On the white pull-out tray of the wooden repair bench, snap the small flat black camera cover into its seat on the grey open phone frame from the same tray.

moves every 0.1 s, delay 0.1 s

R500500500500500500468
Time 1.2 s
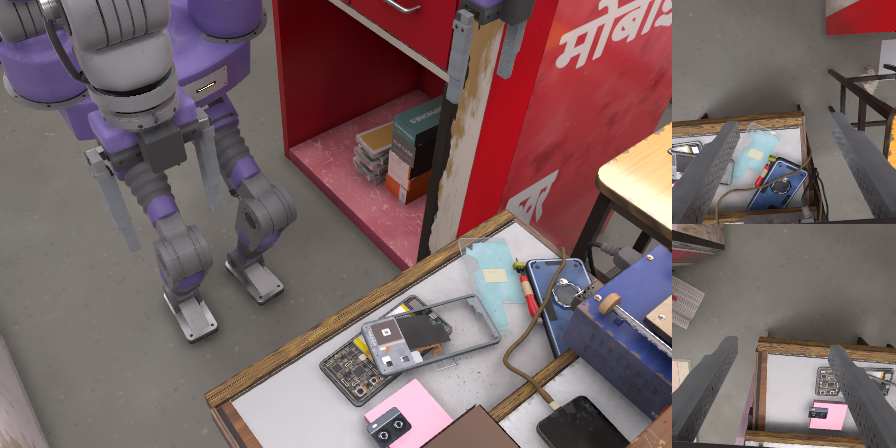C548 R458612349500600500581500559080e401543436 L545613411500600500581500559080e477545489

R503502498
R507504496499500499500
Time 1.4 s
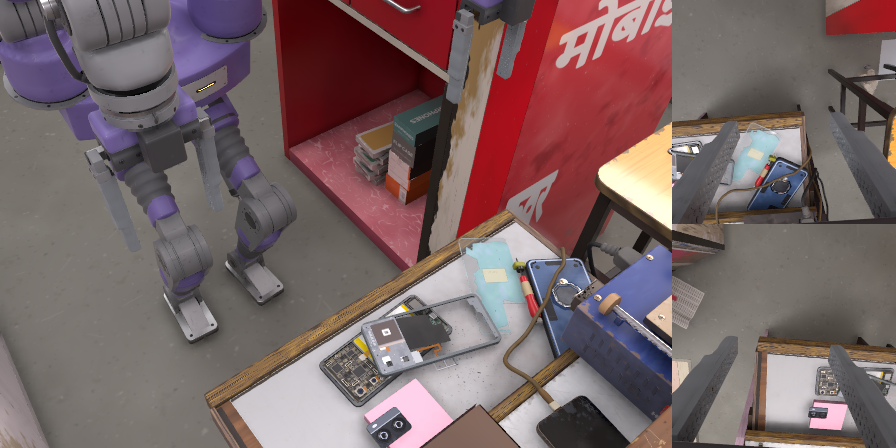C548 R458612349500600500581500559080e401543436 L545613411500600500581500559080e477545489

R515509491497500498500
R524514485495500496500
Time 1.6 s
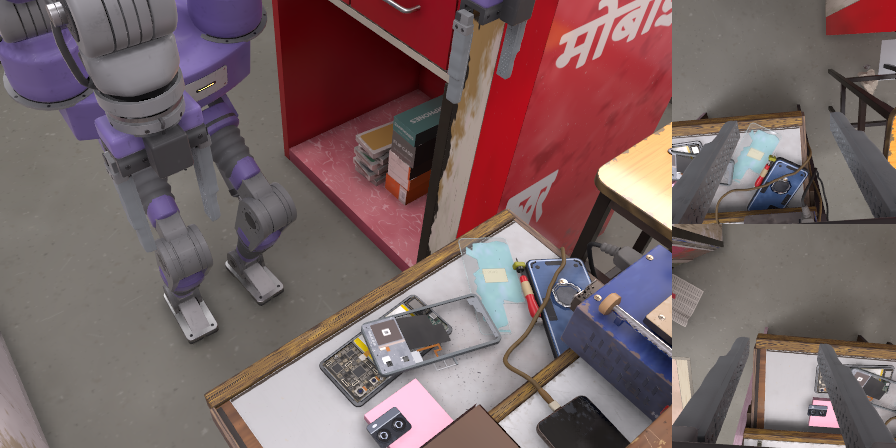C548 R462614347501600498581500559048e403545434 L545613411500600500581500559080e477545489

R533518479493500495500
R538521476492500494500
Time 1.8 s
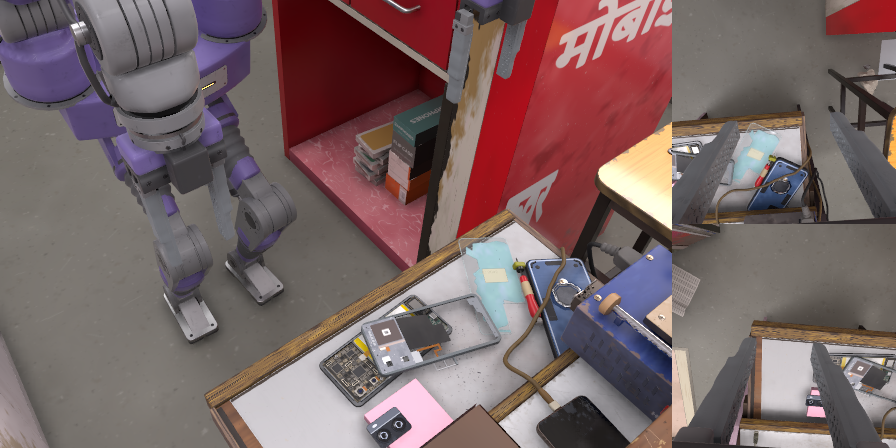C548 R466617344504600495581500559048e404546433 L545613411500600500581500559080e477545489

R540524475492500494500
R541524475492500494500
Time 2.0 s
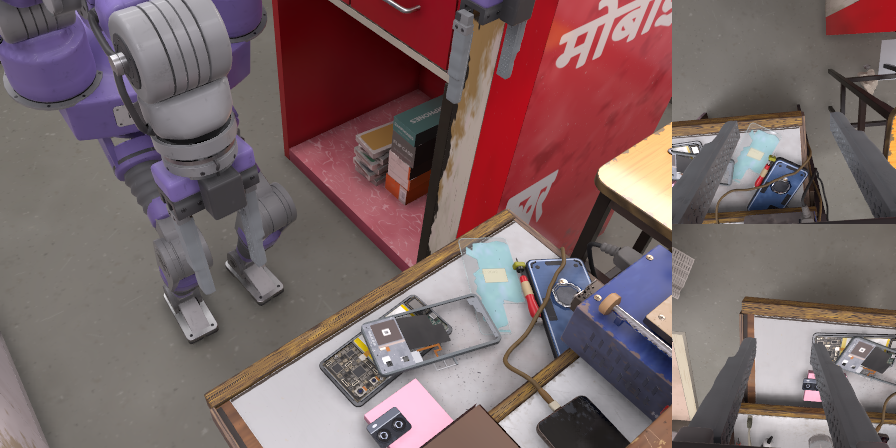C548 R475622338508599489581500559048e407549430 L545613411500600500581500559080e477545489

R540525475491500494500
R539526475491500494500
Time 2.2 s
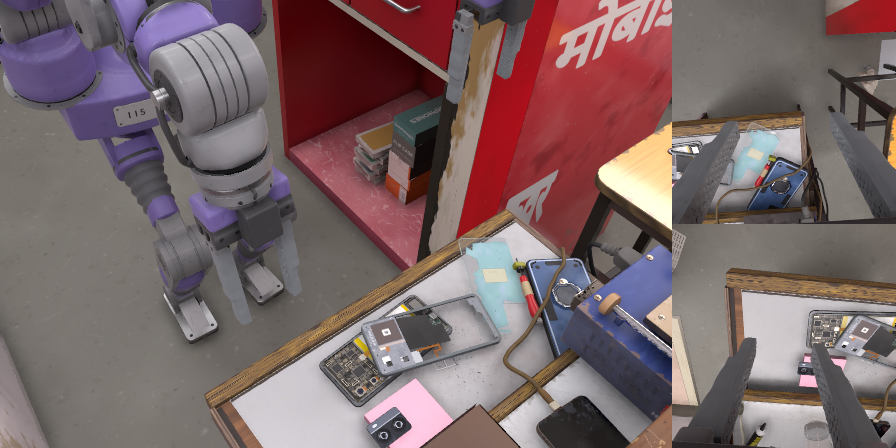C548 R486629331514597481581500559048e413556425 L545613411500600500581500559080e477545489

R539527475491500493500
R538528476492500493500
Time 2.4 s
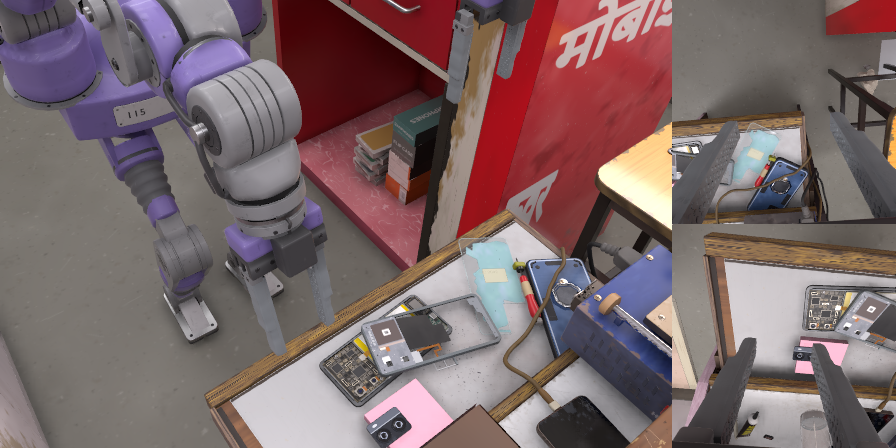C548 R493633327517596476581500559048e416559423 L545613411500600500581500559080e477545489

R536530477492500494500
R535532478491500494500
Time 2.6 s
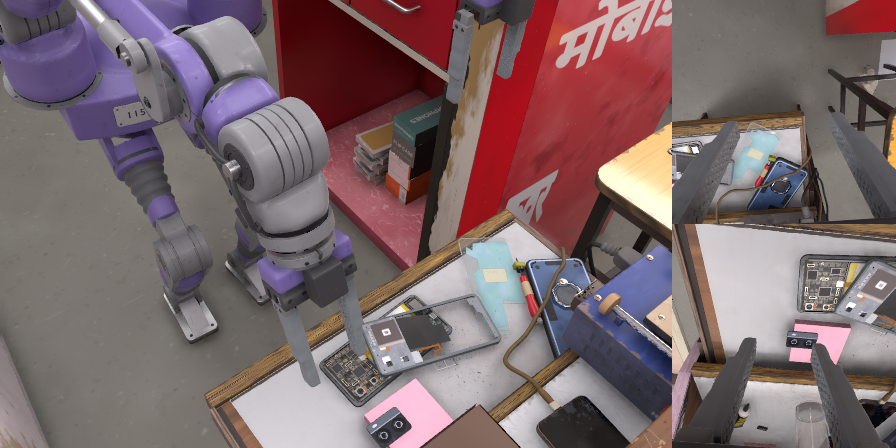C548 R503641321523592469581500559048e422569418 L545613411500600500581500559080e477545489

R530530481492500495500
R523526486495500496500
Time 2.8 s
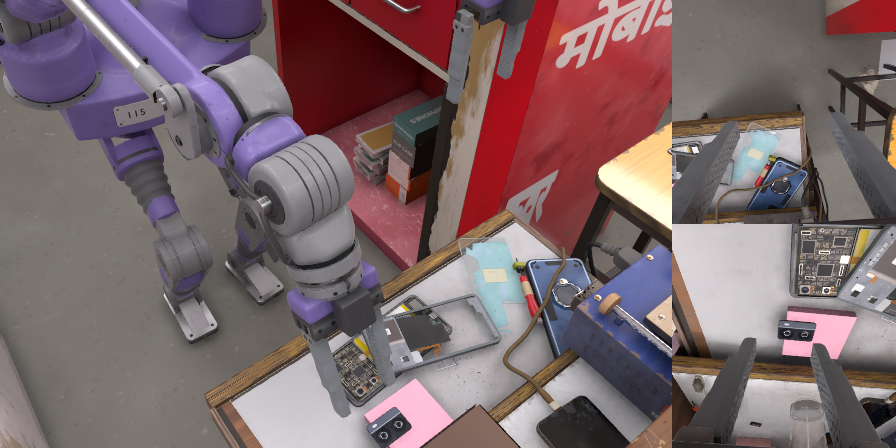C548 R510648317526590464581500559048e425576416 L545613411500600500581500559080e477545489

R515519491497500497500
R509512495
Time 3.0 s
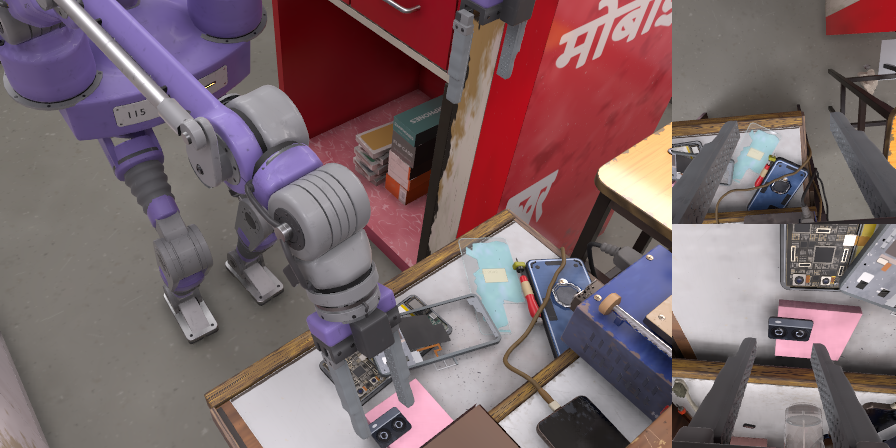C548 R514653315528588462581500559048e427580415 L545613411500600500581500559080e477545489

R504507497
hold
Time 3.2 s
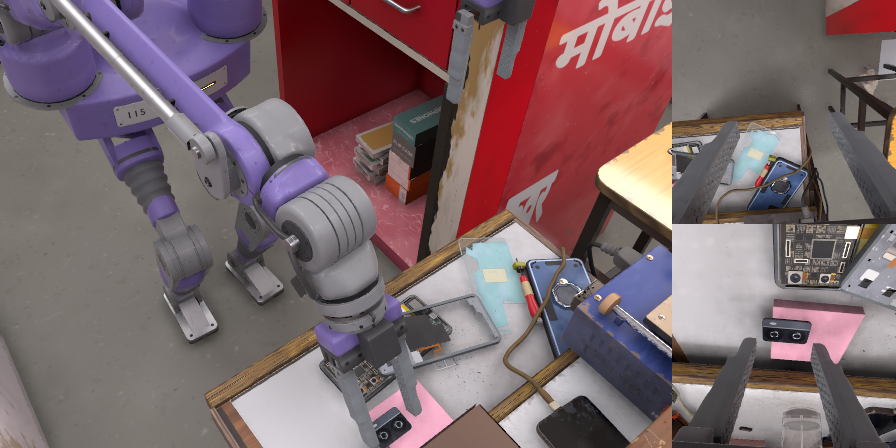C548 R515654314528588462581500559048e428582414 L545613411500600500581500559080e477545489

R500500500
hold
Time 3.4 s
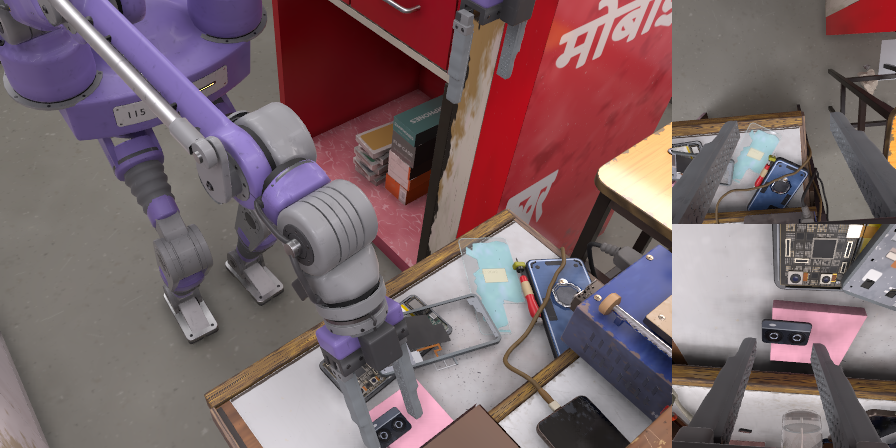C548 R515654314528588462581500559048e428583414 L545613411500600500581500559080e477545489

hold
R499501500
R499502500499499500500
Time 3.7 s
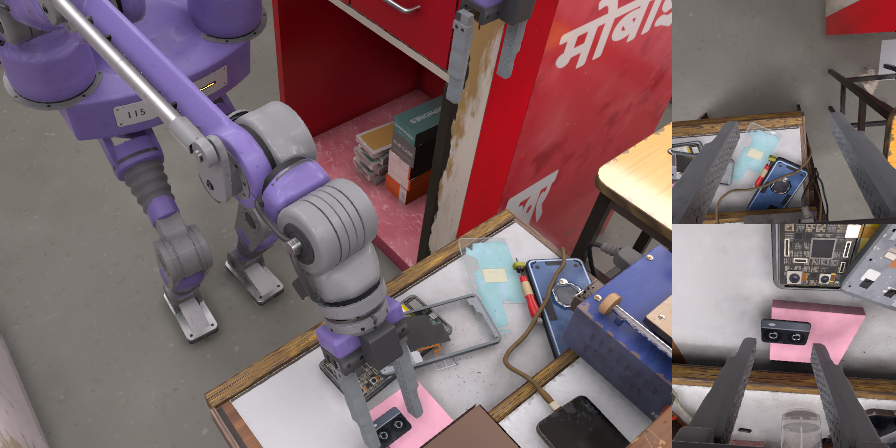C548 R515654314528588462581500559048e428582414 L545613411500600500581500559080e477545489

R498503501
R499504501
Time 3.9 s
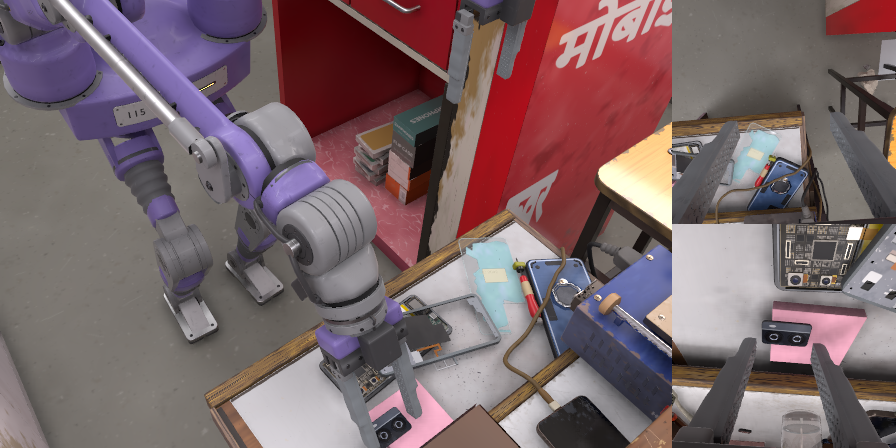C548 R515655314529588461580500560048e428582414 L545613411500600500581500559080e477545489

R499504500
R500503500
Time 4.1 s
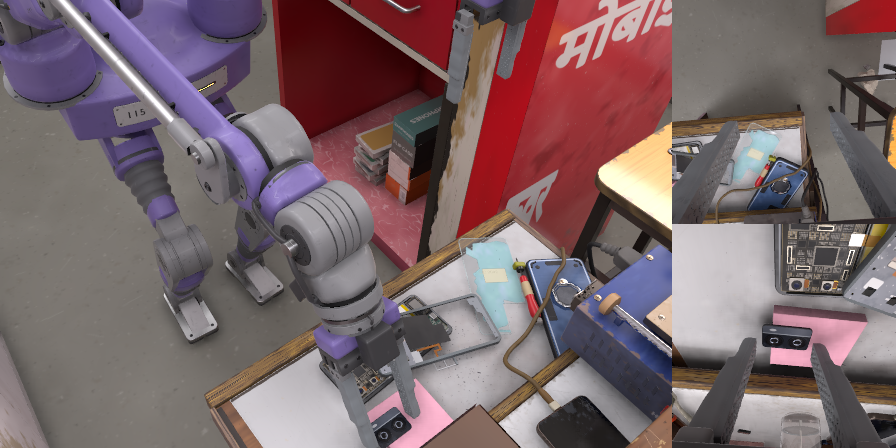C548 R514656314529587461580500560048e428581414 L545613411500600500581500559080e477545489

hold
hold
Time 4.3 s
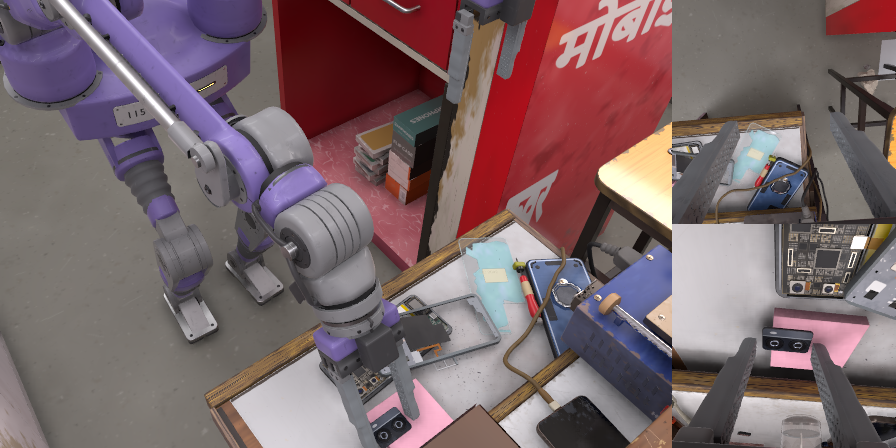C548 R514656314529587461580500560048e428582414 L545613411500600500581500559080e477545489

R500500500500500500489
hold
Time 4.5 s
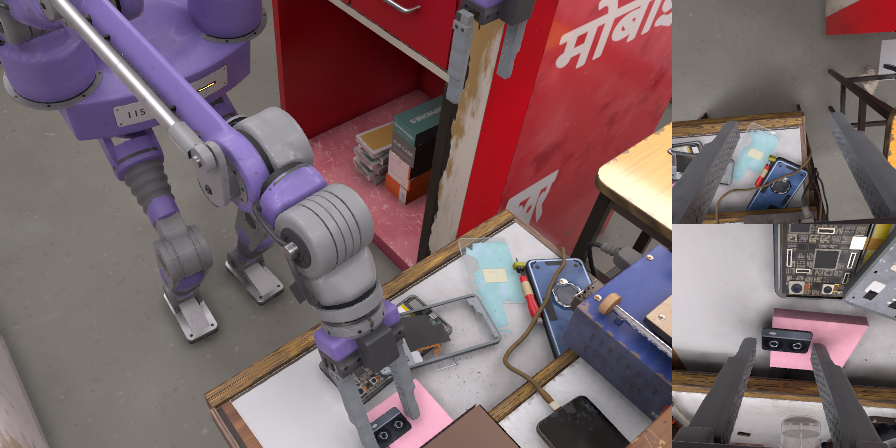C548 R514656314529587461580500560048e428582414 L545613411500600500581500559080e477545489

hold
hold
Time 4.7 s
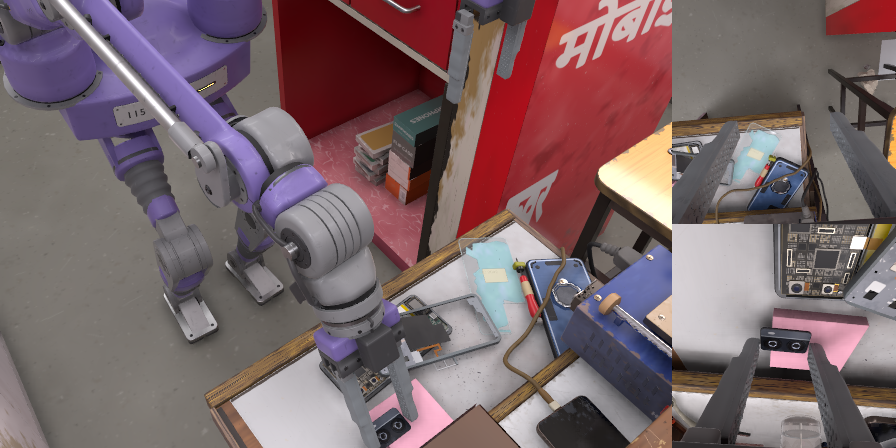C548 R514656314529587461580500560041e428582414 L545613411500600500581500559080e477545489

hold
R500499500
R500495502
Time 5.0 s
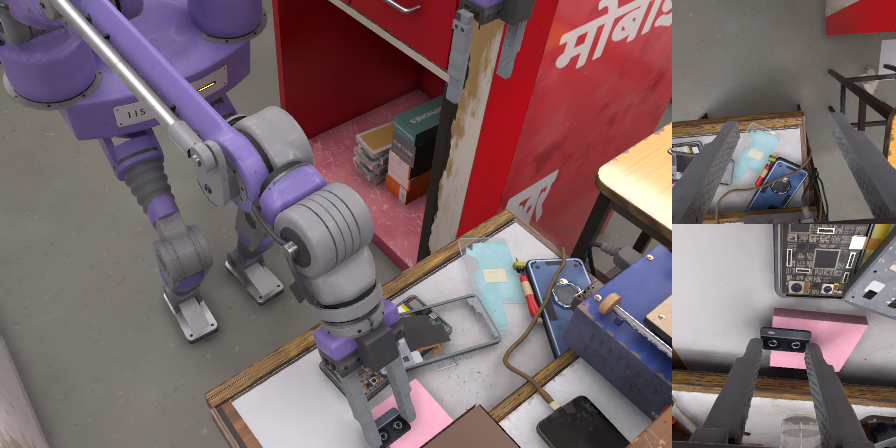C548 R514656314529587461580500560037e428581414 L545613411500600500581500559080e477545489

R501489507500503501500
R503484514501506501500
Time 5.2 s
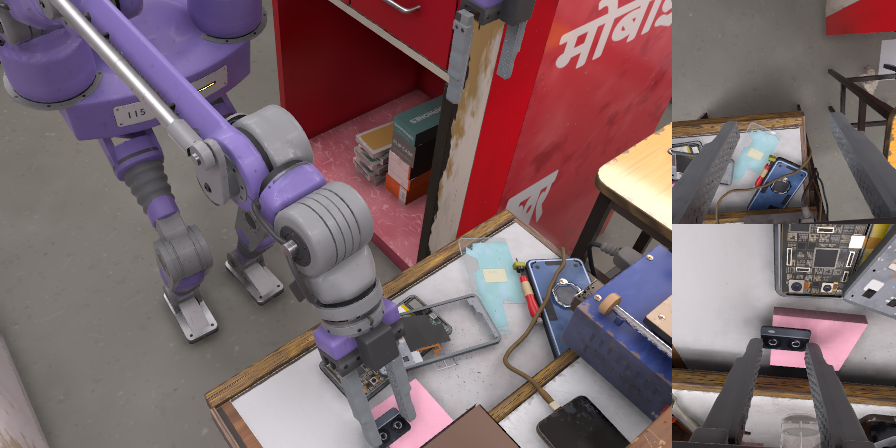C548 R514655315528588461580500559037e428580415 L545613411500600500581500559080e477545489

R505487524501510502500
R506495533501514503500
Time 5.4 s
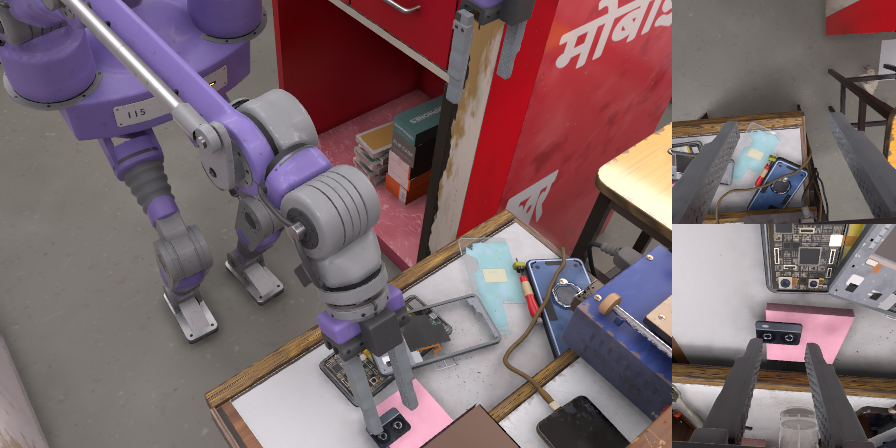C548 R515652317526588460583501556037e428578417 L545613411500600500581500559080e477545489

R506501534502515503500
R505505531502514503500
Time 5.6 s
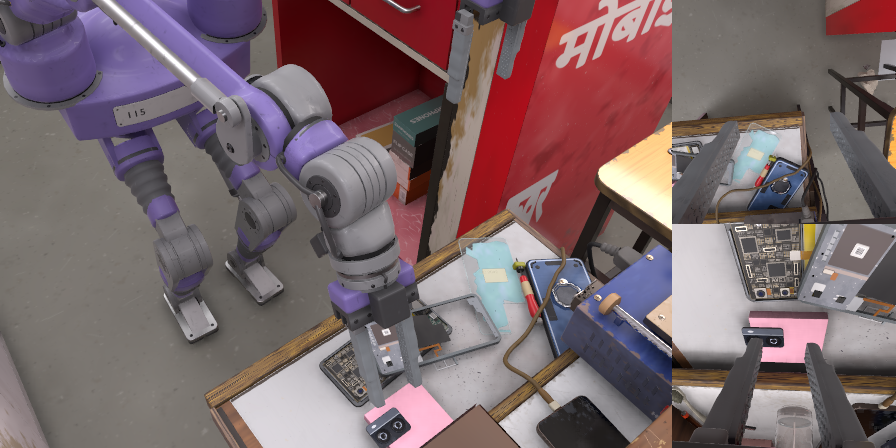C548 R516651327519589458589502545037e430573422 L545613411500600500581500559080e477545489

R503507522501510503500
R502508513
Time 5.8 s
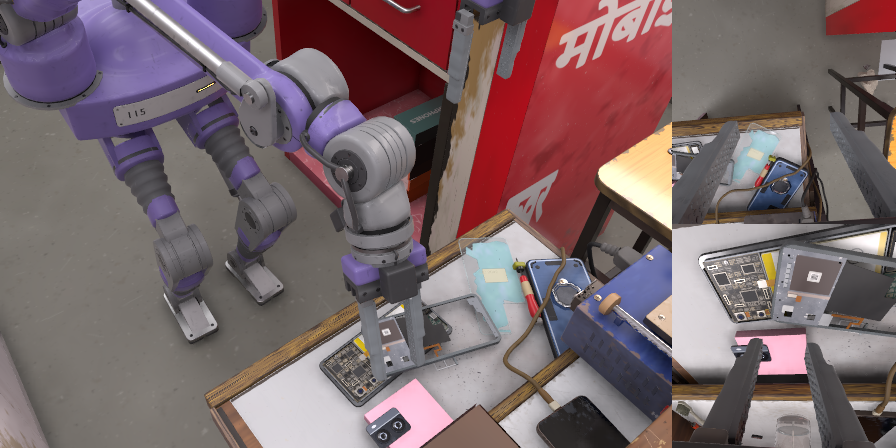C548 R517652333513590458593504536037e431573424 L545613411500600500581500559080e477545489

R501506506
R500502502501501500500
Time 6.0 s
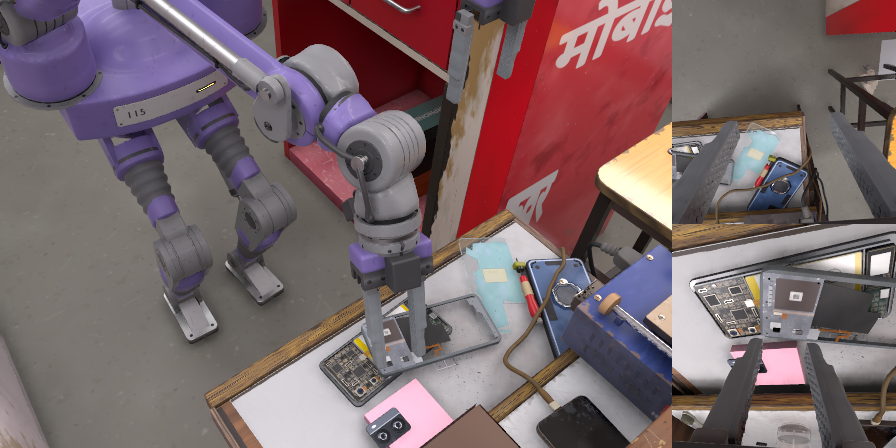C548 R518654335511590458594504534037e431573425 L545613411500600500581500559080e477545489

hold
R500500500500500500500
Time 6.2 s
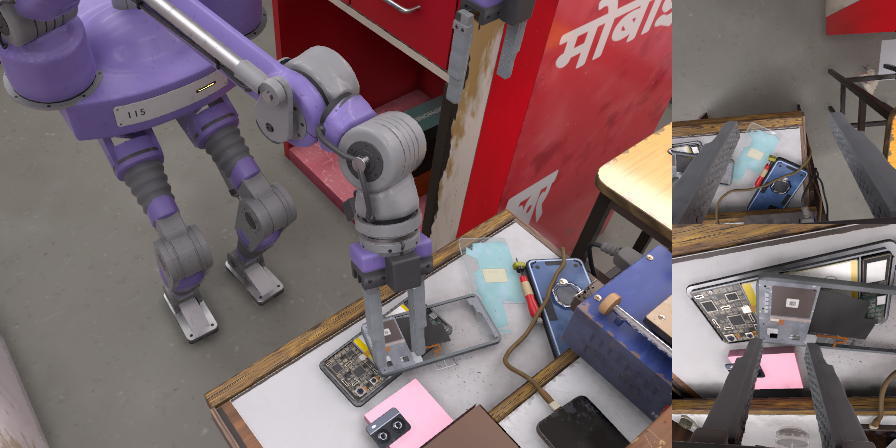C548 R518654335511590458594504534037e432573425 L545613411500600500581500559080e477545489

hold
R500500500500500500511
R500500498500499500500
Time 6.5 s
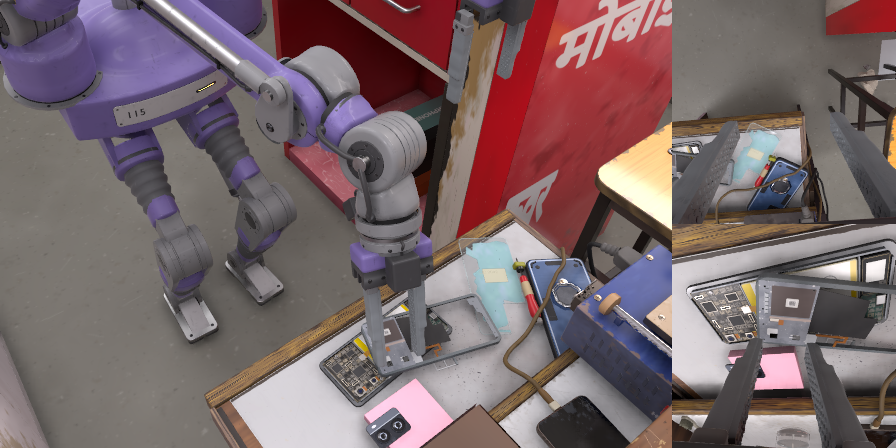C548 R518654335511590458594504534037e432573425 L545613411500600500581500559080e477545489

R499500494500498500500
R498499487499495499500
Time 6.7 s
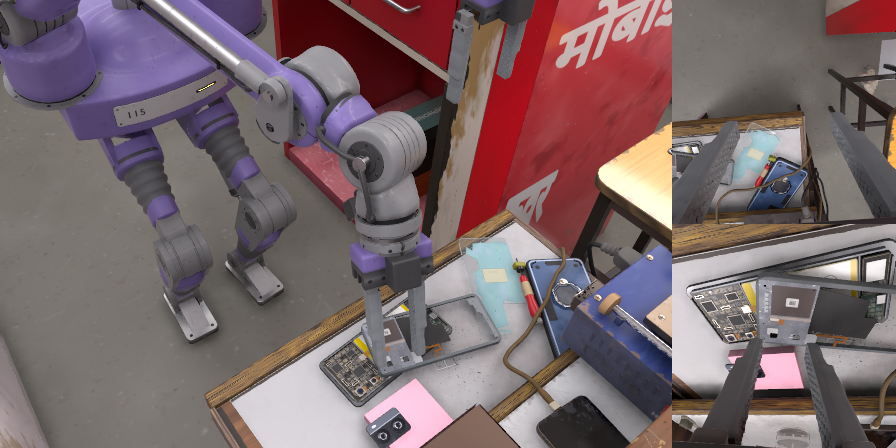C548 R517654334511590458594504535048e431573424 L545613411500600500581500559080e477545489

R497498479499491498500
R495499474499489498500
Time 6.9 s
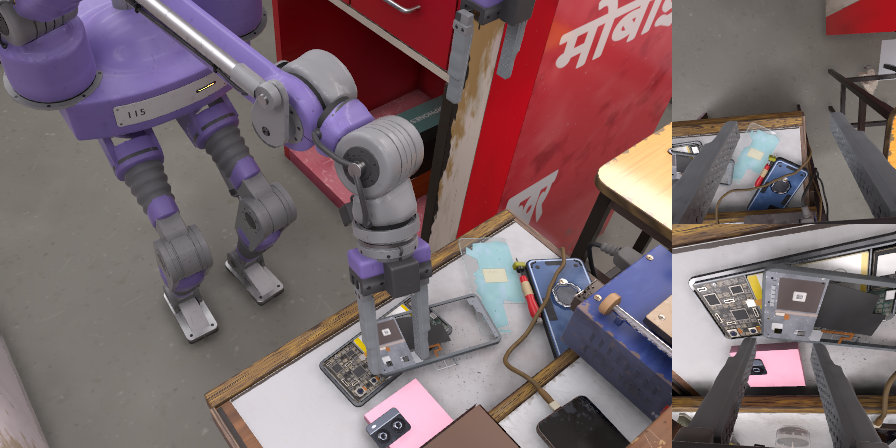C548 R517653331514590458592504539048e430574422 L545613411500600500581500559080e477545489

R495500473499489497500
R495500474499490497500
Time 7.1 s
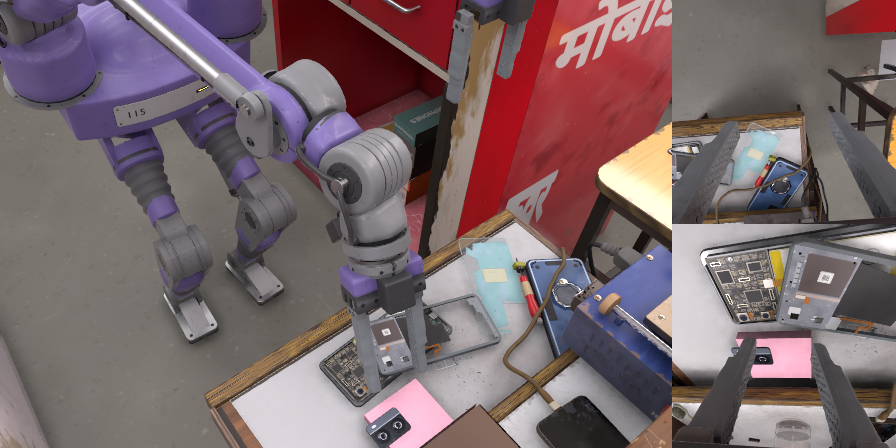C548 R516653325519589459588503547048e429576419 L545613411500600500581500559080e477545489

R496501475499490498500
R497502479499491498500
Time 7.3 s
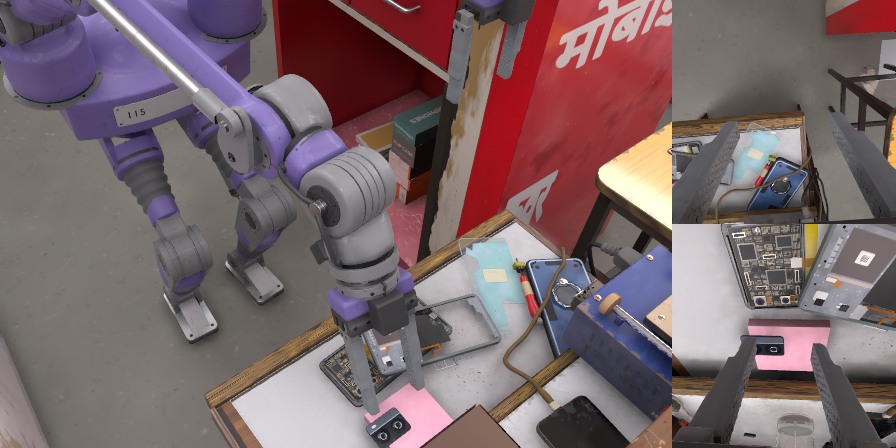C548 R515653319524589460585501553048e428579417 L545613411500600500581500559080e477545489

R497502486499494498500
R499502493499497499500
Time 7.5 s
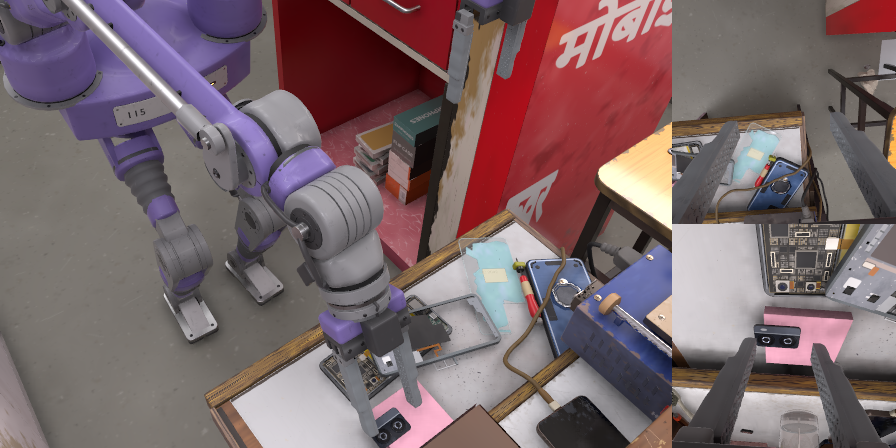C548 R514654316527588461582501558048e428580415 L545613411500600500581500559080e477545489

R500504498
R500505500
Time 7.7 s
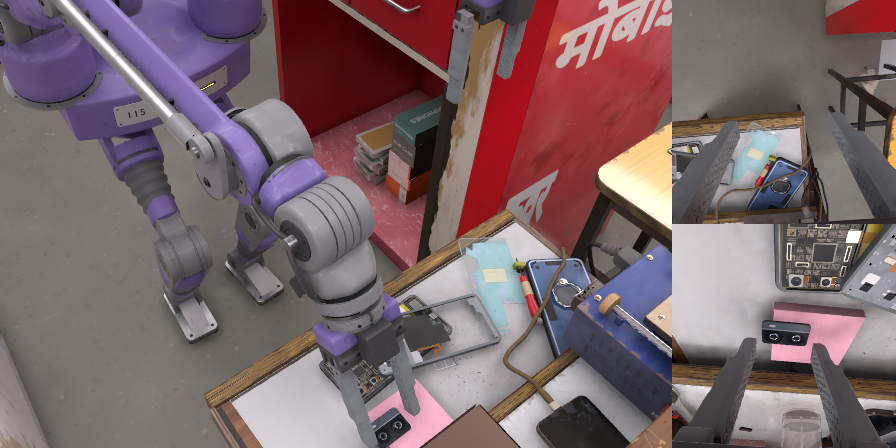C548 R514654314529588461580500560048e428581414 L545613411500600500581500559080e477545489

R500506500
R500504500
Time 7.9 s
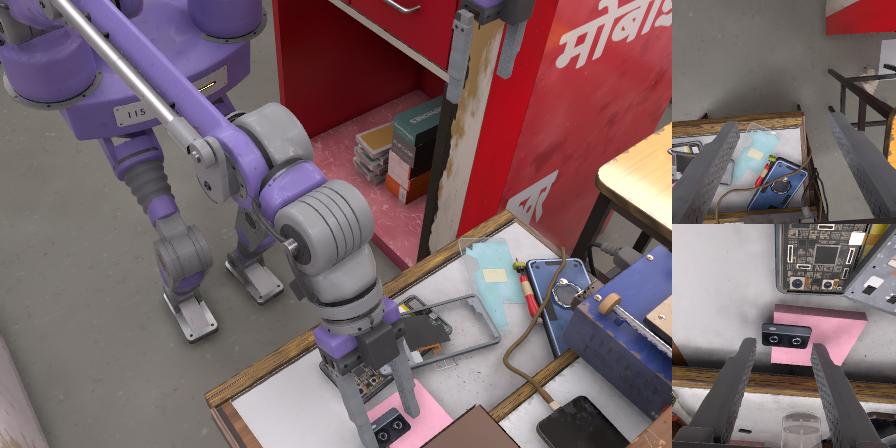C548 R514655314529588461580500560048e428581414 L545613411500600500581500559080e477545489

R500503500
hold
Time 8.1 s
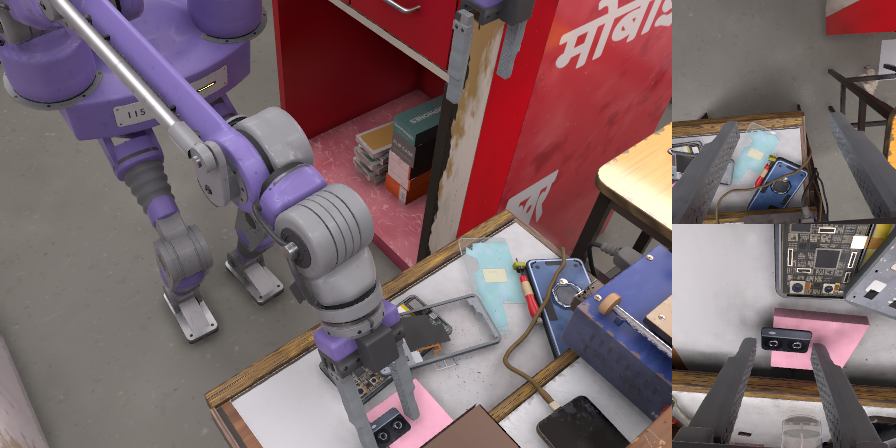C548 R514656314529588461580500560048e428582414 L545613411500600500581500559080e477545489

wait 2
R500500500500499500489
hold
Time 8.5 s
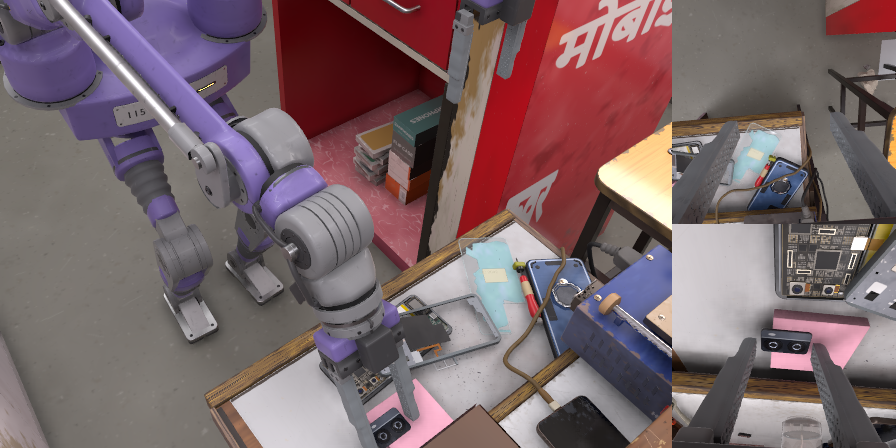C548 R514657314529588461580500560048e428582414 L545613411500600500581500559080e477545489

hold
hold
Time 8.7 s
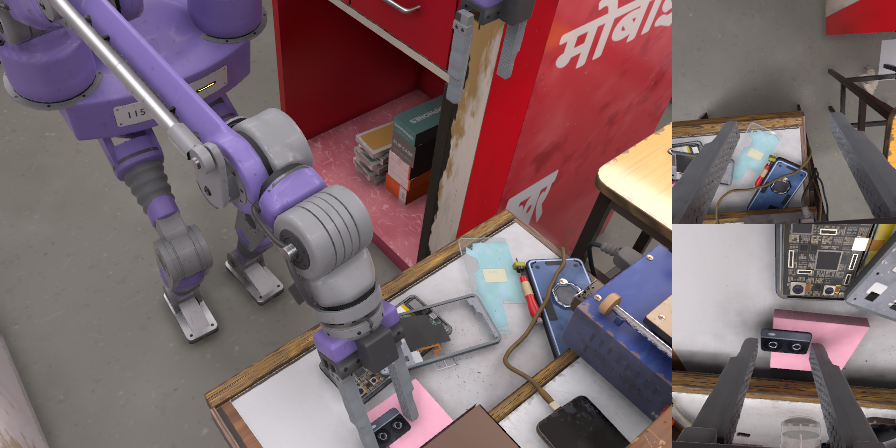C548 R514657314529588461580500560042e428582414 L545613411500600500581500559080e477545489

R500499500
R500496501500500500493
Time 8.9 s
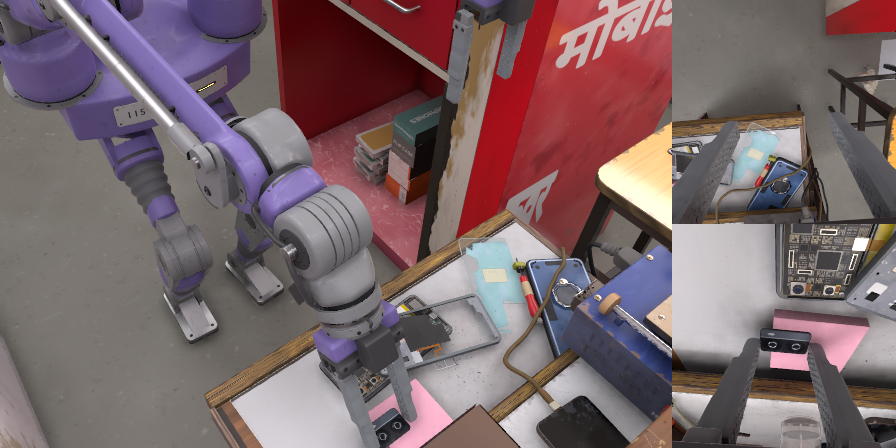C548 R514656314529588461580500560042e428582414 L545613411500600500581500559080e477545489

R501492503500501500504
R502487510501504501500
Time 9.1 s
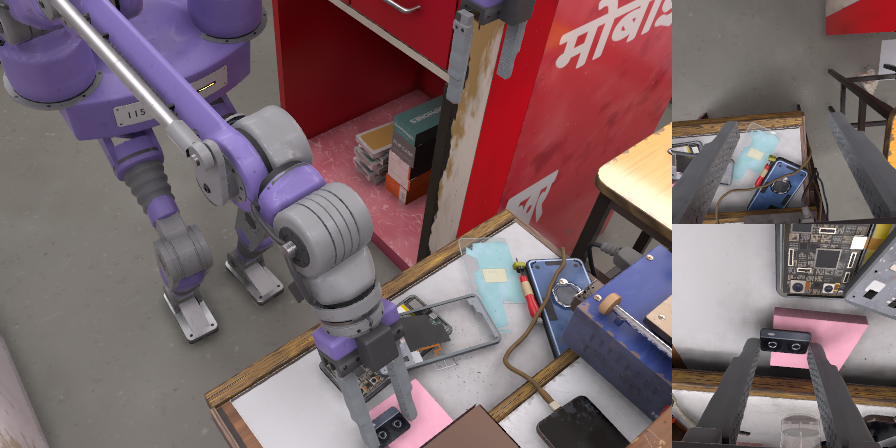C548 R514655315529588461580500560042e427581415 L545613411500600500581500559080e477545489

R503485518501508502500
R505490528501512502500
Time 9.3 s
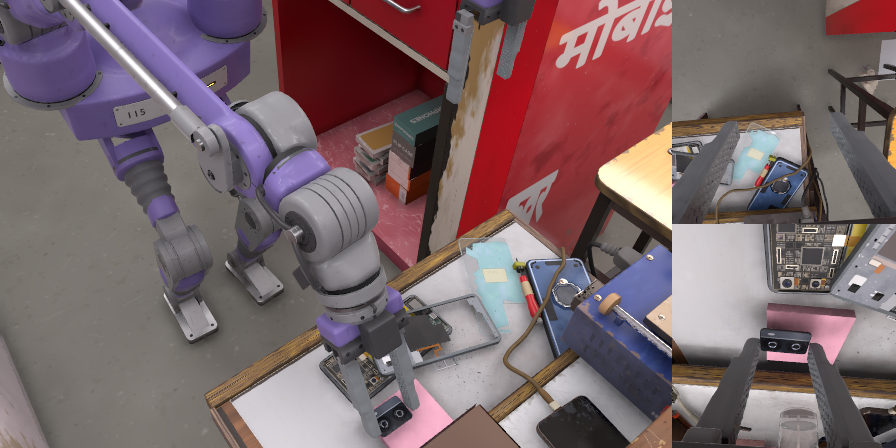C548 R515651318525588460583501555043e428578417 L545613411500600500581500559080e477545489

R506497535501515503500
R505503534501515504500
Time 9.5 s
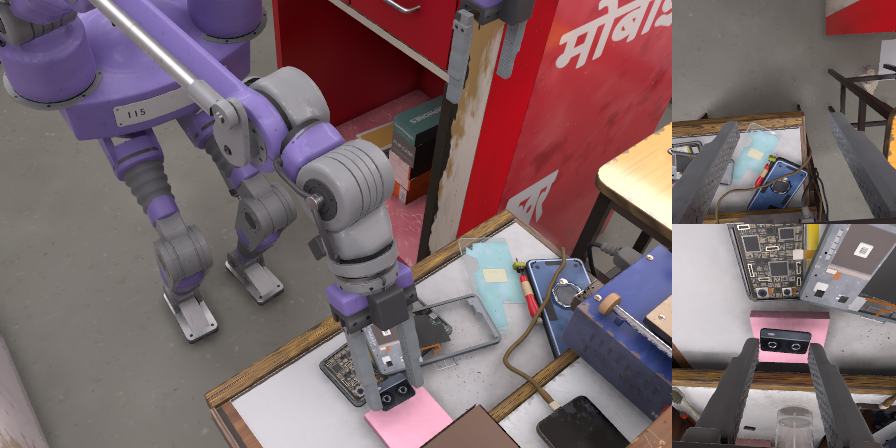C548 R516651326519589459589502546043e429574421 L545613411500600500581500559080e477545489

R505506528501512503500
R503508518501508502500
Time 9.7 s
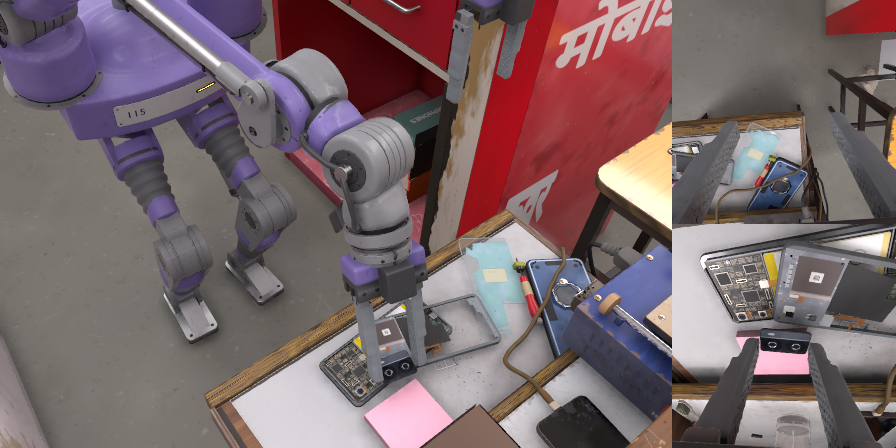C548 R517652331514589458592504539043e430573423 L545613411500600500581500559080e477545489

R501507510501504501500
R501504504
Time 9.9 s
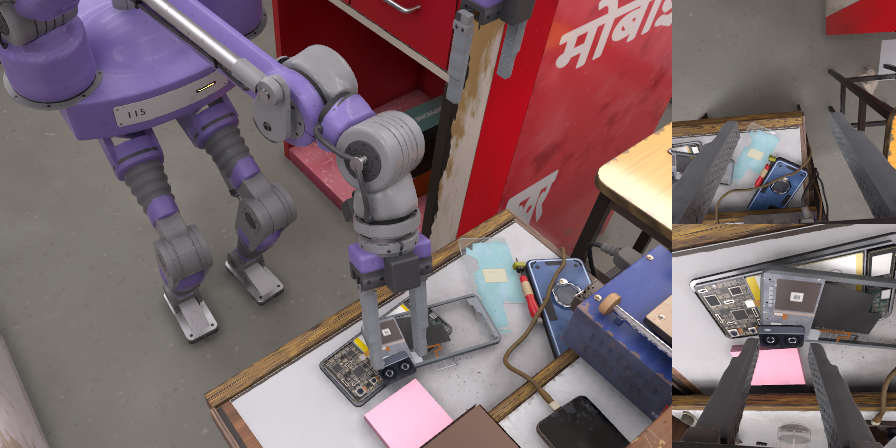C548 R517654335511590457594504534043e431573425 L545613411500600500581500559080e477545489

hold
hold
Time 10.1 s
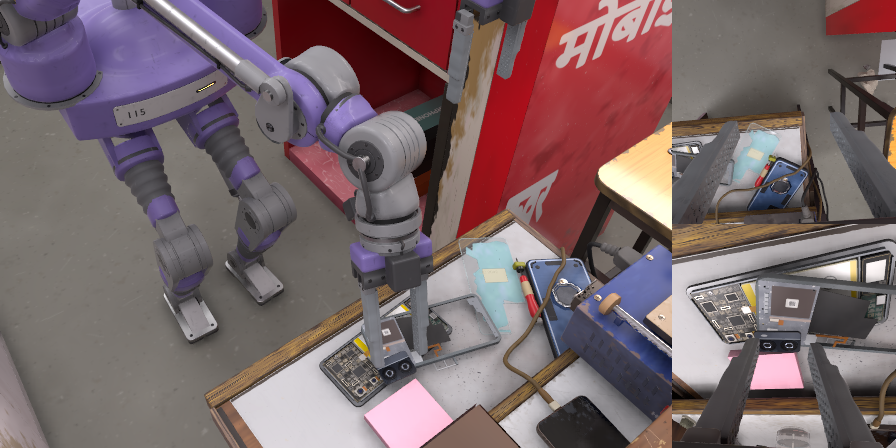C548 R518654335511590458594504534039e432573425 L545613411500600500581500559080e477545489

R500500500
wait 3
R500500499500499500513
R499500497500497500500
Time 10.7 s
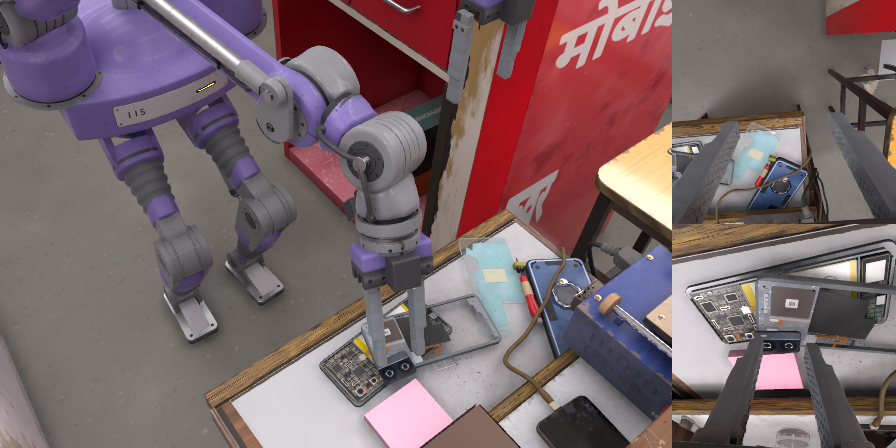C548 R518654335511590458594504534036e431573425 L545613411500600500581500559080e477545489

R499500494501494500500
R499500493501493500500
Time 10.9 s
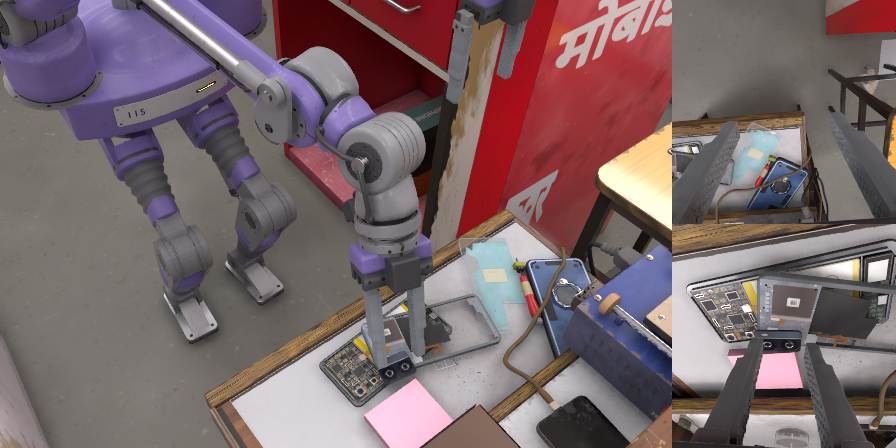C548 R517654334512590458593504537043e431573424 L545613411500600500581500559080e477545489

R499500494500494499500
R499500496500496499500
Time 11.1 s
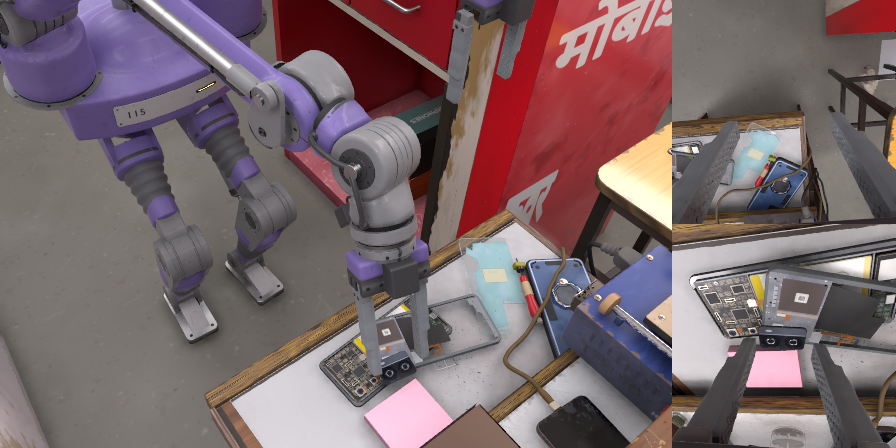C548 R517654333514590459591504541049e431573423 L545613411500600500581500559080e477545489

R499502498
R500504499
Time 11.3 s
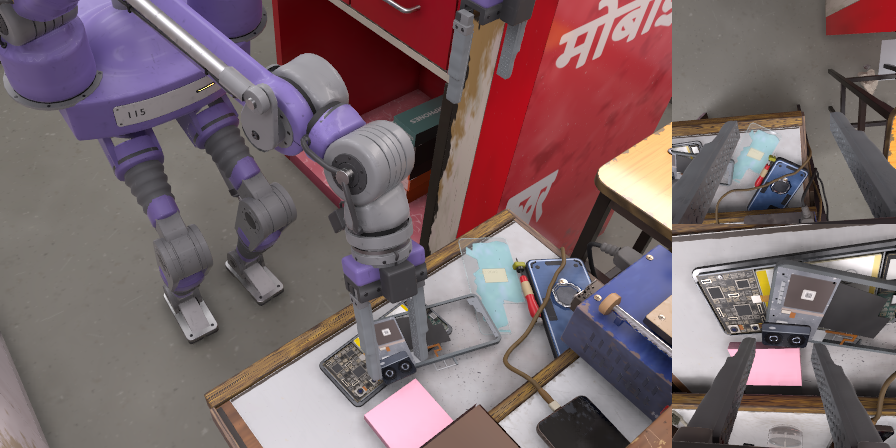C548 R517654332516590460590503544049e430573423 L545613411500600500581500559080e477545489

R500504500
R500503501
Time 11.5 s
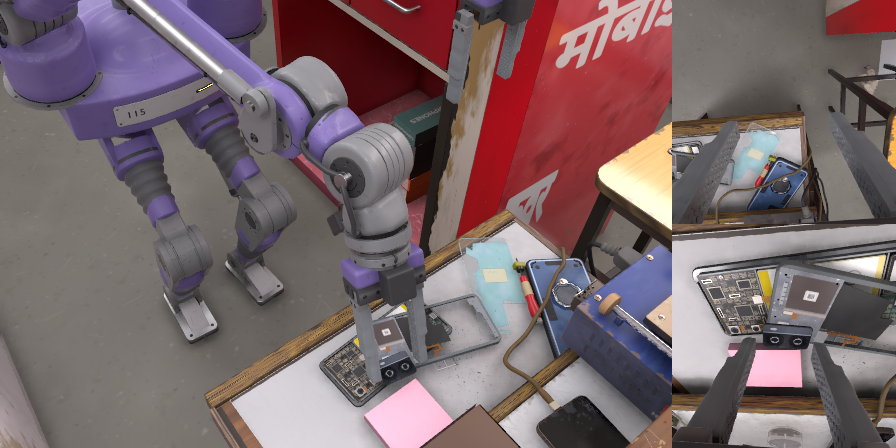C548 R517655332516590460590503544049e430573423 L545613411500600500581500559080e477545489

R500502501
R500502500
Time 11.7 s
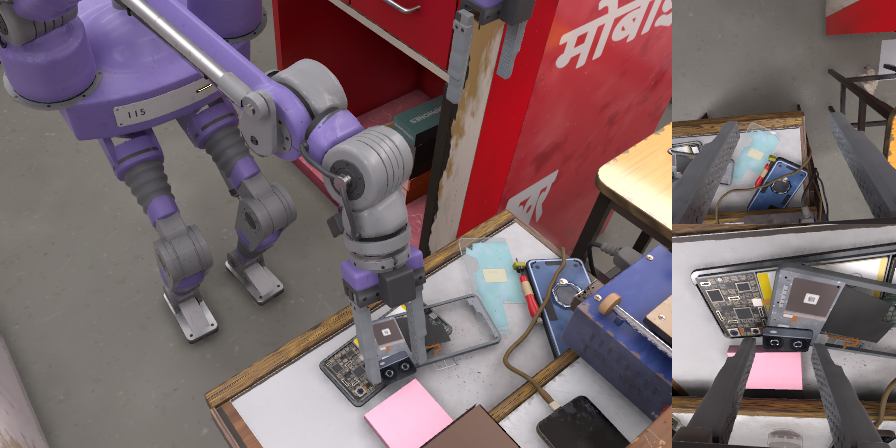C548 R517655332516590460590503544049e430573423 L545613411500600500581500559080e477545489

hold
hold
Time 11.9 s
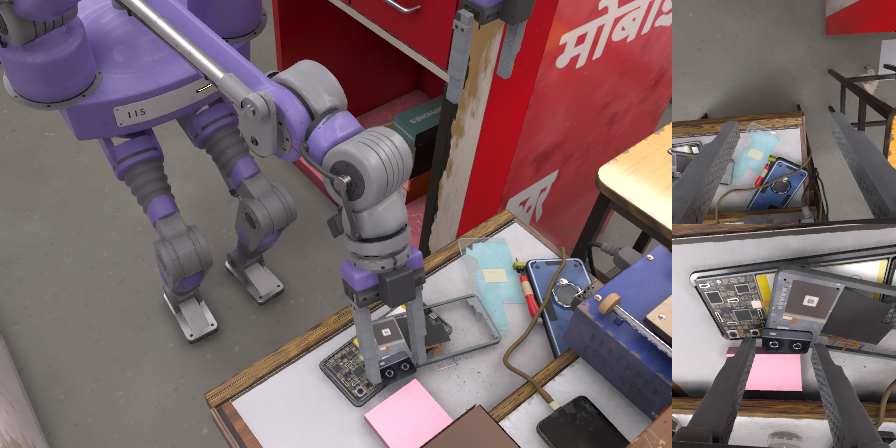C548 R517656332516590460590503544049e430573423 L545613411500600500581500559080e477545489

hold
R500500500500500500488
hold
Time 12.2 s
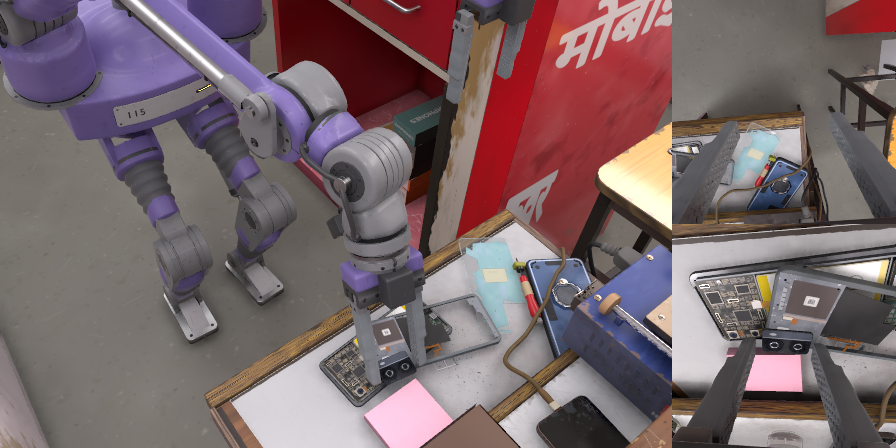C548 R517656332516590460590503544049e430573423 L545613411500600500581500559080e477545489

hold
hold
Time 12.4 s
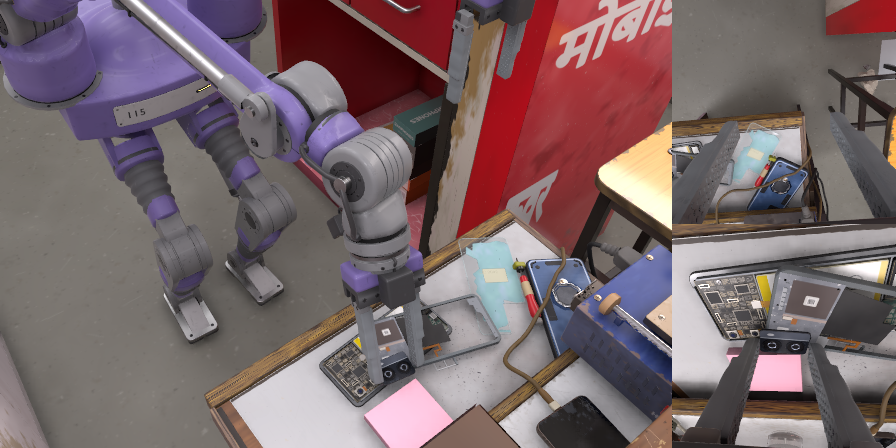C548 R517656332516590460590503544042e430573423 L545613411500600500581500559080e477545489

hold
R500499500500500500493
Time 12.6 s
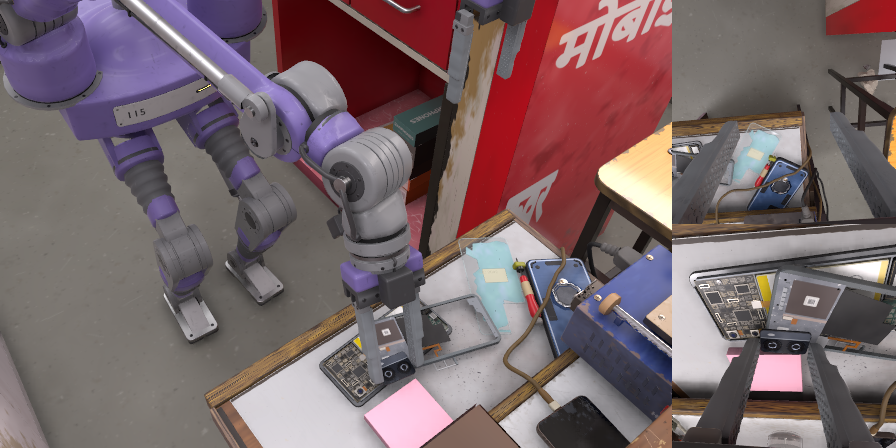C548 R517656332516590460590503544042e430573423 L545613411500600500581500559080e477545489

R500496501500500500504
R500494501500502500500
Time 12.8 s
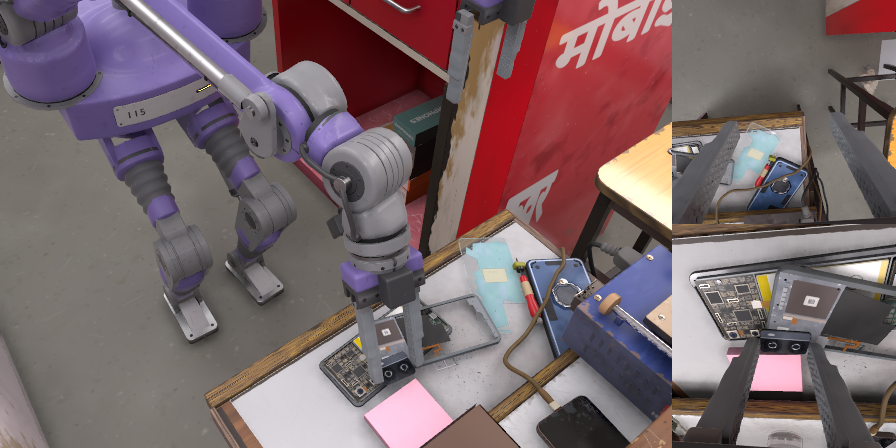C548 R517656332516590460590503544042e430573423 L545613411500600500581500559080e477545489

R501494502500504500500
R501495504500505501500
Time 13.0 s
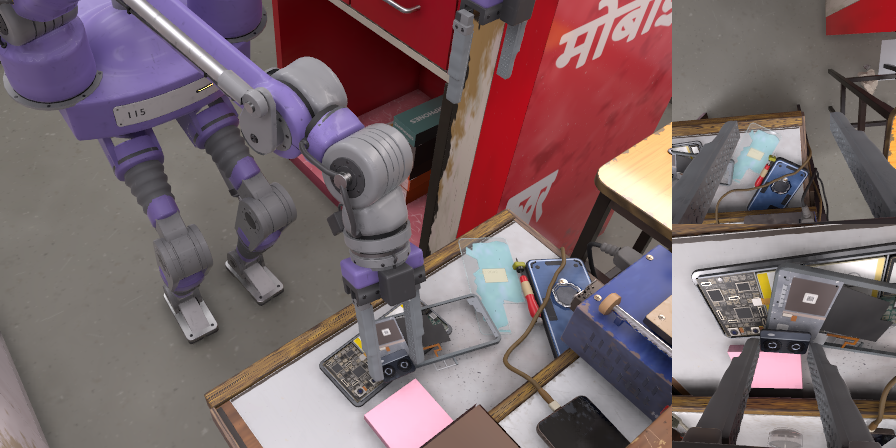C548 R517654332516590460590503543042e430573423 L545613411500600500581500559080e477545489

R501497506499506501500
R501500506499506500500
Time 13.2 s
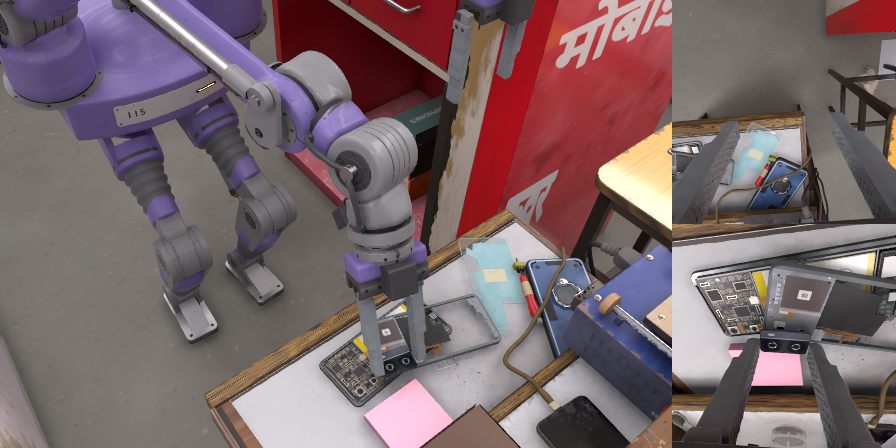C548 R517653333513590459592504538042e431573424 L545613411500600500581500559080e477545489

R501502505500504500500
R501503503500502500500
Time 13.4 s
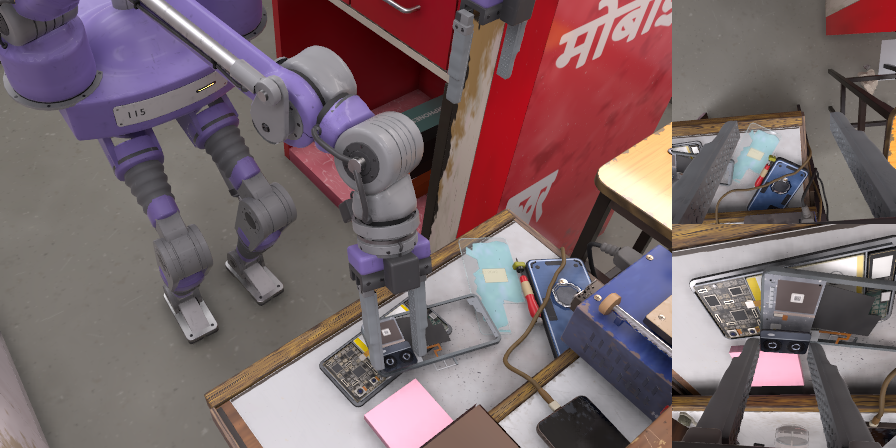C548 R517653334512590458594504535042e431573424 L545613411500600500581500559080e477545489

hold
R500501500
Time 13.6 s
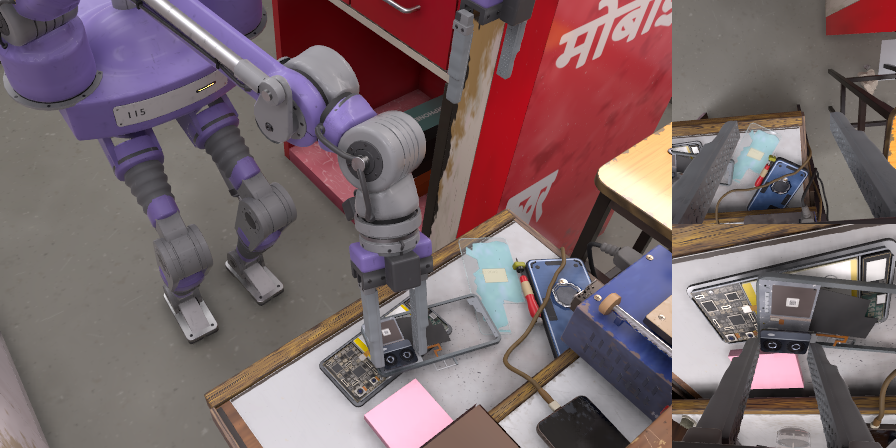C548 R518654335511590458594504533042e432573425 L545613411500600500581500559080e477545489

hold
hold
R500501500
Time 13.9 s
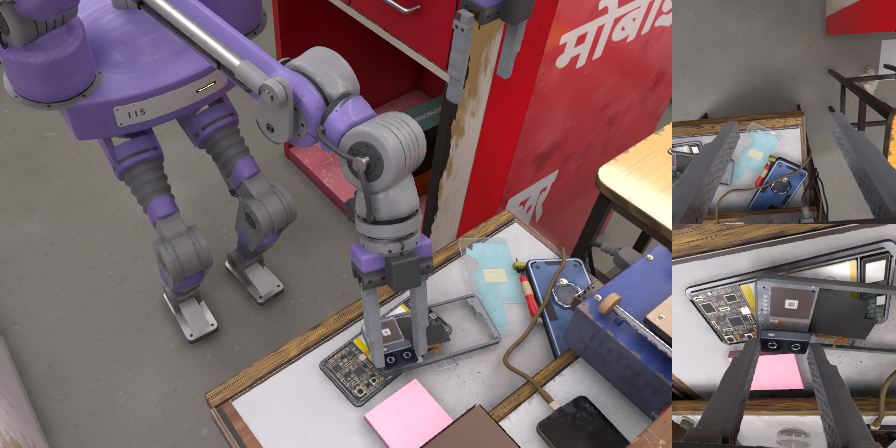C548 R518654335511590458594504533042e432573425 L545613411500600500581500559080e477545489

R499503500500500498500
R499505500
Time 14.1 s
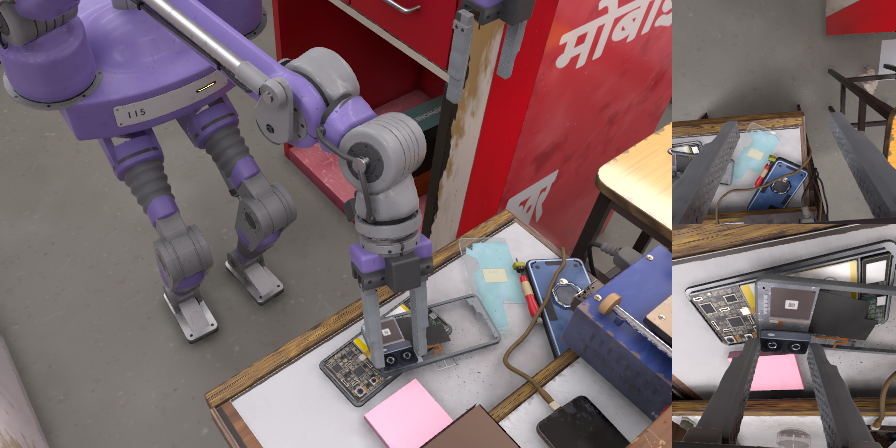C548 R517655335512590458594503533042e431572425 L545613411500600500581500559080e477545489

R500505500
R501504501
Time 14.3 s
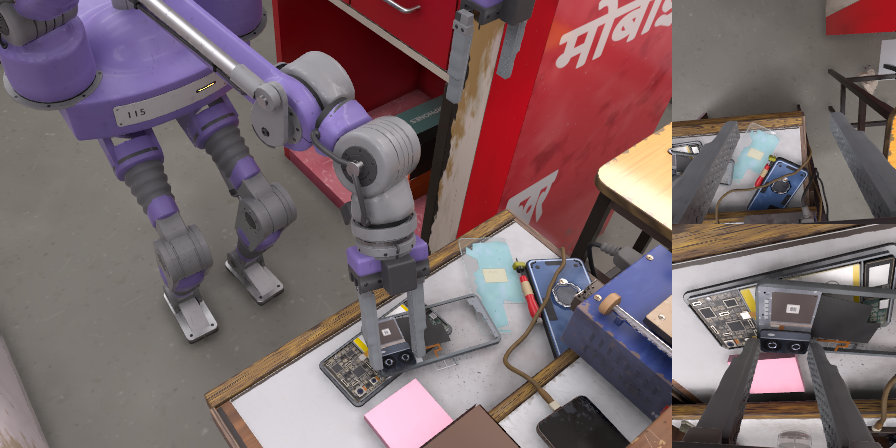C548 R517656335513590458594502533042e431572425 L545613411500600500581500559080e477545489

R500504501
R500500500
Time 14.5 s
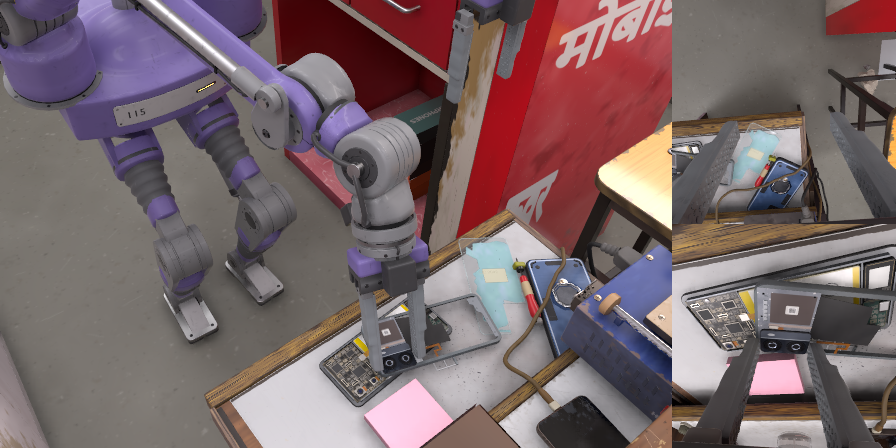C548 R517656335513590457594502533042e431572425 L545613411500600500581500559080e477545489

hold
hold
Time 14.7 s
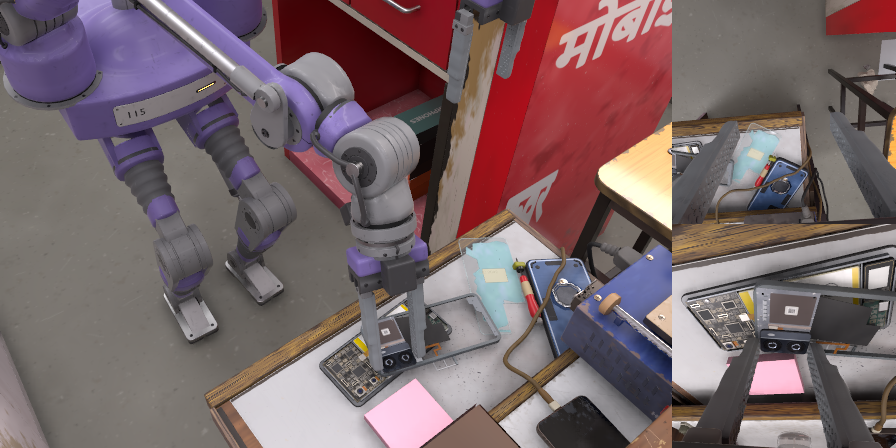C548 R517656335513590458594502533042e431572425 L545613411500600500581500559080e477545489

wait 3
R500499500
R500498500
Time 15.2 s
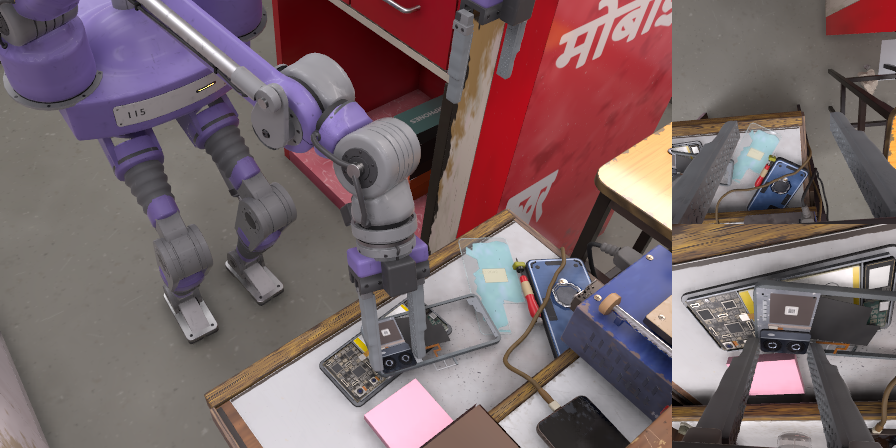C548 R517656335513590458594502533042e431572425 L545613411500600500581500559080e477545489

R500498500
hold
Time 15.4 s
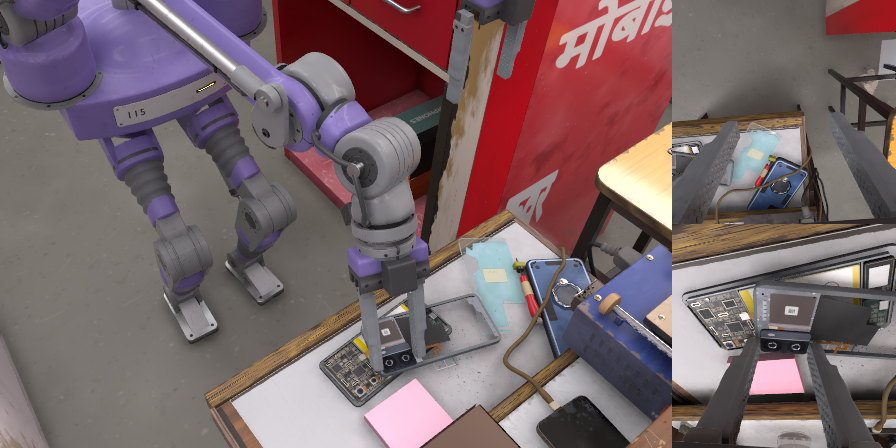C548 R517655335513590458594502533042e431572425 L545613411500600500581500559080e477545489

hold
R500501500
R500502500500500500510
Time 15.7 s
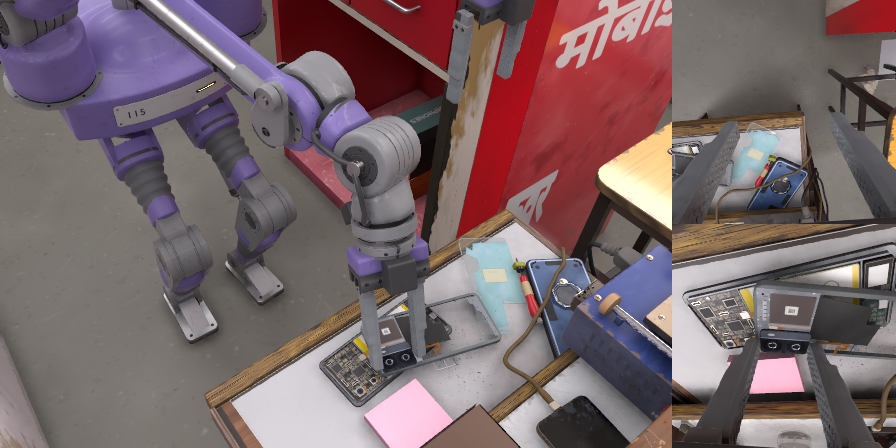C548 R517655335513590458594502533042e431572425 L545613411500600500581500559080e477545489

hold
hold
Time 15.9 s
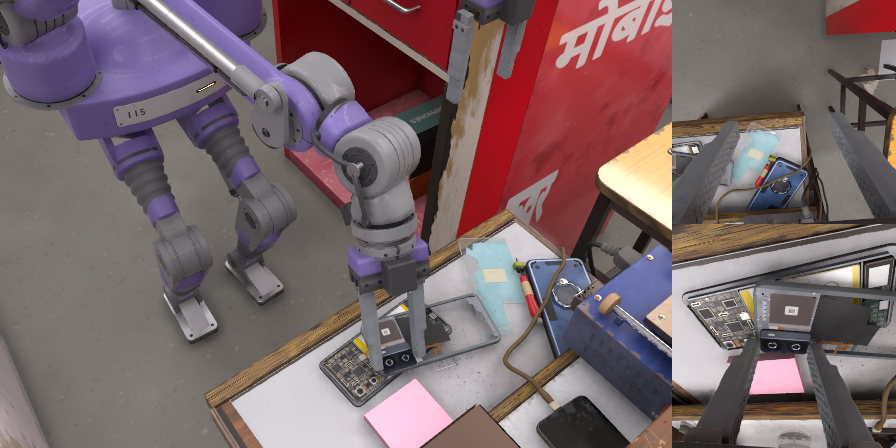C548 R517656335513590458594502533049e431572425 L545613411500600500581500559080e477545489

hold
hold
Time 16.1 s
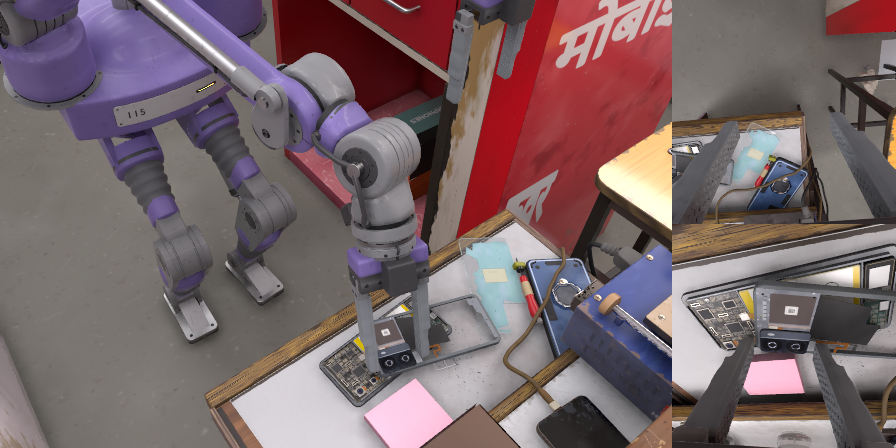C548 R517656335513590458594502533052e431572425 L545613411500600500581500559080e477545489

R500496501
R500490501
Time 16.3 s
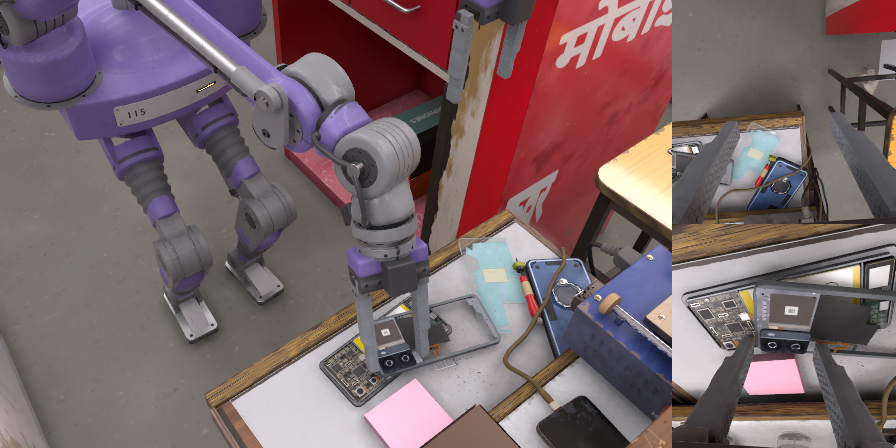C548 R517656335513590458594502533052e431572425 L545613411500600500581500559080e477545489

R499480505
R497472510
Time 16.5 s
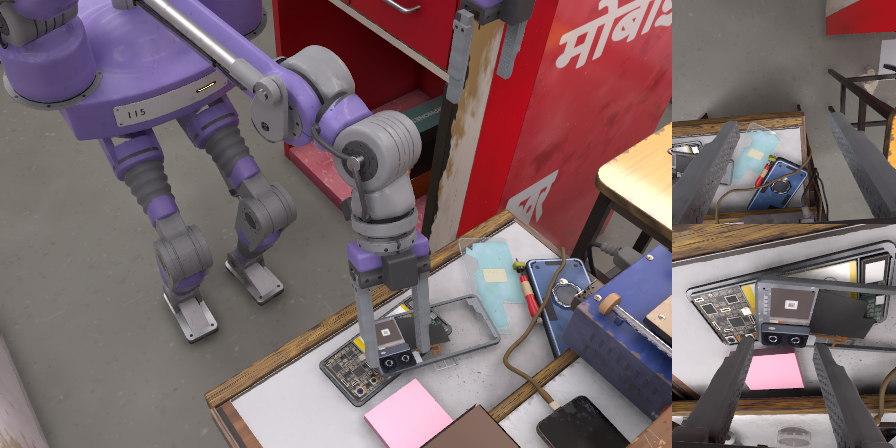C548 R517653336513590458594502533052e431571425 L545613411500600500581500559080e477545489

R495468518
R493469523
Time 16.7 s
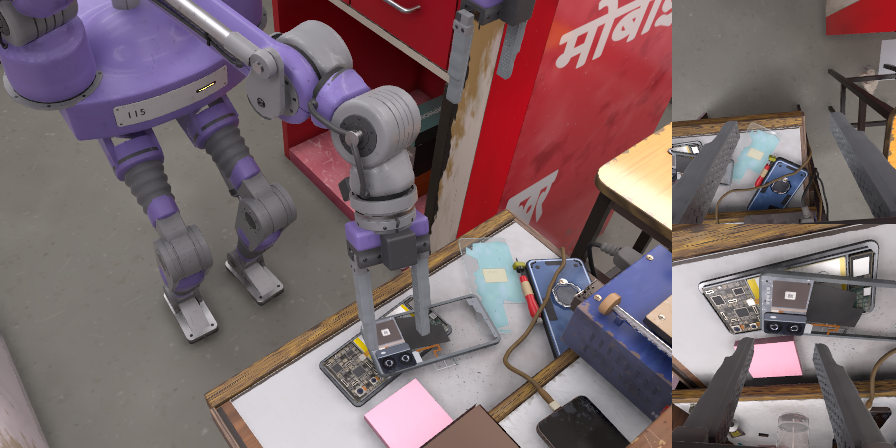C548 R516644340513590458594502533052e428565428 L545613411500600500581500559080e477545489

R494477520
R496487513
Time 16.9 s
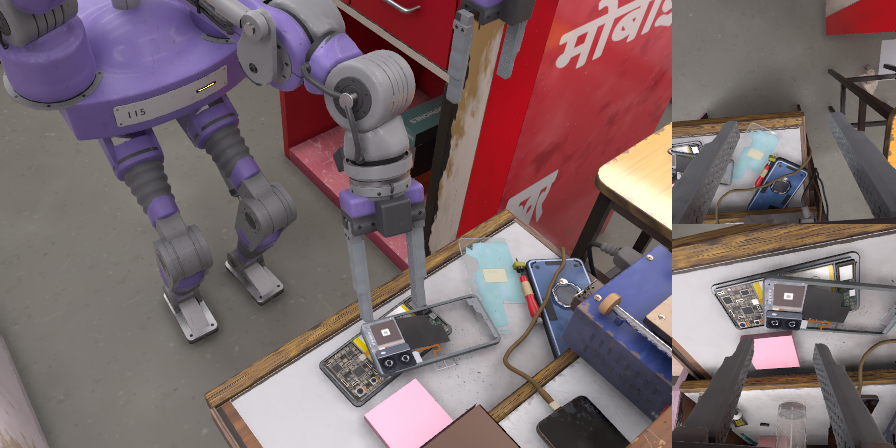C548 R515638345513590458594502533052e425560432 L545613411500600500581500559080e477545489

R498495506
hold
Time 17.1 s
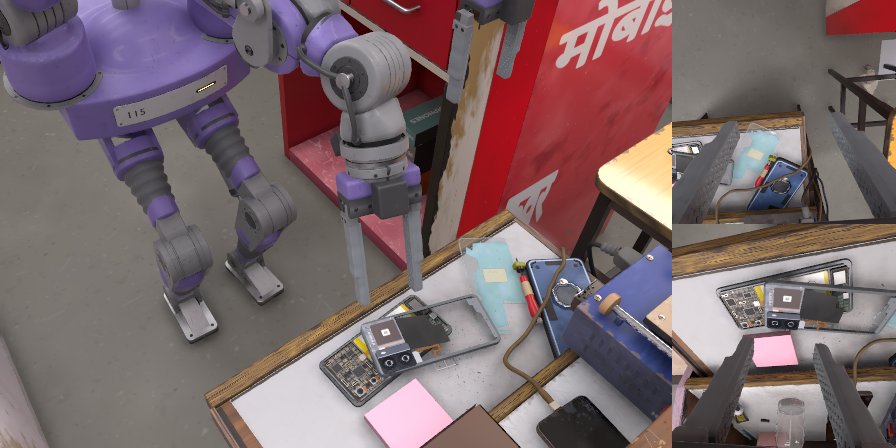C548 R514637346513590458594502533052e424559432 L545613411500600500581500559080e477545489

R500500500
hold
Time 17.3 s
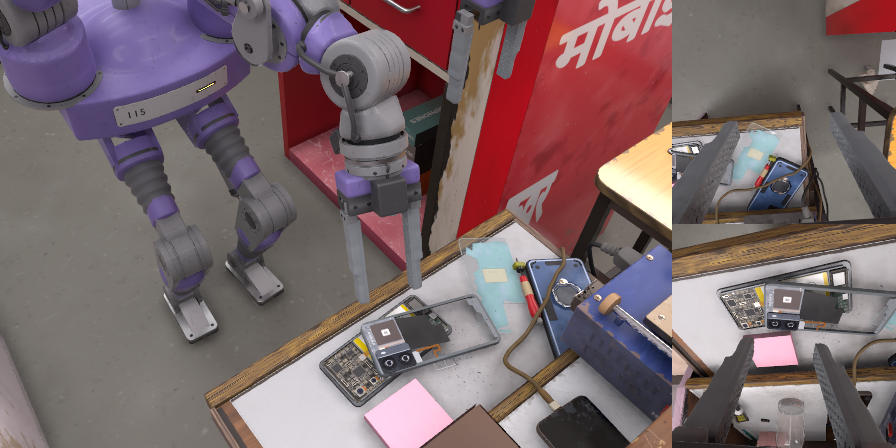C548 R514637346513590458594502533052e424558433 L545613411500600500581500559080e477545489

hold
hold
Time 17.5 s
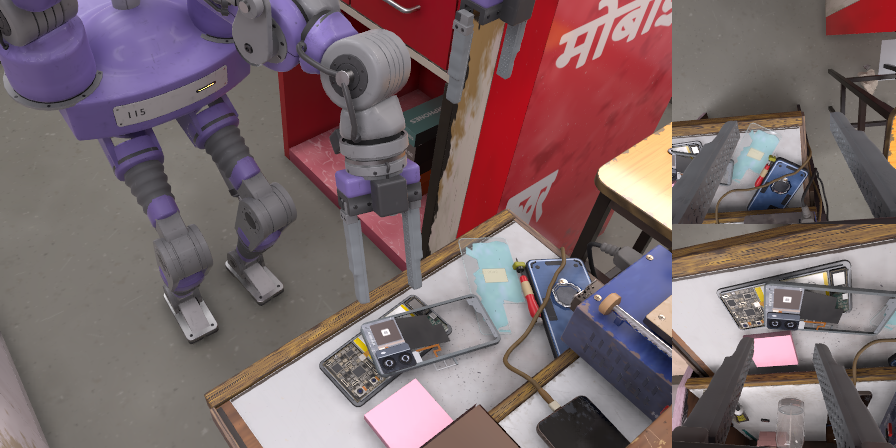C548 R514637346513590458594502533052e424558433 L545613411500600500581500559080e477545489

hold
hold
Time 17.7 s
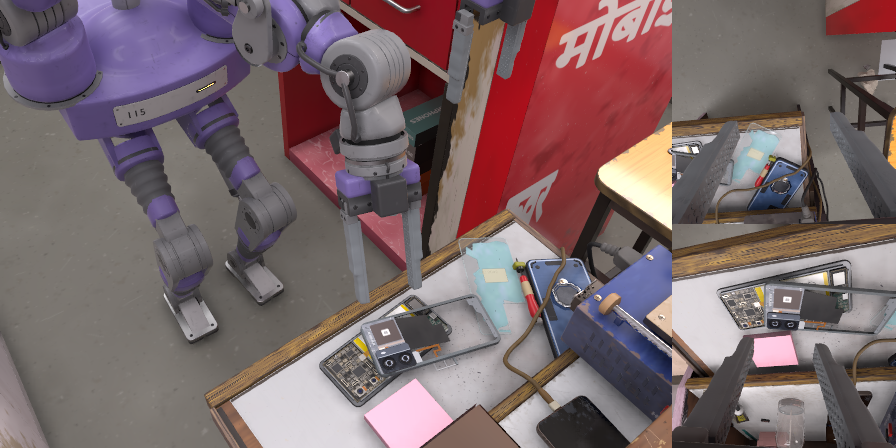C548 R514637346513590458594502533052e424558433 L545613411500600500581500559080e477545489

hold
hold
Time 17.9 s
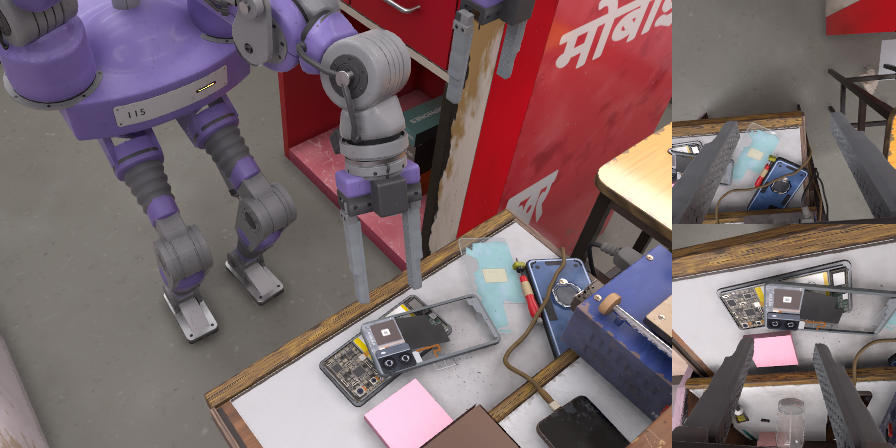C548 R514637346513590458594502533052e424558433 L545613411500600500581500559080e477545489

done
